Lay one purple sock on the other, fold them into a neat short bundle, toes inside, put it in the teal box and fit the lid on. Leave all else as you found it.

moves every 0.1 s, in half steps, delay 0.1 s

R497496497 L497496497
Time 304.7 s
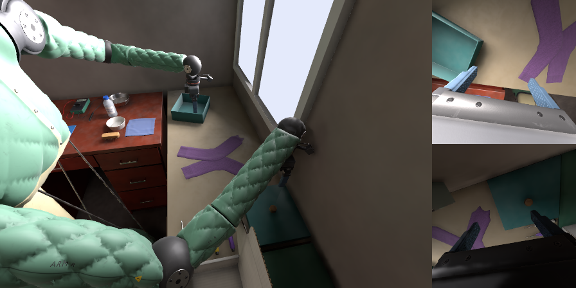C545 R559656365500600500511500401110e470628278 L472647471500600500511500401110e352591513

R477502509 L507502501
R444508526500498500500 L526512506500498500500
R418514541500496500500 L539522510500496500500
R409516546500494500500 L545526512500494500500
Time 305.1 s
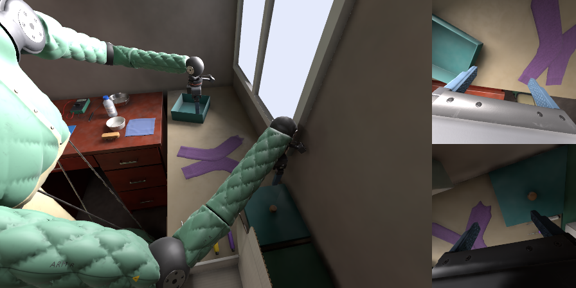C545 R552658369500600500512500401110e468630278 L476649472500600500512500401110e355593512

R403518546500494500500 L545526512501494498500
R402518548 L546524510501496498500
R403516546500496500500 L543522508501496498500
R402518548500494500500 L543520505500494500500
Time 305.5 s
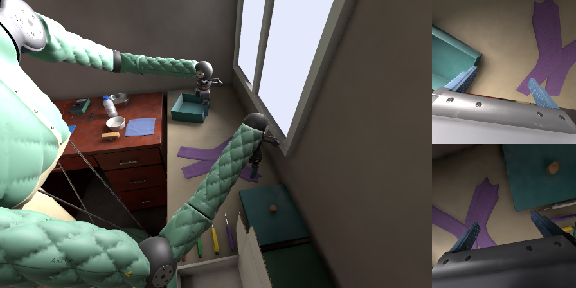C545 R532662380500600500515500401110e459638282 L486656475500600500515500401110e363601507

R405518548502494501500e467522527 L540520505
R405516550502494501500 L540522505501496498500
R408516553 L540520502501494498500
R406516559500496500481 L540518500501494498481
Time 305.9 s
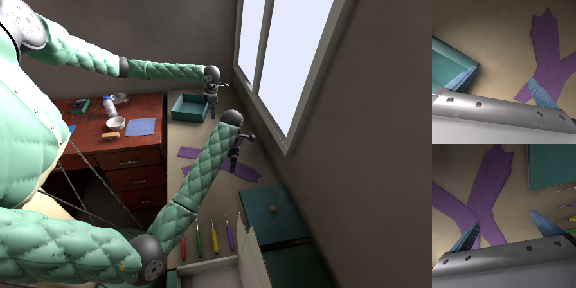C545 R512666391500600500520500402110e450644285 L495661476500600500519500402110e370608503

R407516560500494500500 L545524496500494500500
R412514564500494500462 L555528494500494500461
R416514568500494500500 L557530485501496498500
R420512573500494500479 L553524477501496498460
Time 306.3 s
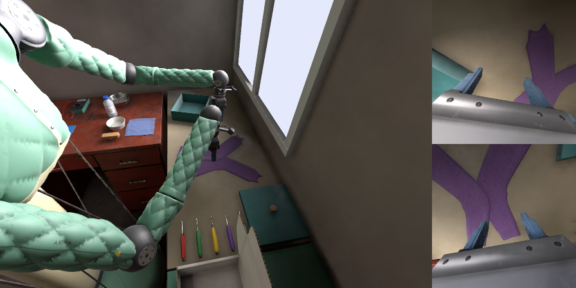C545 R493670405501600500523500403071e441649294 L506667476499600499523500403079e380614497

R421512575502496501500 L546522471501494498500
R421512577502496501483e484488562 L541522467501494498484
R424518574500494500500e503480552 L538526467501496498500
R426524571e526470543 L537532471500496500500
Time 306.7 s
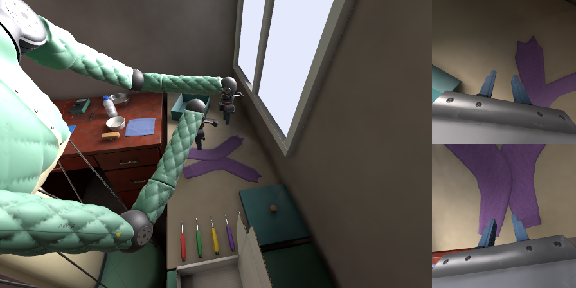C545 R477674423500600500527500404034e435649305 L516673470500600500527500404034e390620490

R426536566e533468538 L541540477500496500500
R426546560502498501500e529468537 L540544481
R429548553e529468537 L536544486
R441544542e533466533 L529542491
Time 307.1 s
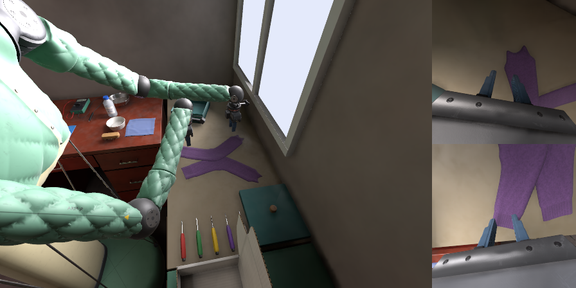C545 R461683437500600499529499404034e440644312 L525683465499600500529500404034e399625483

R461530525e523472525 L518528494
R481512510e513484516
L498496499
R498496496
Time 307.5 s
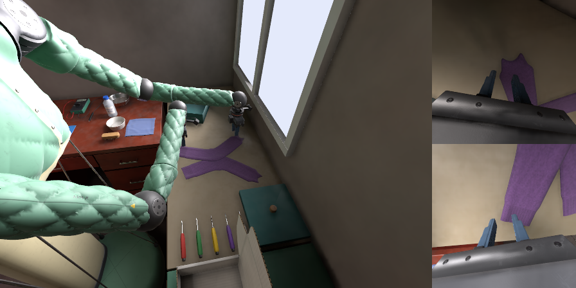C545 R455689442500600500529500404034e445639316 L528688464500600500529500404034e403627479

hold
hold
hold
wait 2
R495494496 L498492496
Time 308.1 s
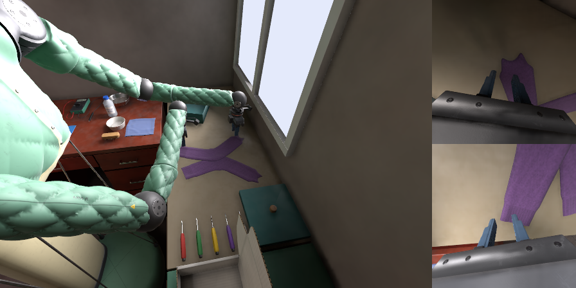C545 R455689442500600500529500404034e445639316 L528688464500600500529500404034e403627479

hold
L497494497
hold
hold
R503514500 L500514503
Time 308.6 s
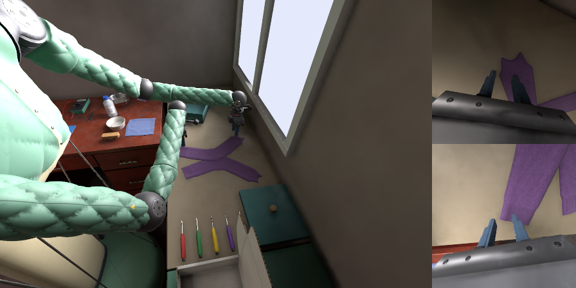C545 R454688442500600500529500404034e445639316 L528687464500600500529500404034e402627479

R504532501 L503534505
R502540501 L500540503
R500534500e505488512 L500534500
R498520499e514484509 L498520499
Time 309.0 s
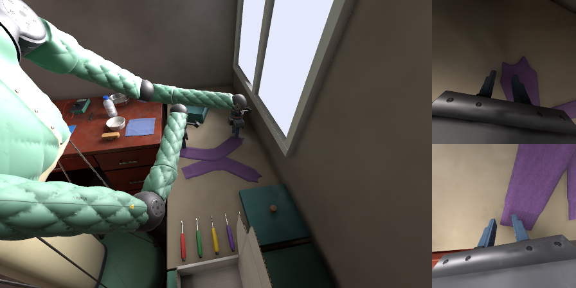C545 R455694442500600500529500404034e443640316 L529694465500600500529500404034e403628478

R500502497501500498492 L500504497501500498491
R500502494 L500502494
R501502493500500500484 L499502492500500500483
R502502491 L499500492
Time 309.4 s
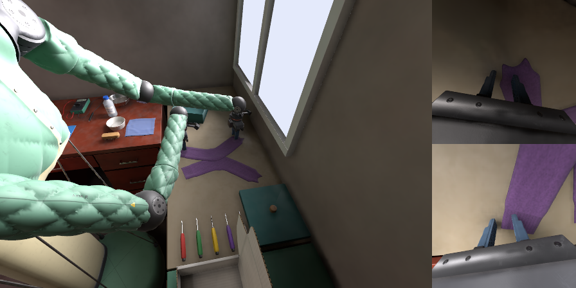C545 R455696442501600500529500404026e446638316 L529696465500600500529500404034e403629477

R501502490502500501491 L500500494502498501491
R502502488 L501500490
R501502490500500500495 L501500490502500501495
R502502488 L501500490
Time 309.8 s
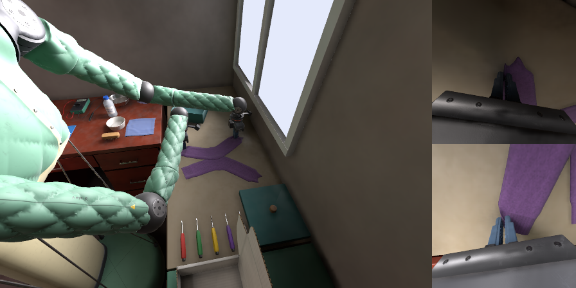C545 R456696441500600500529500404006e446639315 L529696464500600500529500404006e404629476

R502502488 L499502492
hold
hold
hold
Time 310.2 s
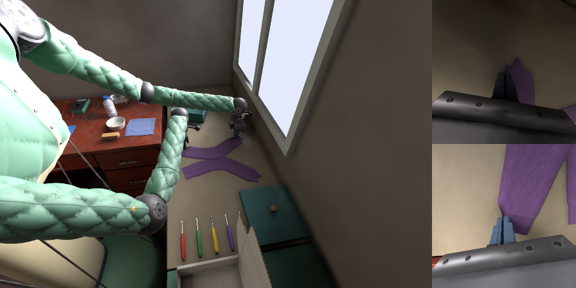C545 R456696440500600500529500404002e446639314 L530696463500600500529500404003e405629475

R502470494500502500500 L504470485500504500500
R506436492500506500500 L512436473500508500500
R511410493500510500500 L519408469501508498500
R512400492500510500500e522478511 L518398466500510500500
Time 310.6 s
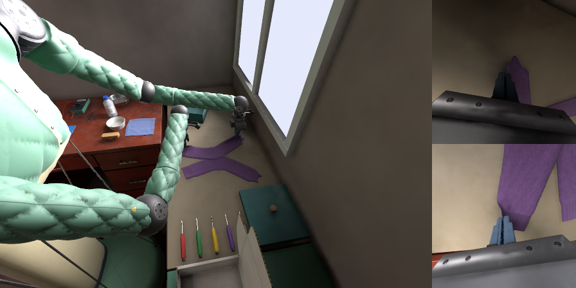C545 R457690439500600500527500404002e447639313 L531690460500600500526500404003e406628476

R512396492500510500500e525474514 L520392464500512500500
R515400494500512500500e528470516 L520398461500512500500
R518408494500514500500e554452514 L526406454500514500500
R525414492500518500500e579428506 L532414443500518500500
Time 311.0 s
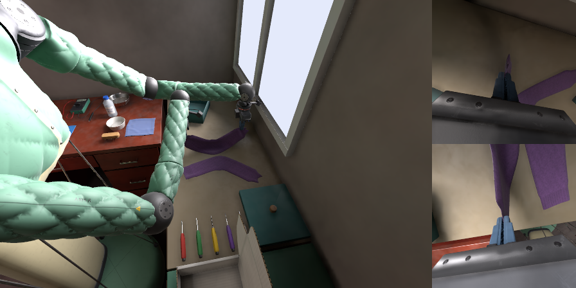C545 R460670438500600500519500402002e452634313 L536669452500600500519500402003e412623477

R534432487500524500500e577428499 L541432427500524500500
R537456481499526502500e555446494 L544454414499526502500
R531486469499522502500e530480481 L537484410499522502500e565476476
R522508456500516500500e512504468 L524508413500516500500e551482480
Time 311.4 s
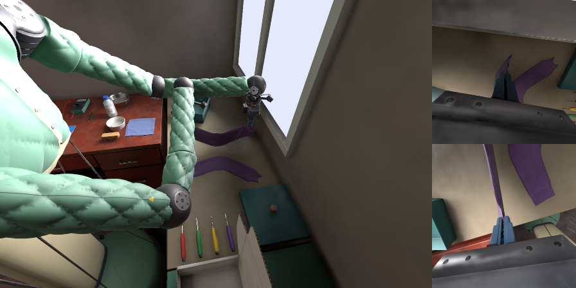C545 R467656436500600500503500400002e467622311 L544656438500600500503500400003e424620472

R508532444500510500500e502522452 L508532423501508498500
R500546435e497526442 L498546425
R496554431e495528435 L495554428
R496554431 L496554431
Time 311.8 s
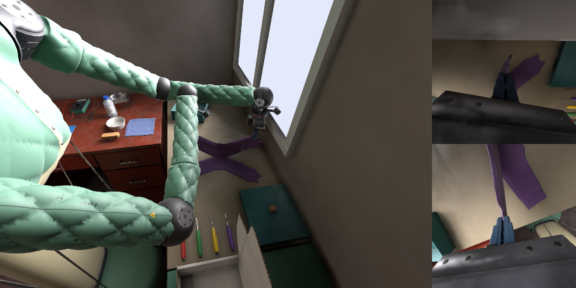C545 R470662425500600500495500400002e468626300 L547662421500600500495500400003e430621467

R496556431 L496556431
R496554434 L497554435
R498550443 L497548442
R497546451 L496542452
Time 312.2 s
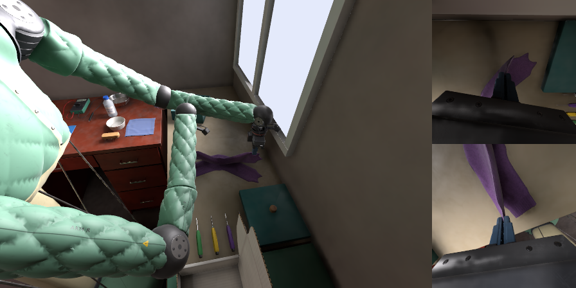C545 R469674410500600500495500400002e466632285 L546674407500600500495500400003e431627458

R496542455e494508458 L496542455
R496542455e497506458 L495542456
R496542455 L496542455
R496544455 L496544455
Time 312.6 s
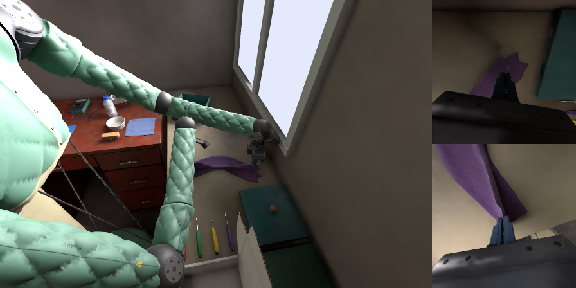C545 R469684401500600500495500400002e464634275 L546684397500600500495500400003e432631452

R498542456 L498540456
R498538462 L498536462
R498522475 L497520476
R498506490501500498519 L496506489498500499519
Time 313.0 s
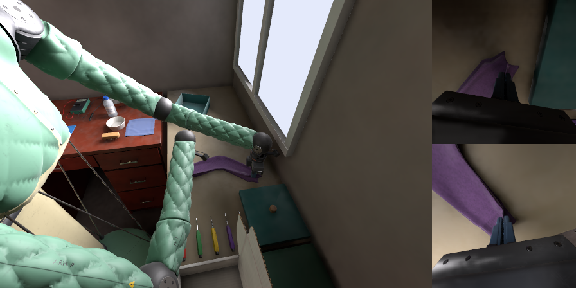C545 R468693392500600500495500400003e461637266 L545693388500600500495500400003e432634445

R498496496 L497496497
R498496493500500500540 L498496496500500500538
R498496490 L499494492
R498496490500500500523 L499494489500500500522
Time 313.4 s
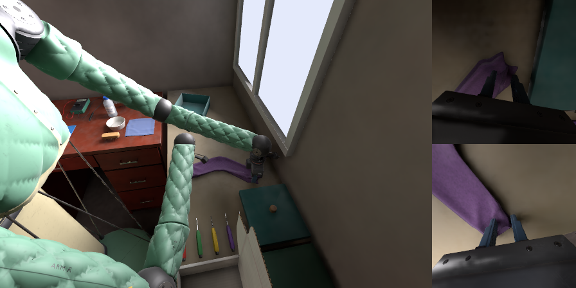C545 R468694390500600500495500400041e460638265 L545694387500600500495500400042e432635444

R499494492 L498494490
R499494492 L498494493
L498496496
hold
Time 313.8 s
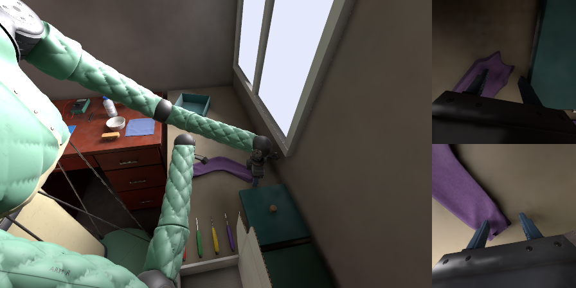C545 R468694389500600500495500400064e460637263 L545694385500600500495500400064e432635443

hold
hold
R498466493 L500474500500496500500
R497438482e520482488 L503456500502492501497
R495430451e521478457 L504460501503484500500
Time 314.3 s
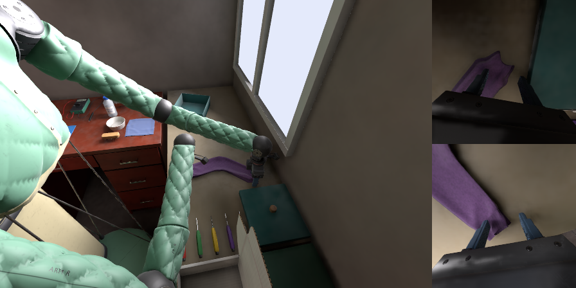C545 R468692388500600500495500400064e461637263 L545692385500600500496500400064e433635444

R492442417500500500503e512482427 L504480501503474500500
R493452397e504482406 L503490503503468503500
R492462391e497482401 L503494503503466503496
R492466389e493478397 L503494503504466501500
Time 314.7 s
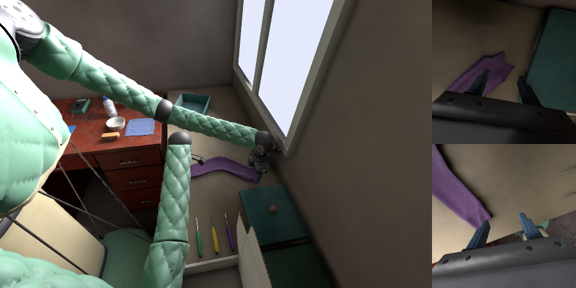C545 R467679374501600500495500400064e463633248 L546687386499600501513502401061e434635442

R491468390e490474397 L502496504504466501497
R491466387e487470395 L503496505503464503500
R489466389499500502504e484466395 L503498505503464503497
R490466392e481462395 L503500503504466501500
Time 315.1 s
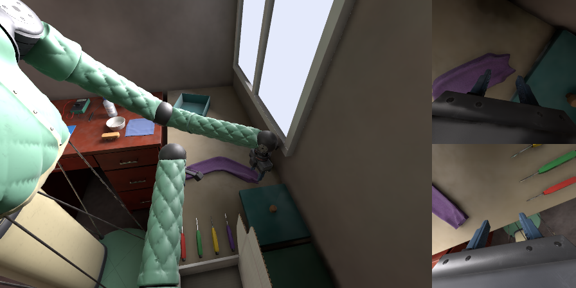C545 R465672350501600501495501400066e460628225 L548687387497600503539504408054e434636438

R489466389e477456394 L505498504503464500500
R490468392e473454396 L505498504503466500500
R491466393e470448396 L505500504504466501495
R491466393e466442395 L505500504503464503500
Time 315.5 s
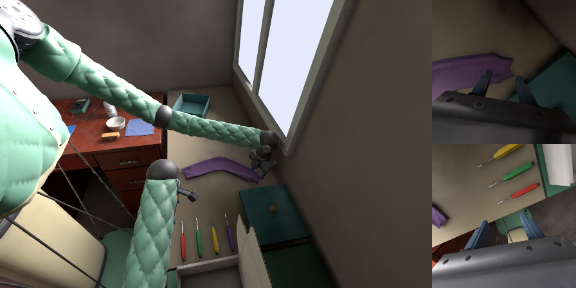C545 R463665327500600500495500400068e454619202 L549687388495600504561506421051e434638434

R491466390498500499503e460436395 L505500507503464503497
R492468399e458434404 L505498507504466501500
R491470409 L503500505504468501500
R493482449499500502500 L500498506503480500500
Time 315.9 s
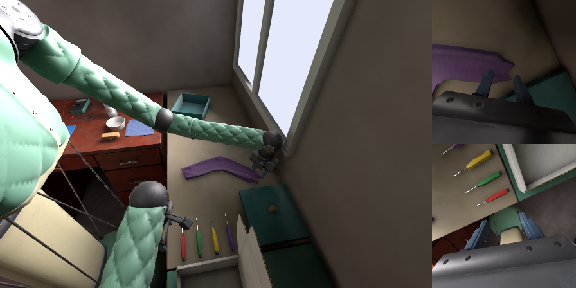C545 R461658304501600500495500400070e444606179 L550688389492600505579510440043e435639429

R496492483
hold
hold
hold
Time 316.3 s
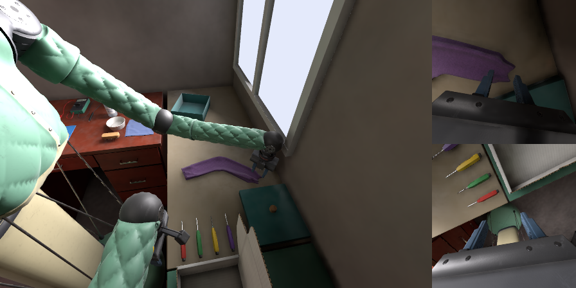C545 R460656297500600500495500400071e441601173 L550688389491599506584510448043e435640428

hold
R497498500
hold
hold
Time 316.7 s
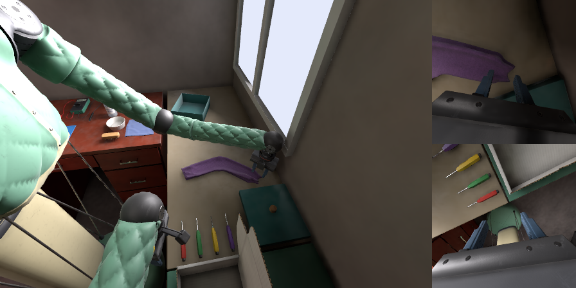C545 R460656297500600500495500400071e441601173 L551688389491599506584510447043e435640428

L499498502
R499498504 L499498504
R498498506 L499498504
L499498504
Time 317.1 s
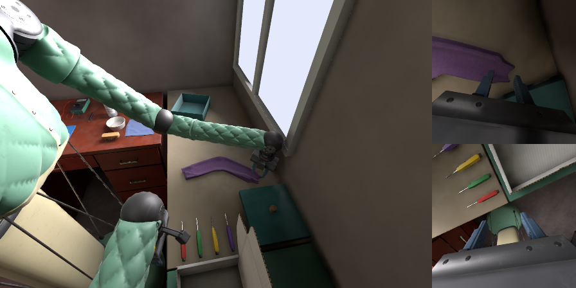C545 R460656297500600500495500400071e441601173 L551688390491599506584510447043e435640428

R497498503
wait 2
L495516496
L494534492498502499500
L494540492
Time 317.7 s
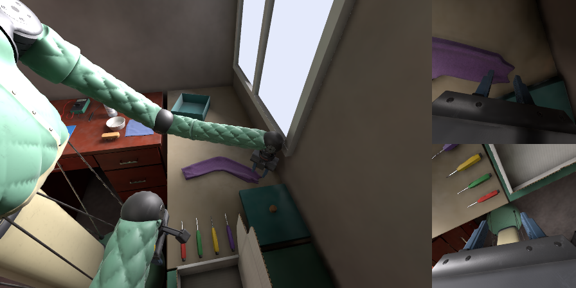C545 R460656297500600500495500400071e441601174 L551689389491599506584510447043e435640428

L497534497e509498489
L497520500e512496492
L497506503500500500489e511494493
L493504505e508498494
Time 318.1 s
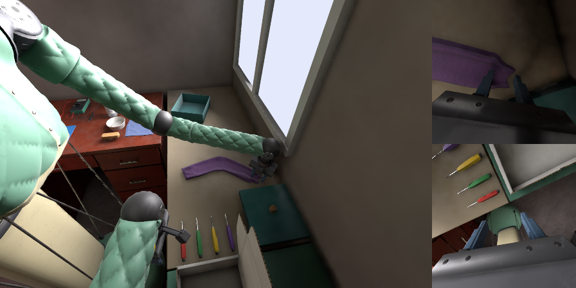C545 R460656297500600500495500400071e441602174 L550696388492600505584510446042e435641427

L489504507502500501479e504500498
L487504510e501500498
L484504510500500503467
L482506511
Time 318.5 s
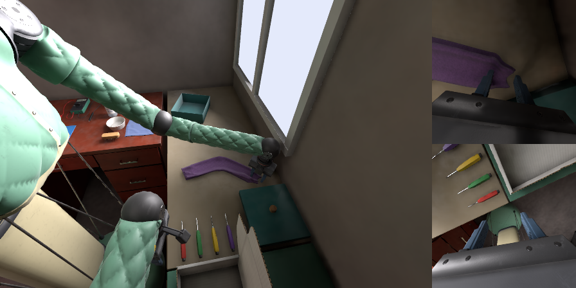C545 R460657297500600500495500400071e441602174 L550696388492600505584509446044e434641428

L484504510500500500490
L485504508500500500494
L488506508502500501494
L492506506502498501494
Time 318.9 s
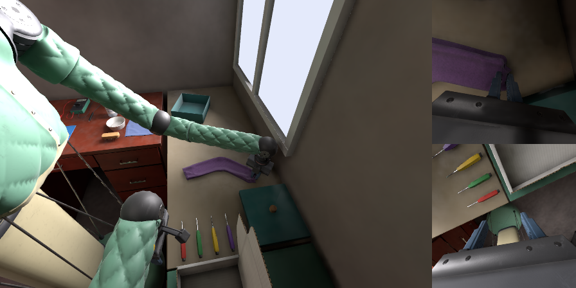C545 R460656297500600500495500400071e441602174 L547696390492600505584510446013e432642429

hold
L495506503500500500500
hold
hold
hold
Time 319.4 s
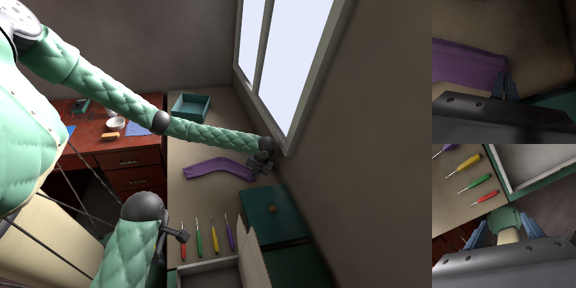C545 R460656297500600500495500400071e441602174 L547696390492599506584510447006e431642429

L488482508498496499500
L478458510498492499500
L469440515500490497500
L457436516498488496500
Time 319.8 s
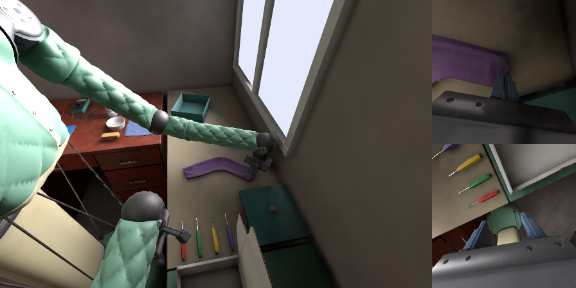C545 R460656297500600500495500400071e441602174 L544691392492600505586509450005e429643431

L441438526498482496500e460510532
L427450530498480496500
L421468535497478495500
L418488535497478495500
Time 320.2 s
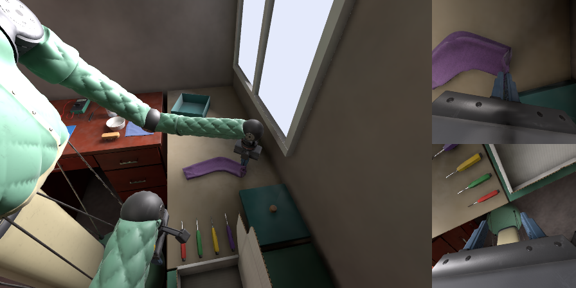C545 R460656297500600500495500400071e441602174 L531679397496600503592505461005e419646438

L418508535498478496500
L423524532498478496500
L438536526497482497500
L455540519498490499500
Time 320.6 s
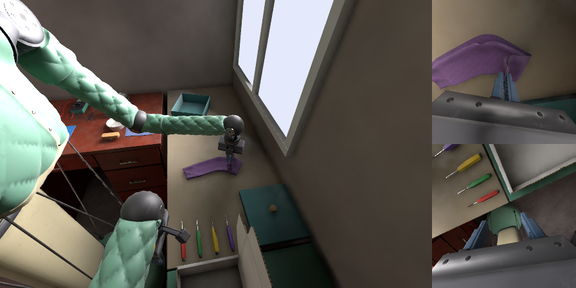C545 R460656297500600500495500400071e441601173 L515682404499600501597501476005e400652444

L467540514500494500500
L474540512e476504506
L486524507
L492506504500500500515
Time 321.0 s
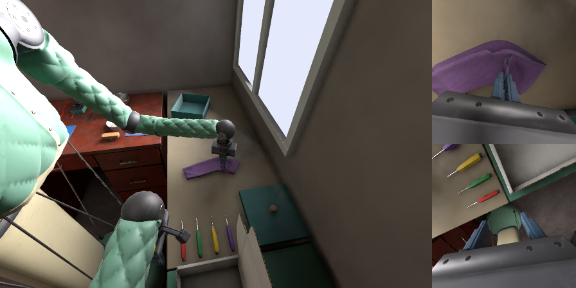C545 R460656297500600500495500400071e441601174 L509691407499600500598501480005e390654445

L490496502
L483494504500500500529
L479494503
L481494504500500497520
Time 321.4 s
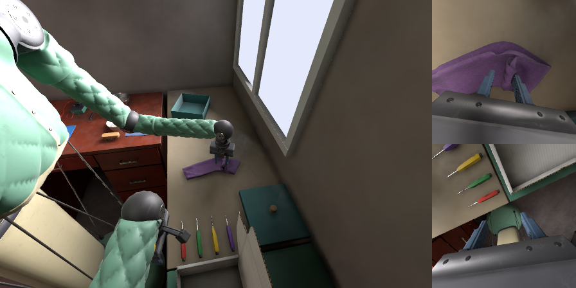C545 R460656297500600500495500400071e441602174 L507691408499600500598501480040e388654446

L481496504
L481496504500500500500
hold
hold
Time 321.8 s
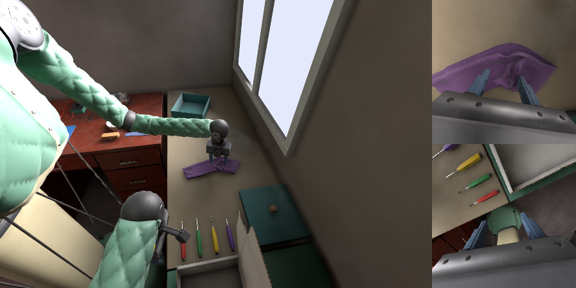C545 R460656297500600500495500400071e441602174 L503690408500600500598500480060e384654447

L499498502
hold
hold
L491470498500494500500
L481448494500486497494
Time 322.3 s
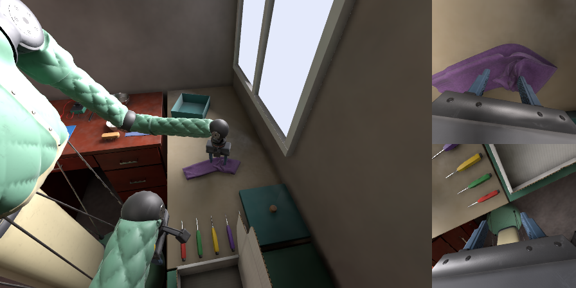C545 R460656297500600500495500400071e441602174 L503690408500600500598500480060e384654448

L455456485500474494500
L428484476500466494488e440520475
L411504469501464496500
L402512467502462494493
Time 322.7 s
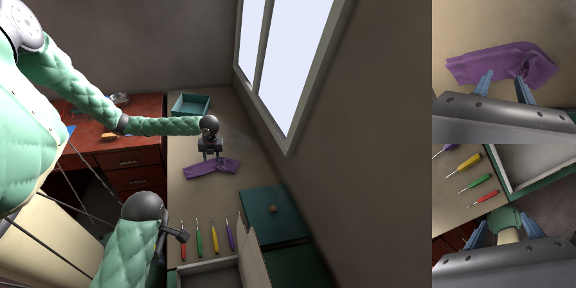C545 R460656297500600500495500400071e441602174 L492683405503600500600497500048e376657445

L399516467501462493500
L401516468501464493495e400516457
L407514471501466496500e407510458
L424512475501470496500e426506461
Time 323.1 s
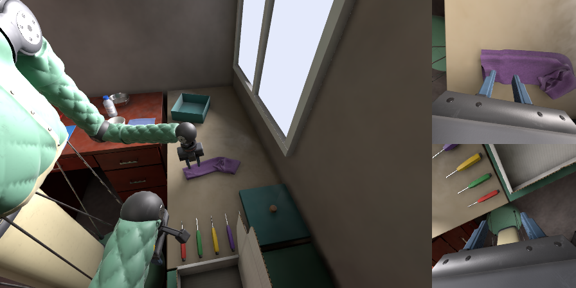C545 R460656297500600500495500400071e441602174 L471686398508600503596491527036e353661436

L455508485500482497500
L483502496
hold
hold
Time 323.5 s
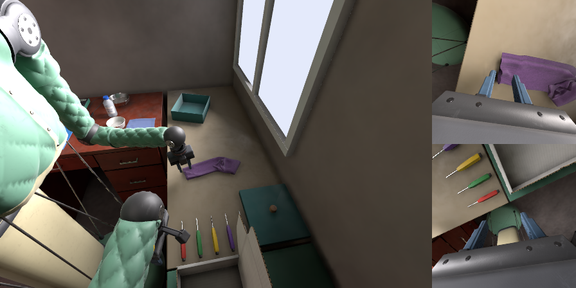C545 R460656297500600500495500400071e441602174 L463688395509599504592490538036e342662431

hold
hold
hold
hold
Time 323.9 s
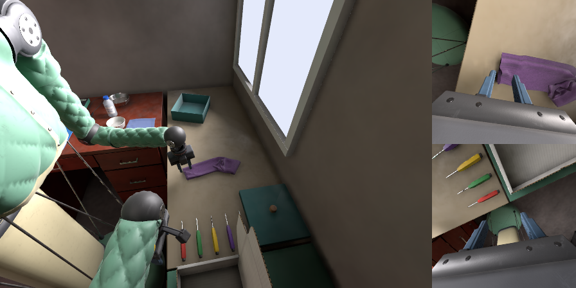C545 R460656297500600500495500400071e441602174 L464688395509600504592490537036e342662432

L497498500
L497500500
hold
hold
hold
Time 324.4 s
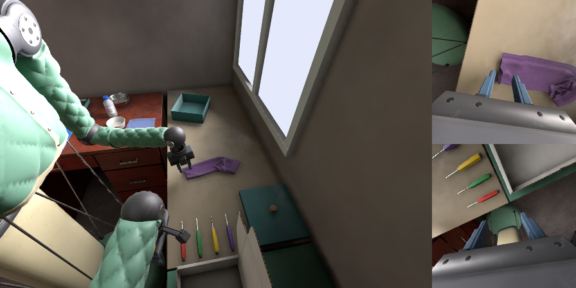C545 R460656297500600500495500400071e441602174 L463688395509600504592490537036e341662431

L500516503
L503534505
L500542506
L499536504
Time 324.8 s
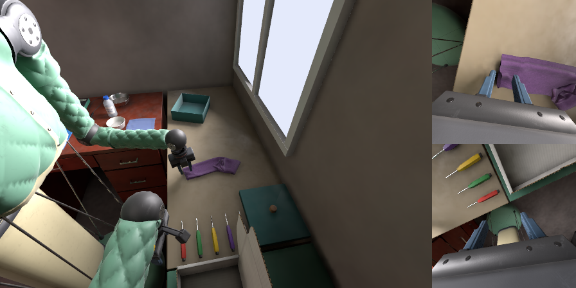C545 R460656297500600500495500400071e441602174 L464693396509600504592490537036e341662431

L499522502
L499506502500500500491
L502504501
L505504504501500498482
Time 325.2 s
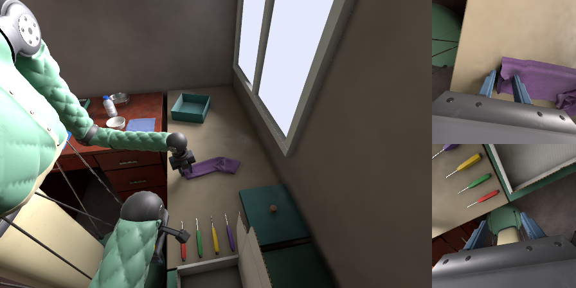C545 R460656297500600500495500400071e441602174 L464696396509600504592491537036e340662430

L508504506
L506504505500500500491
L506504505
L505504504
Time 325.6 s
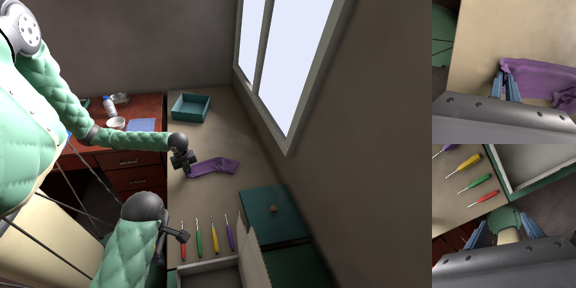C545 R460656297500600500495500400071e441602174 L466696396509599504592490537009e341662430

L506504505500498500495e513500506
L506504505e513500506
L503504505e510500503
Le507502498
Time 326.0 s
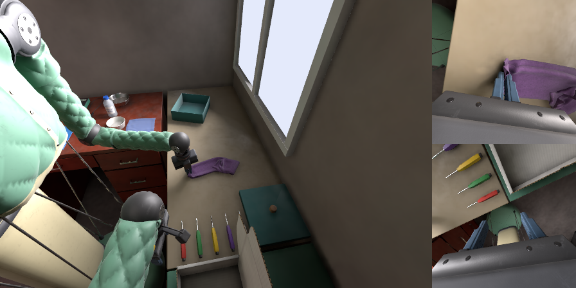C545 R460656297500600500495500400071e441602174 L467696397509599504592490538004e343662431

hold
hold
hold
L506480505499504502500
L515452504499510502500
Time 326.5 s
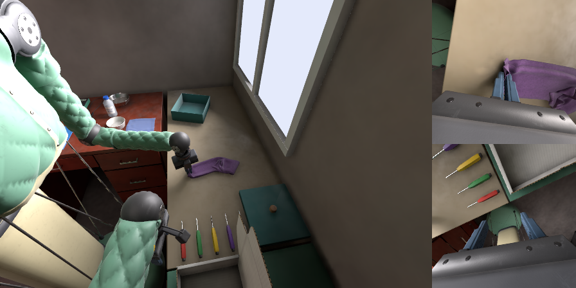C545 R460656297500600500495500400071e441602174 L467696397509600504592490538004e343662431

L525436505499512502500
L532432506500512503500e563498519
L543434508500516503500e580496523
L559434511500522503500e596492526
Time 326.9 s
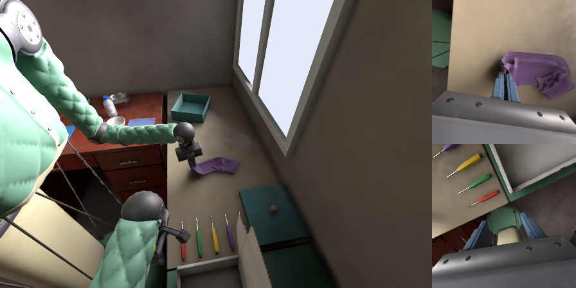C545 R460656297500600500495500400071e441602174 L473683398508600503595492529004e352662434

L573442512499526504500e610490525
L583454513499526504500e613484522
L589470515499528504500e609480519
L589484515499528504500e605476518
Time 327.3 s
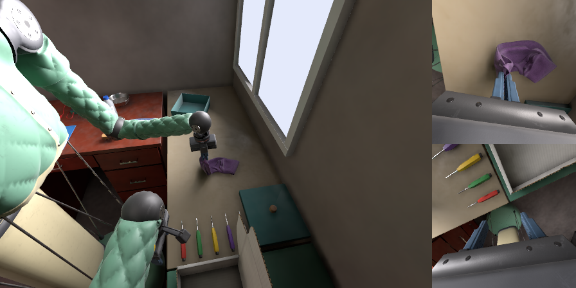C545 R460656297500600500495500400071e441602174 L490672400505600502599495511004e372660439

L586504516499528504500
L582520515499528504500
L573534512497526503500
L563540512499520502500
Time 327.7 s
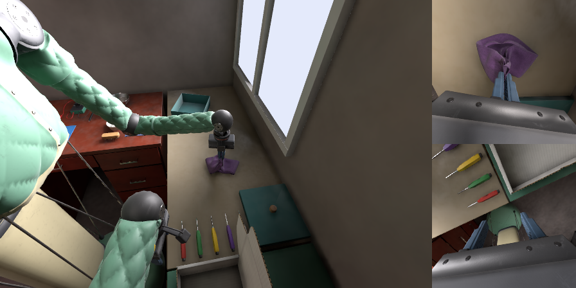C545 R460656297500600500495500400071e441602174 L509675402501600501600499490004e391655442

L546542508500514500500
L535542506500508500500
L525542505
L522540505498502499500
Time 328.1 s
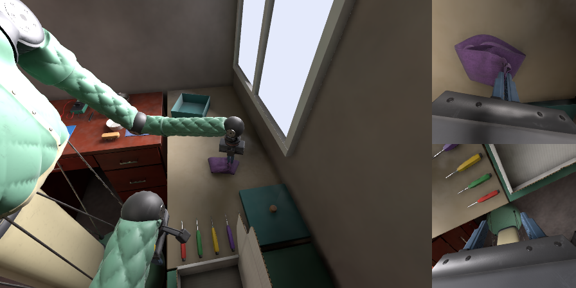C545 R460656297500600500495500400071e441602174 L519684404499600500598501481004e400653442

L513526503
L504508501500502500516
L506496500e517492501
L511494499501500498536
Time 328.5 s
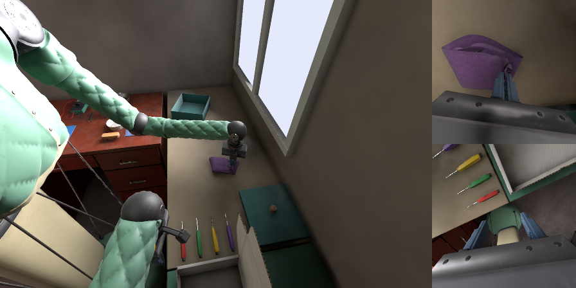C545 R460656297500600500495500400071e441602174 L521689404499600500598501480008e401653440

L517494499
L517496496500500500521
L517494499
L514494499
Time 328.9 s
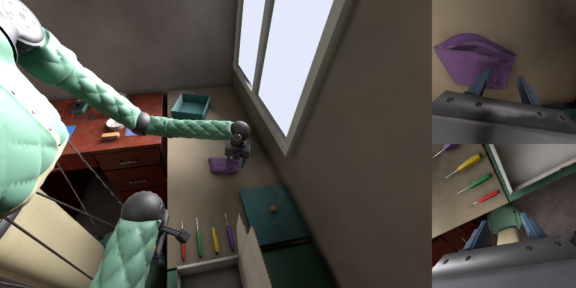C545 R460656297500600500495500400071e441601174 L525689403500600500598500480061e405652440

L507494501
hold
L499498502
hold
L497494500500502500500
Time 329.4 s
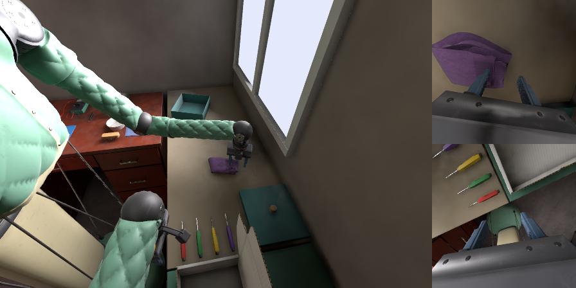C545 R460656297500600500495500400071e441601174 L527688403500600500598500480061e407651439

L496476502500514500500
L492460504498528499504
L490462505498536499500
L488476505500538500509
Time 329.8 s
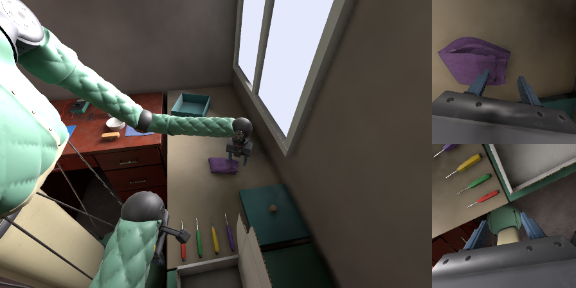C545 R460656297500600500495500400071e441601174 L526683403500600500594500467061e407650442

L488486505500538500500
L486492504499538502505
L486494504499538502500
L486494504500540500505
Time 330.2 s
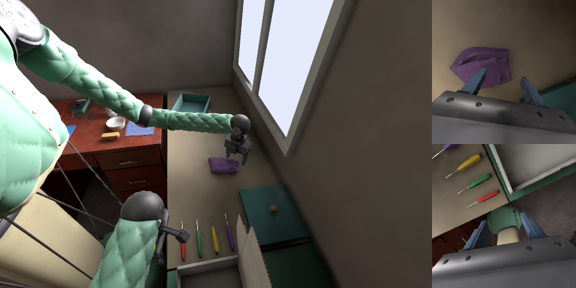C545 R460656297500600500495500400071e441601174 L524681404500600500582500442075e408646449

L485494506500540500500e506480534
L485496506500538500505e506480534
L485496506500536500500
L483496504500538500505
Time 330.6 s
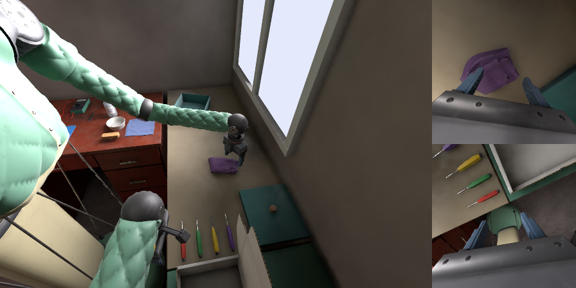C545 R460656297500600500495500400071e441602173 L521680405500600501561501421085e407642456

L485496506498538499500
L483498504497538500505
L482496506499538502500
L482496506500538500505
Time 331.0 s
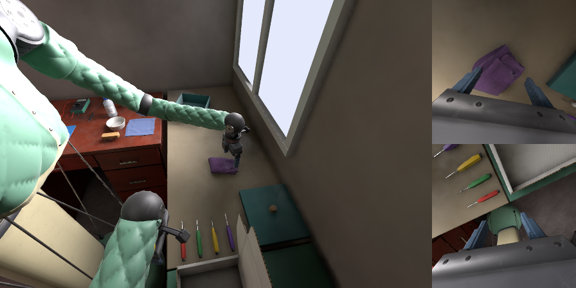C545 R460656297500600500495500400071e441602173 L518680406500600500537500407095e406639462

L483496504500540500500
L485496506500540500506
L483496504500540500500
L483496504500538500505
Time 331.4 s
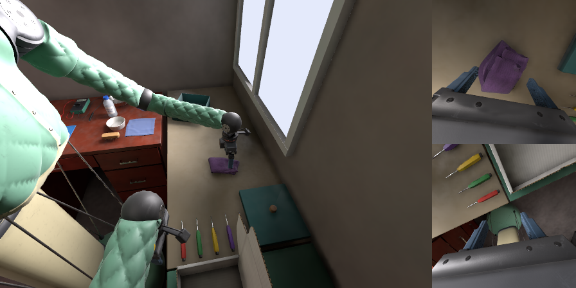C545 R460656297500600500495500400071e441602173 L515680407500600500508500400106e405635468

L483498504500538500500
L486496504500536500500
L489496504500522500500
hold
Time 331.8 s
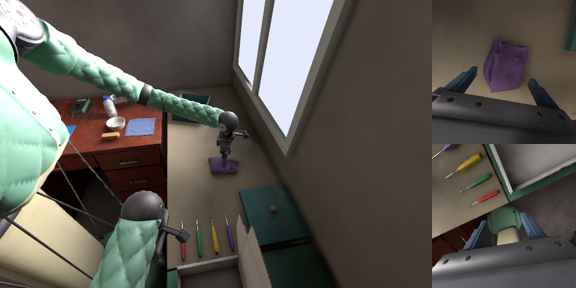C545 R460656298500600500495500400071e441602173 L512679408500600501481501402110e405631474

hold
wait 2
L495514496
L495532493
L495540493
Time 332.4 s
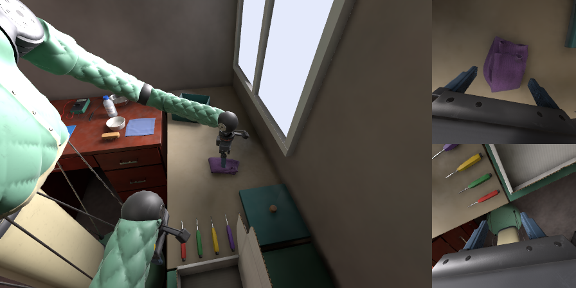C545 R460656298500600500495500400071e441602174 L512680408500600500480500402110e404631474

L497538497
L496540499
L498540499
L497538500
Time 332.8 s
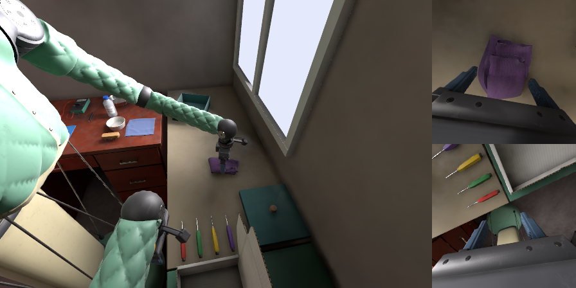C545 R460656298500600500495500400071e441602174 L511690406500600500480500402110e403633472

L499536502
L497522500
L497504500500500500478
hold
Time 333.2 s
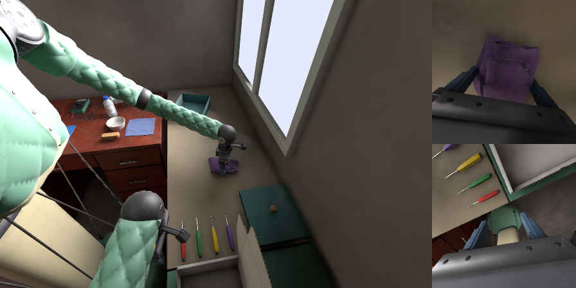C545 R460656297500600500495500400071e441602174 L511696407500600501481501402110e402635470

L494504500497500500460
L493504499497500500490
L493504499497500500490
L492504501497500500490
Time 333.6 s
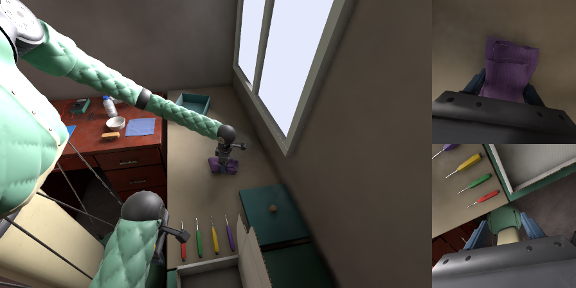C545 R460656297500600500495500400071e441602174 L511696407500600501480501402070e402635470

L492504501497500500490
L492504501497500500490
L493504499499500502490
L494504500499500502490
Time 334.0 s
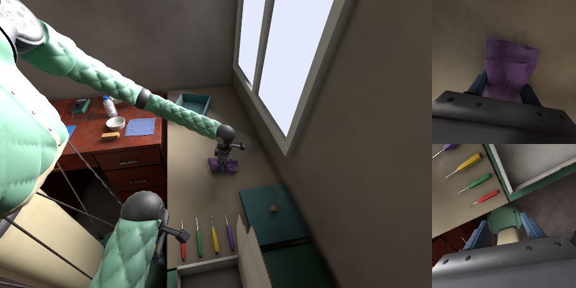C545 R460656297500600500495500400071e441602174 L510696407501600501480501402064e401635471

L496504499497500500490
L496504499497500500490
L496504502497500500490
L497504500497500500490
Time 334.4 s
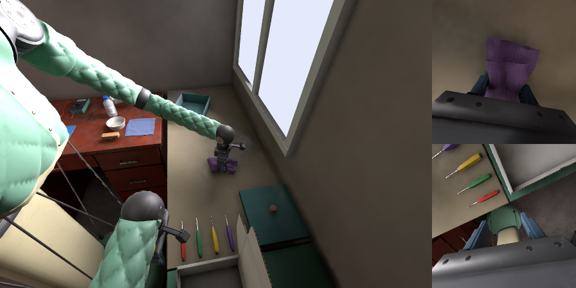C545 R460656297500600500495500400071e441602174 L510696407500600501480501402049e401635471

L497504500499500502490
L497504500499500502490
L497504500497500500490
hold
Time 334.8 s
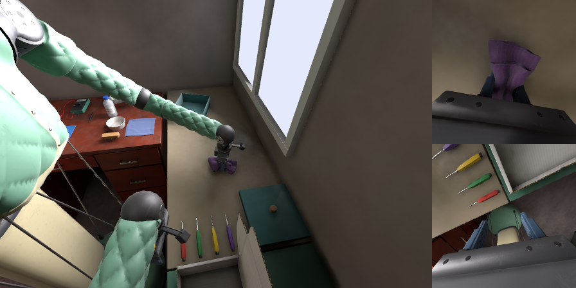C545 R460656297500600500495500400071e441602174 L510696407500600501480501402032e401635471

hold
L496504499500500500497
hold
hold
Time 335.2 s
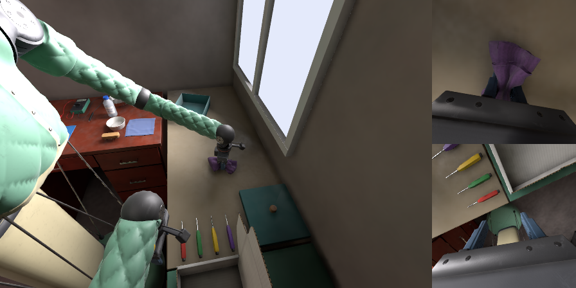C545 R460656297500600500495500400071e441602174 L510696407500600501480501402024e401635471

L497504500
L496490502
L496460505
L495428509
L492408512
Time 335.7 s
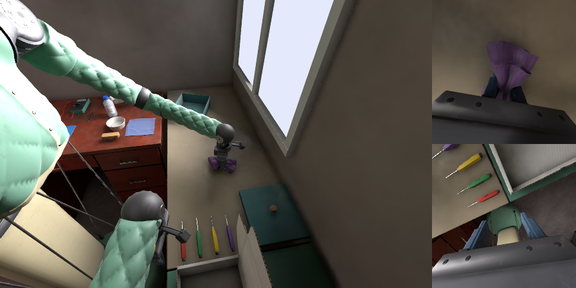C545 R460656297500600500495500400071e441602174 L509693407500600501480501402023e401634472

L489404517
L484406531e504464535
L479420550
L469440573
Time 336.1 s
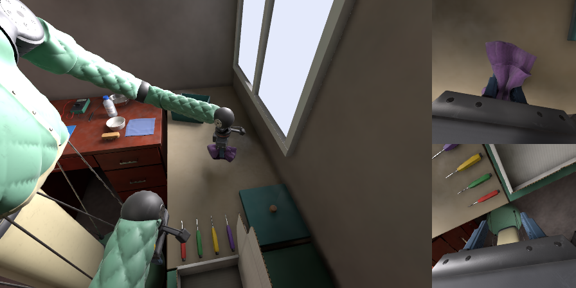C545 R460656298500600500495500400071e441602174 L508674411500600500480501402023e401628479

L460464587
L457480597
L456492599499498502500
L454496600
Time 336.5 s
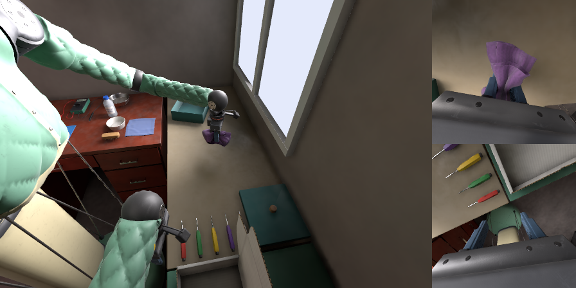C545 R460656298500600500495500400071e441602173 L501666429500600500480500402023e391618492

L454498600
L457498597
L456498599
L455498596
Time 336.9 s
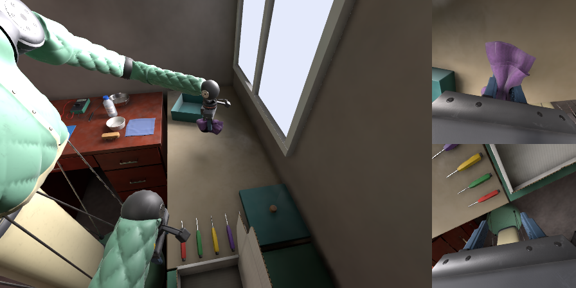C545 R460656298500600500495500400071e441602174 L492665451500600500481500402023e377606503

L455496596
L457496594
L457496594
L457496594
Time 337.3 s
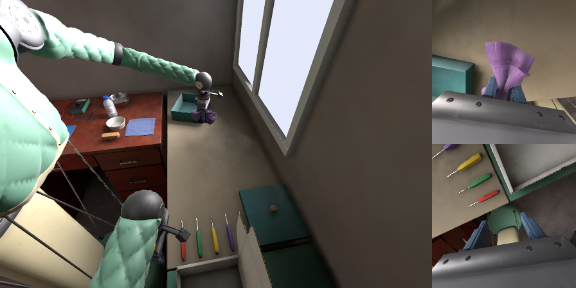C545 R460656298500600500495500400071e441601173 L483666472500600500481500402023e365591513

L454496600
L456496599
L455496596
L457494594
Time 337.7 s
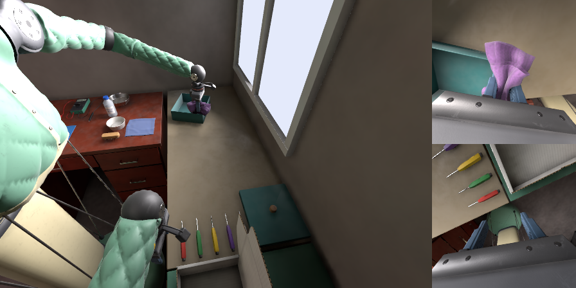C545 R460656298500600500495500400071e441601173 L474666494500600500481500402023e356574519

L455496596
L456496599501498498500
L455494596
L455494596
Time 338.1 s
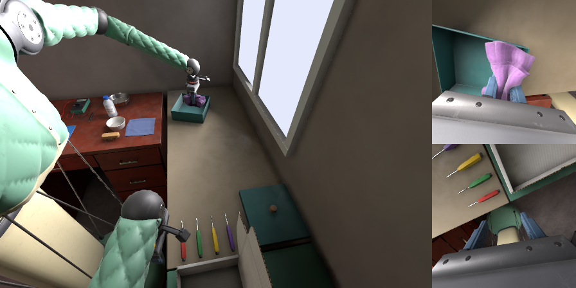C545 R460656298500600500495500400071e441601173 L466666514500600500481500402023e352556523

L465496572
L479494537
hold
hold
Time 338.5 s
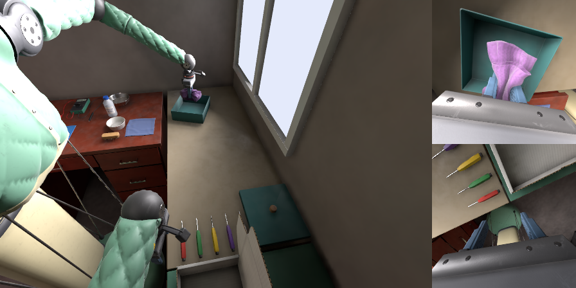C545 R460656298500600500495500400071e441601173 L460666530500600500482500402023e352543525

hold
L498496499
hold
hold
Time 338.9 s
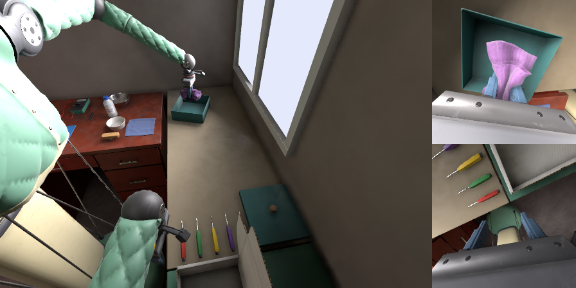C545 R460656298500600500495500400071e441601173 L460665530500600500482500402023e352542525

hold
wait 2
L497494495
hold
hold
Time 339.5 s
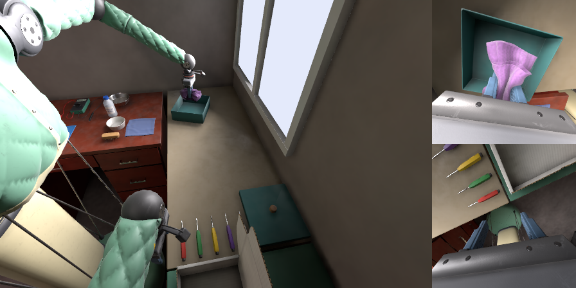C545 R460656298500600500495500400071e441601173 L460665530500600500482500402023e352543525

L497494497
hold
hold
hold
L497524497
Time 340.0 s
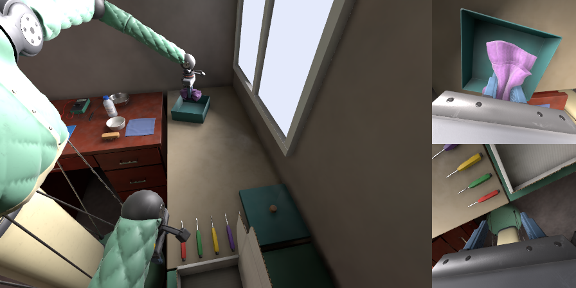C545 R460656298500600500495500400071e441601173 L460665529500600500482500402023e352542525

L495554496
L494576495
L497580497
L497578497
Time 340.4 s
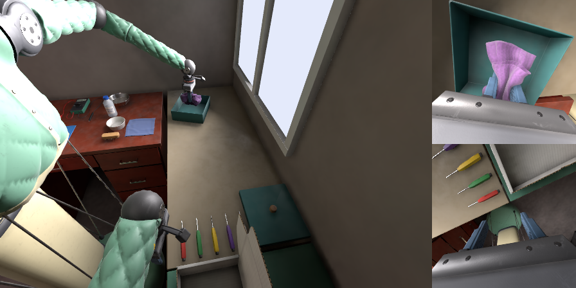C545 R460656298500600500495500400071e441601173 L459675529500600500482500402023e351555523

L498570496
L498556496
L497540497
L498520499
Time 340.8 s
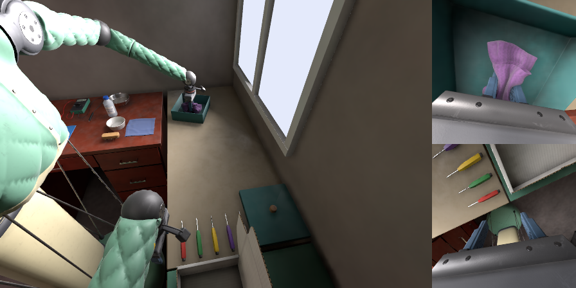C545 R460656298500600500495500400071e441601173 L459691529500600500482500402023e350572520

L497506497500502500522
L497494497
L495492496500500500540
L497494495500500500540
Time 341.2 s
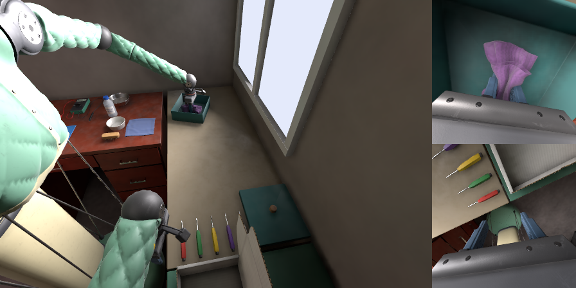C545 R460656298500600500495500400071e441601173 L459694529500600500481500402027e350575519

L497492495500500500540
L497492495
L498492496500500500523
L500492494
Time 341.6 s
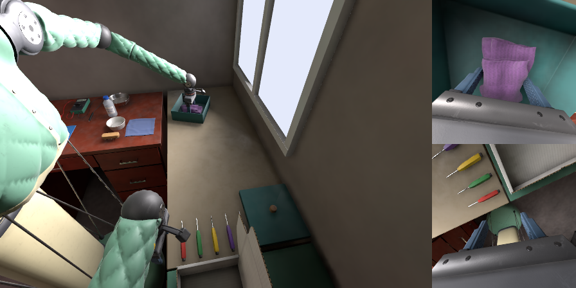C545 R460656298500600500495500400071e441601173 L459694528500600500481499402088e350574519

L497492495
hold
hold
hold
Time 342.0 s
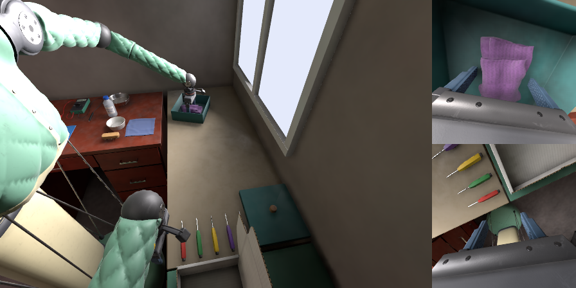C545 R460656298500600500495500400071e441601173 L459693527500600499481499402110e350573519

L500462497
L500428497
L500402497
L499404492500498500497
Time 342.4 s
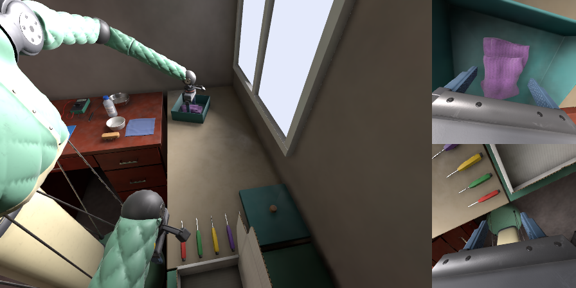C545 R460656298500600500495500400071e441601173 L459688527500600499481499402110e350566521

L516414469500494500500
L532434441500488500494
L543466418500482500500
L549488408500480500496
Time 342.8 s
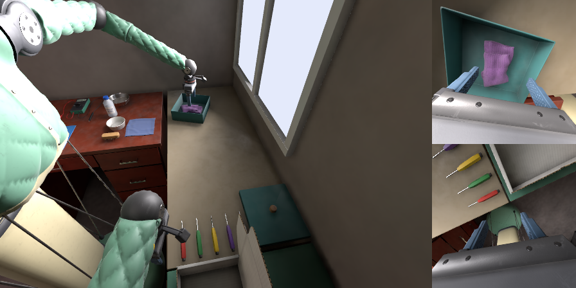C545 R460656298500600500495500400071e441601173 L463669520500600500485500401104e351553524

L551500399500480500500
L553500401500480500497
L554498399500480500500
L554498399500480500496
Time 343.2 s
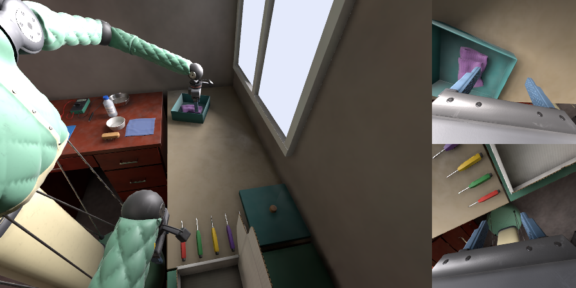C545 R460656298500600500495500400071e441601173 L473668500500600500501500400097e355573519

L553500398500480500500
L553500401501480498496
L552498402501480498500
L554498399500480500497
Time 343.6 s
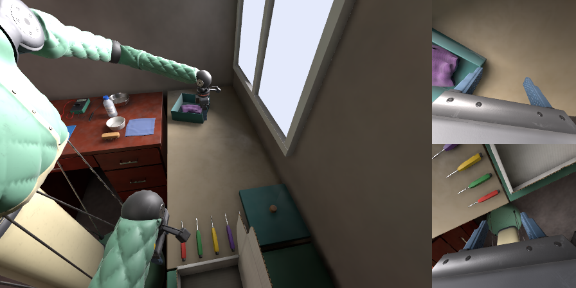C545 R460656298500600500495500400071e441601173 L485669479500600500515500401089e364593512

L554498399500482500500
L553500401500482500496
L553500401500480500500
L553498401498480499497
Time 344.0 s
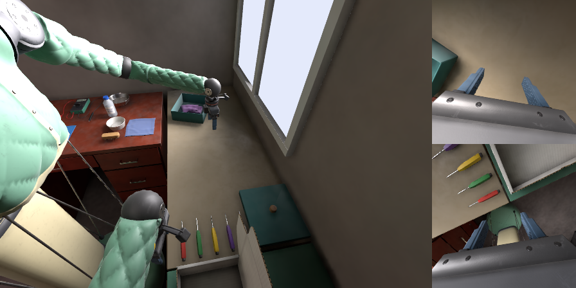C545 R460656298500600500495500400071e441601173 L496669458499600500530500404082e378609501

L551498402500480497500
L550500404501480498496
L552500402500480500500
L553500401500480500496
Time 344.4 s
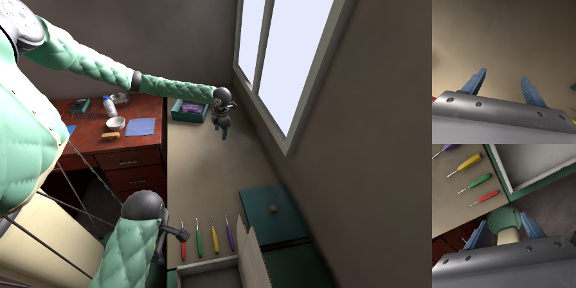C545 R460656298500600500495500400071e441602174 L508670437500600500544500410075e392622488

L553498403500480500500
L553498401500480500497
L551498402501482498500
L551500402501482498496
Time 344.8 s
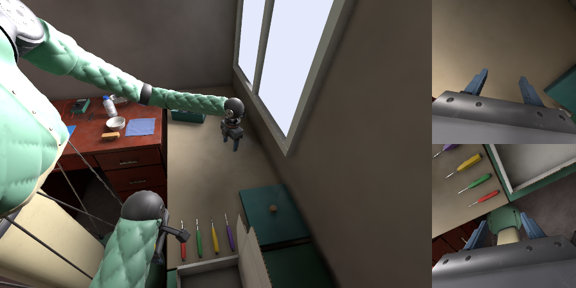C545 R460656298500600500495500400071e441602174 L519670416499600500557500418068e407632471

L553498403500480500500
L551500402498480499497e572516415
L552500405500480497500
L552500402500480500496
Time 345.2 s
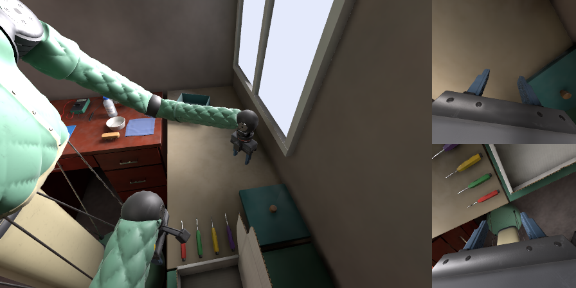C545 R460656297500600500495500400071e441602174 L530671394499600500568501427061e421637454

L553500403500480500500
L553504403500480497500
L553508403500484497500
L553510403498488499500e563488410
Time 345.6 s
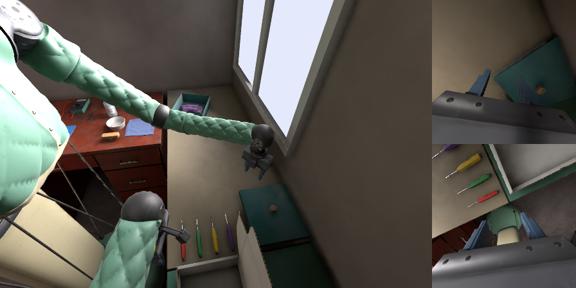C545 R460656297500600500495500400071e441601174 L542672373499600500578501438057e433639434

L552512405e564480412
L549516408501498498497e561478413
L544518417501500498497
L537514432
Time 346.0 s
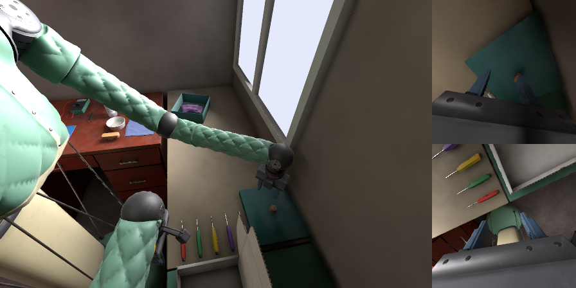C545 R460656297500600500495500400071e441602174 L553675352499600500582501442055e445636416

L520508461498500499500
hold
hold
hold
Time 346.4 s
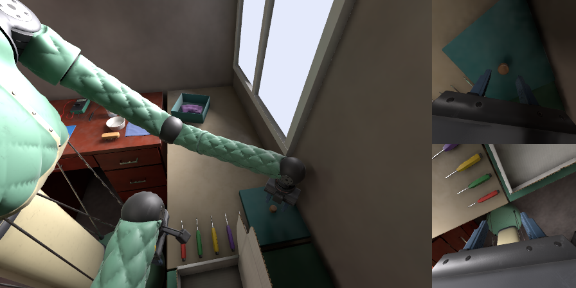C545 R460656297500600500495500400071e441602174 L558678343499600500582501443054e449634407

hold
hold
hold
hold
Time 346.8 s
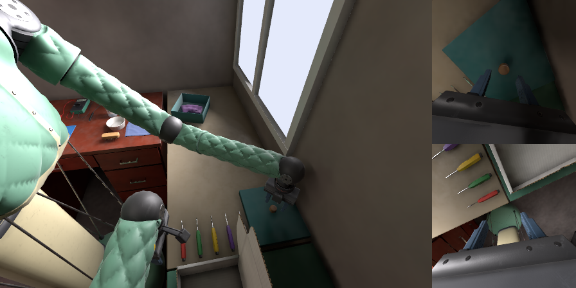C545 R460656297500600500495500400071e441602174 L558678343500600500582500442054e449634407

hold
L498496506
L498498506
hold
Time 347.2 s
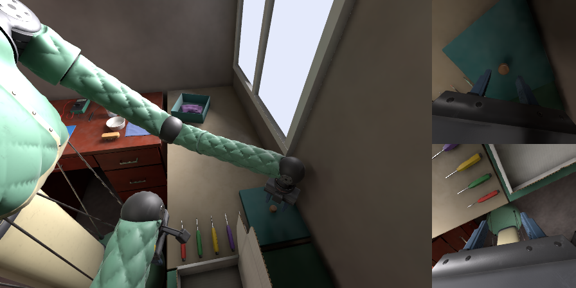C545 R460656297500600500495500400071e441602174 L558678343500600500582500442054e449634407

hold
L499496502
L499496502500500500492
L497506503
L497522503
L497530503
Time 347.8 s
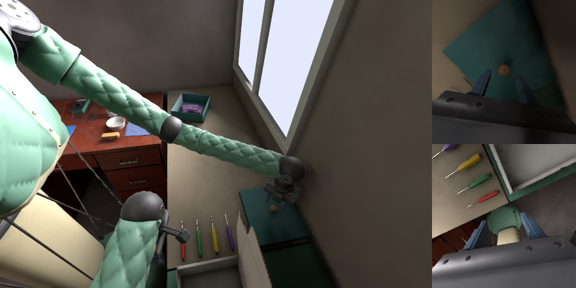C545 R460656297500600500495500400071e441602174 L558679343500600500582500442049e449634407

L499528502
L499528502
L497530500498500499494
L497520500
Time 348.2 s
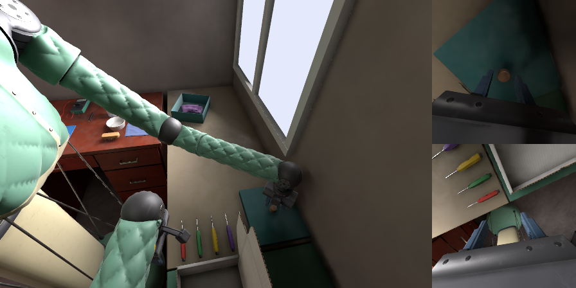C545 R460656297500600500495500400071e441602174 L558686344499600500582501442046e448635406

L497508503500500500460
L499500502
L497500500
hold
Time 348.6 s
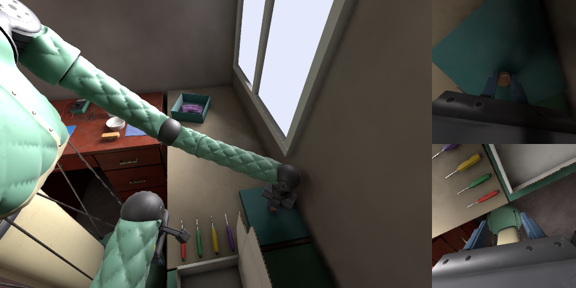C545 R460656297500600500495500400071e441602174 L558689344500600500582500442027e448636406

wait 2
L491474511
L486446522e506490524
L482426540
L479426556
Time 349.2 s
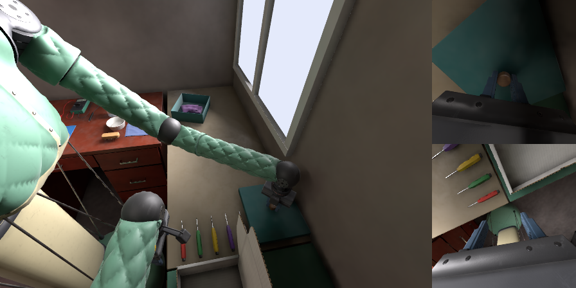C545 R460657297500600500495500400071e441602174 L557684346500600500582500442027e447636409

L474440575500502500500
L471454593
L470464606500502500500
L470470606500504500500e476490574
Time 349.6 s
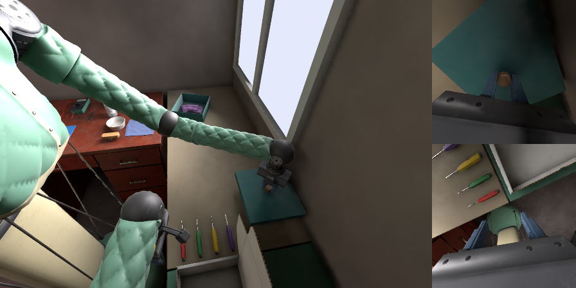C545 R460656297500600500495500400071e441602174 L553673358500600500581500442027e443636422

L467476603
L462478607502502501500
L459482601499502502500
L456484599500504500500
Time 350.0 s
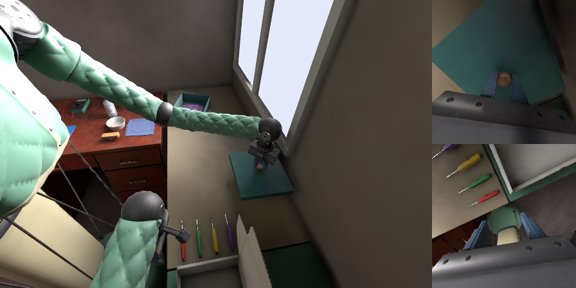C545 R460656297500600500495500400071e441602174 L546667383500600500580500440027e435636439

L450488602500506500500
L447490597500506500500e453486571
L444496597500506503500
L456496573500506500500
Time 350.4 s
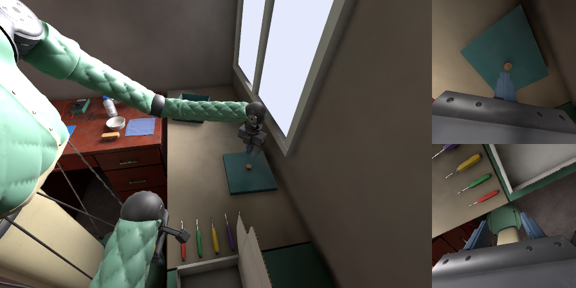C545 R460656297500600500495500400071e441601173 L537664404500600500577500437000e423634455

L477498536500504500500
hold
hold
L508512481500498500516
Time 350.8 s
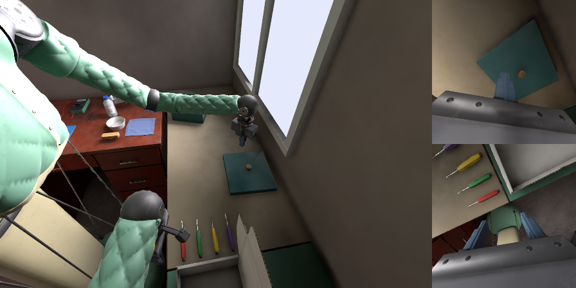C545 R460656298500600500495500400071e441601173 L531664414500600500575500434000e417633462

L515528463500498500539
L523542448500498500500
L527546444500496500540
L524542444500496500528
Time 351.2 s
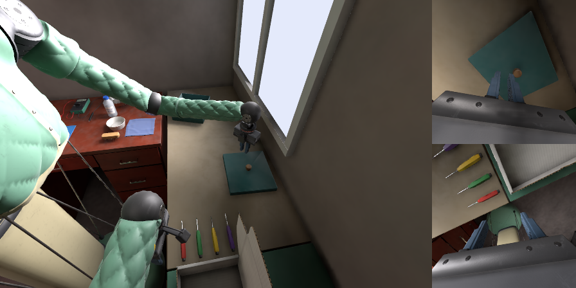C545 R460656297500600500495500400071e441601174 L535670407500600500576500436027e420635457

L521532457
L511518475
hold
L497498503
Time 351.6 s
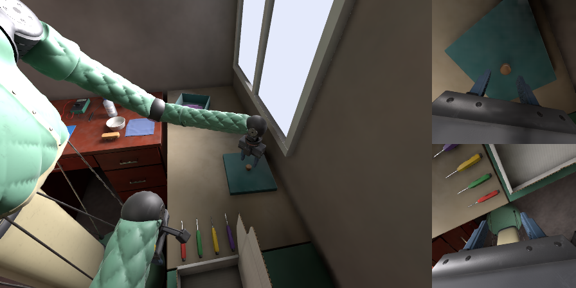C545 R460656297500600500495500400071e441601174 L539678397499600500578501437055e424638448

hold
hold
hold
hold
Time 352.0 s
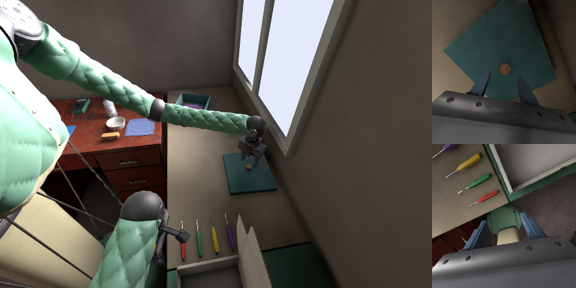C545 R460656297500600500495500400071e441601173 L539678397500600500578500437055e424638448

hold
L497498500
L498498499
hold
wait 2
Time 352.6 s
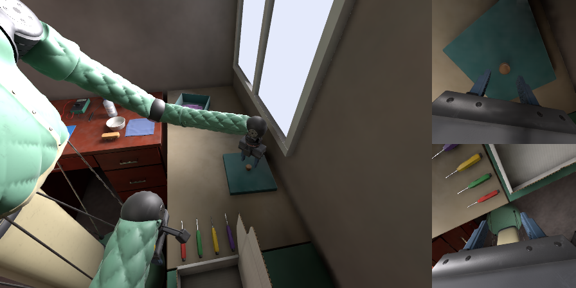C545 R460656297500600500495500400071e441601173 L539678397500600500578500437055e424638448

L500512503500500500491
L503526505
L502532504
L500530503
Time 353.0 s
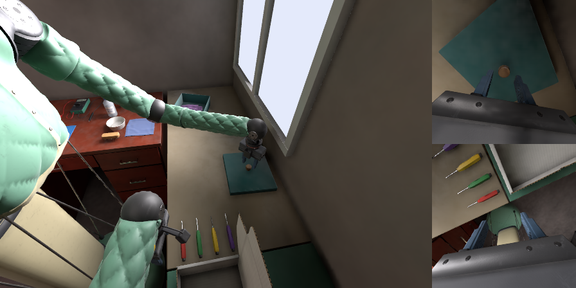C545 R460656297500600500495500400071e441601173 L540682398499600500578501437046e424638447

L499530502
L499526502500500500494
L499516502
L497506500500500497460
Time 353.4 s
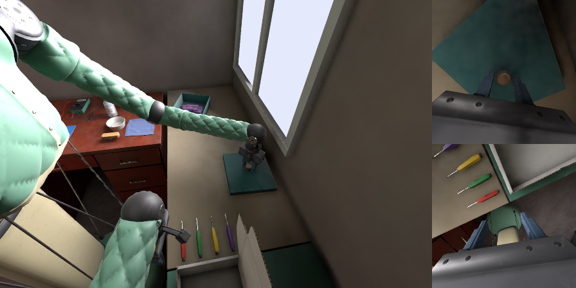C545 R460656297500600500495500400071e441601173 L540688398499600500578501437040e423639446

L497502500
L497502500500500500500
hold
hold
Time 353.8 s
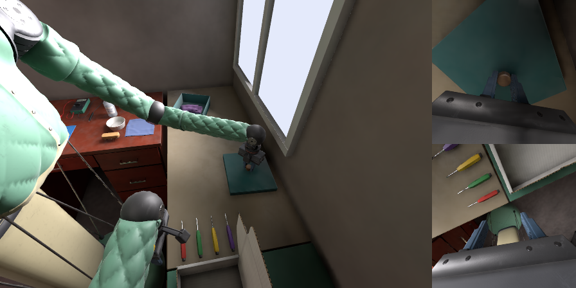C545 R460656297500600500495500400071e441601173 L540689398500600500578500437027e423640446

hold
L494474510
L486446522e503484524
L481424541
L476424559
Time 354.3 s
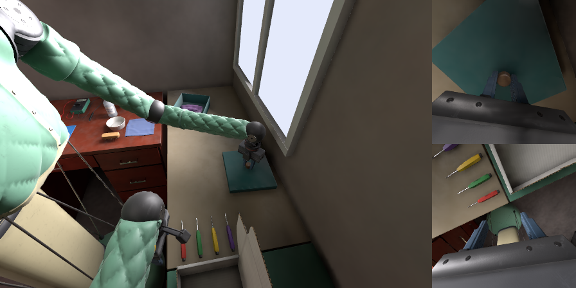C545 R460657297500600500495500400071e441601174 L539684399500600500578500437027e423639449

L474438577
L471456593500502500500
L468468606
L468472609500502500500
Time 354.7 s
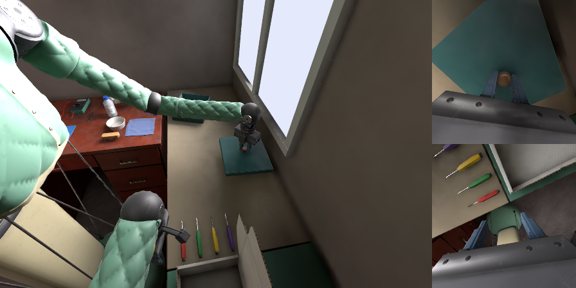C545 R460656297500600500495500400071e441601173 L534671415500600500577500436027e417634460

L464476608500504500500e463470563
L458478606e460468563
L450482599500504500500e454470558
L446484598500504500500
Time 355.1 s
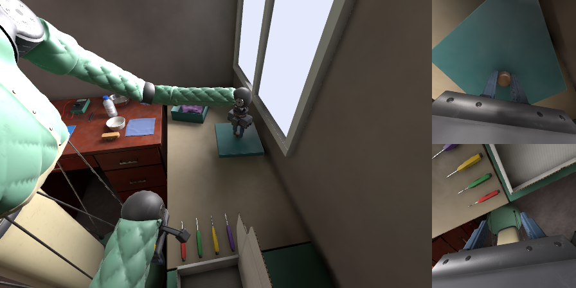C545 R460656298500600500495500400071e441601173 L527667438500600500576500435027e407628475

L440488596500506500500
L435490592500508500500
L432492587500510500500
L428496585502510501500
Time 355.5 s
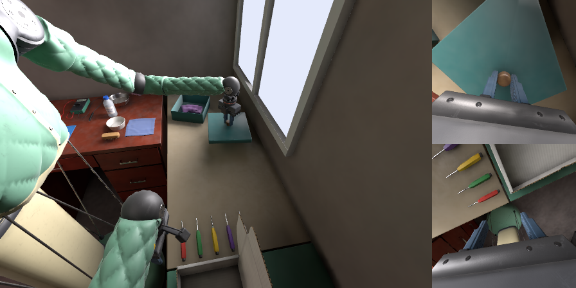C545 R460656298500600500495500400071e441601173 L516665458501600500572499431027e392621488

L425496586502510501500
L426496581500510500500
L423496584500508500500
L425496583499508502500
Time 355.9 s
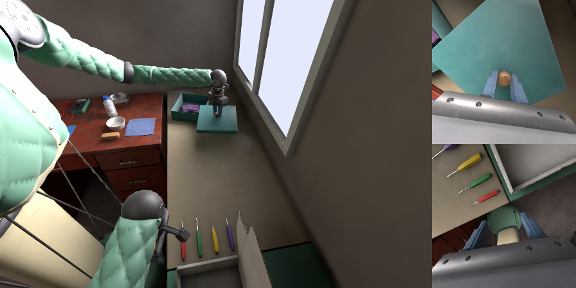C545 R460656298500600500495500400071e441601174 L501665477500600500567500426027e375612500

L426496581502508501500
L426498581502510501500
L424496580500510500500
L426496581500508500500
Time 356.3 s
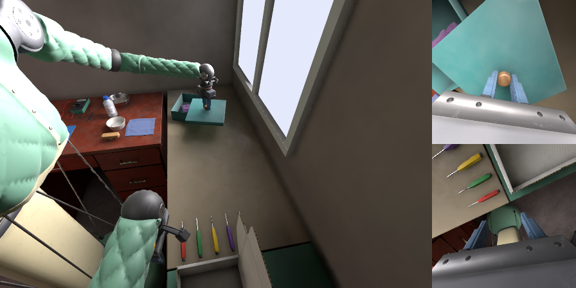C545 R460656298500600500495500400071e441601173 L485665496500600500562500421027e359598509

L423498584502508501500
L426500584502508501500
L435502576
L445504568500502500500e476454513
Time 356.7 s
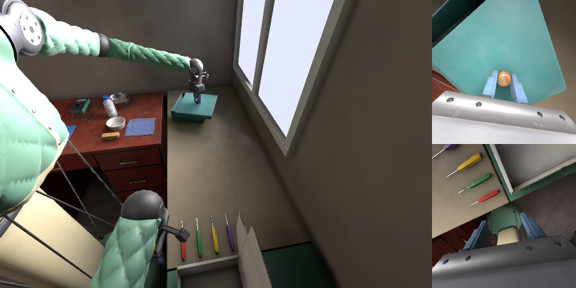C545 R460656298500600500495500400071e441601173 L470666514500600500557500418027e346582516

L453506562e482466509
L462506554
L476502532502500501500
L489498509
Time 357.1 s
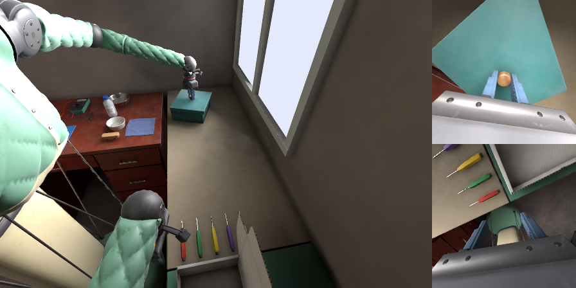C545 R460656298500600500495500400071e441601173 L461668528500600500556500417027e340572518

hold
L497494497
hold
hold
hold
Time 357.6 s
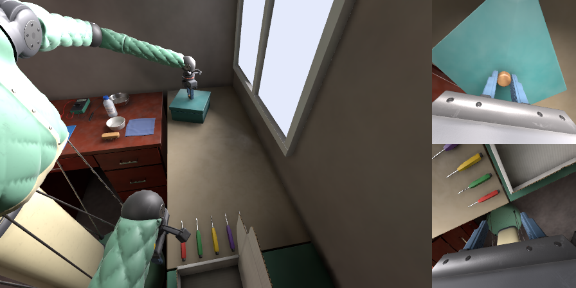C545 R460656298500600500495500400071e441601173 L459668529499600500556501417027e340572518

L497496497
hold
L497496495
L497498495
L495504496
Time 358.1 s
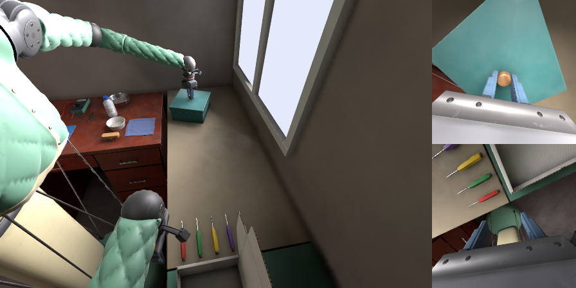C545 R460656298500600500495500400071e441601173 L459668529499600500556501417027e340572518

L497508497
L497514497
L497518497
L497520497
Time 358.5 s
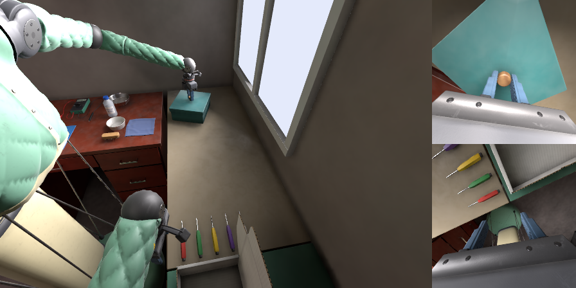C545 R460656298500600500495500400071e441601173 L459670529499600500556501417027e340574518

L498516499
L497510497
hold
hold
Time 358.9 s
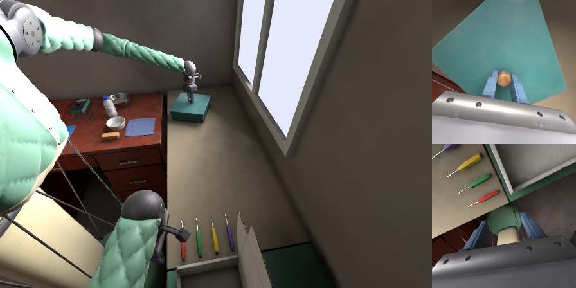C545 R460656298500600500495500400071e441601173 L459675529499600500556501417027e341577517

hold
hold
L497498497500500500513
L497496497500500500528
L497494497
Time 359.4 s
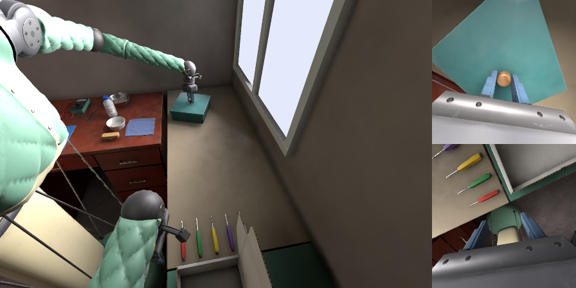C545 R460656298500600500495500400071e441601173 L459675529499600500556500417041e341577517

L497490500501500498513
L496488499
L497484497500500500509
L495464496
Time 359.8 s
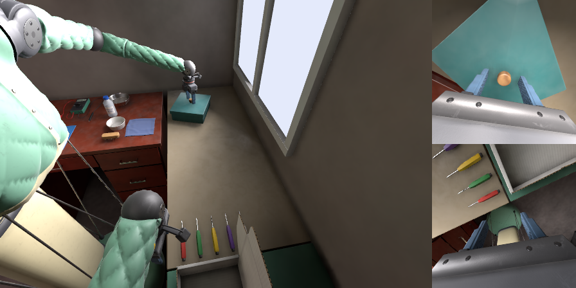C545 R460656298500600500495500400071e441601173 L459674529500600500556500417074e340576517

L493442496500500500514
L480432496e474488499
L465434494e452534480
L451438490500500500513e437572463
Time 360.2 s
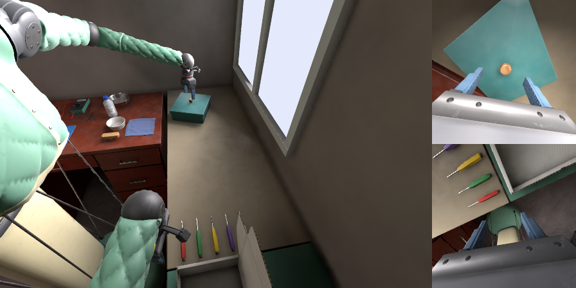C545 R460656298500600500495500400071e441601173 L457663529500600500556500417088e337571518

L432438490e425584449
L419446487500500500509e427558454
L421454488
L438464490
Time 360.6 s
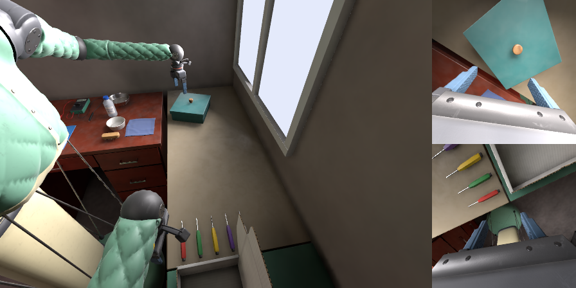C545 R460656298500600500495500400071e441601173 L443651527501600500555500417110e320586509

L467480493
L490492497
hold
hold
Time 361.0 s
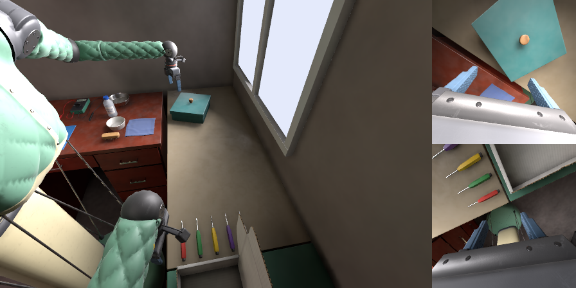C545 R460656298500600500495500400071e441601173 L437648527500600501555500417110e312587505

hold
hold
L498494493
hold
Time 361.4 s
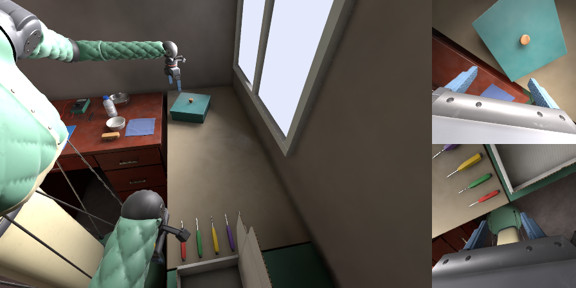C545 R460656298500600500495500400071e441601173 L437648527500600500555500417110e312587505

L500496494
hold
hold
hold
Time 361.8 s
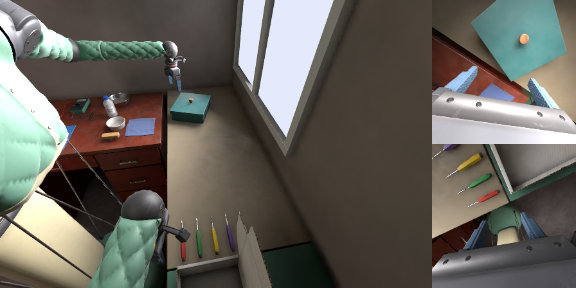C545 R460656298500600500495500400071e441601173 L437648526500600500555500417110e312587505

hold
L497496497
hold
hold
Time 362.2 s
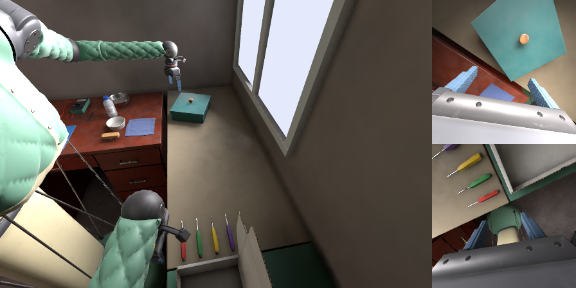C545 R460656298500600500495500400071e441601173 L437648526500600500555500417110e312587505

hold
hold
hold
hold
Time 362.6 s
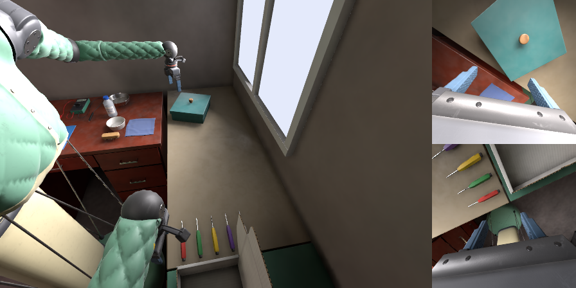C545 R460656298500600500495500400071e441601173 L437648526500600500555500417110e312587505

done
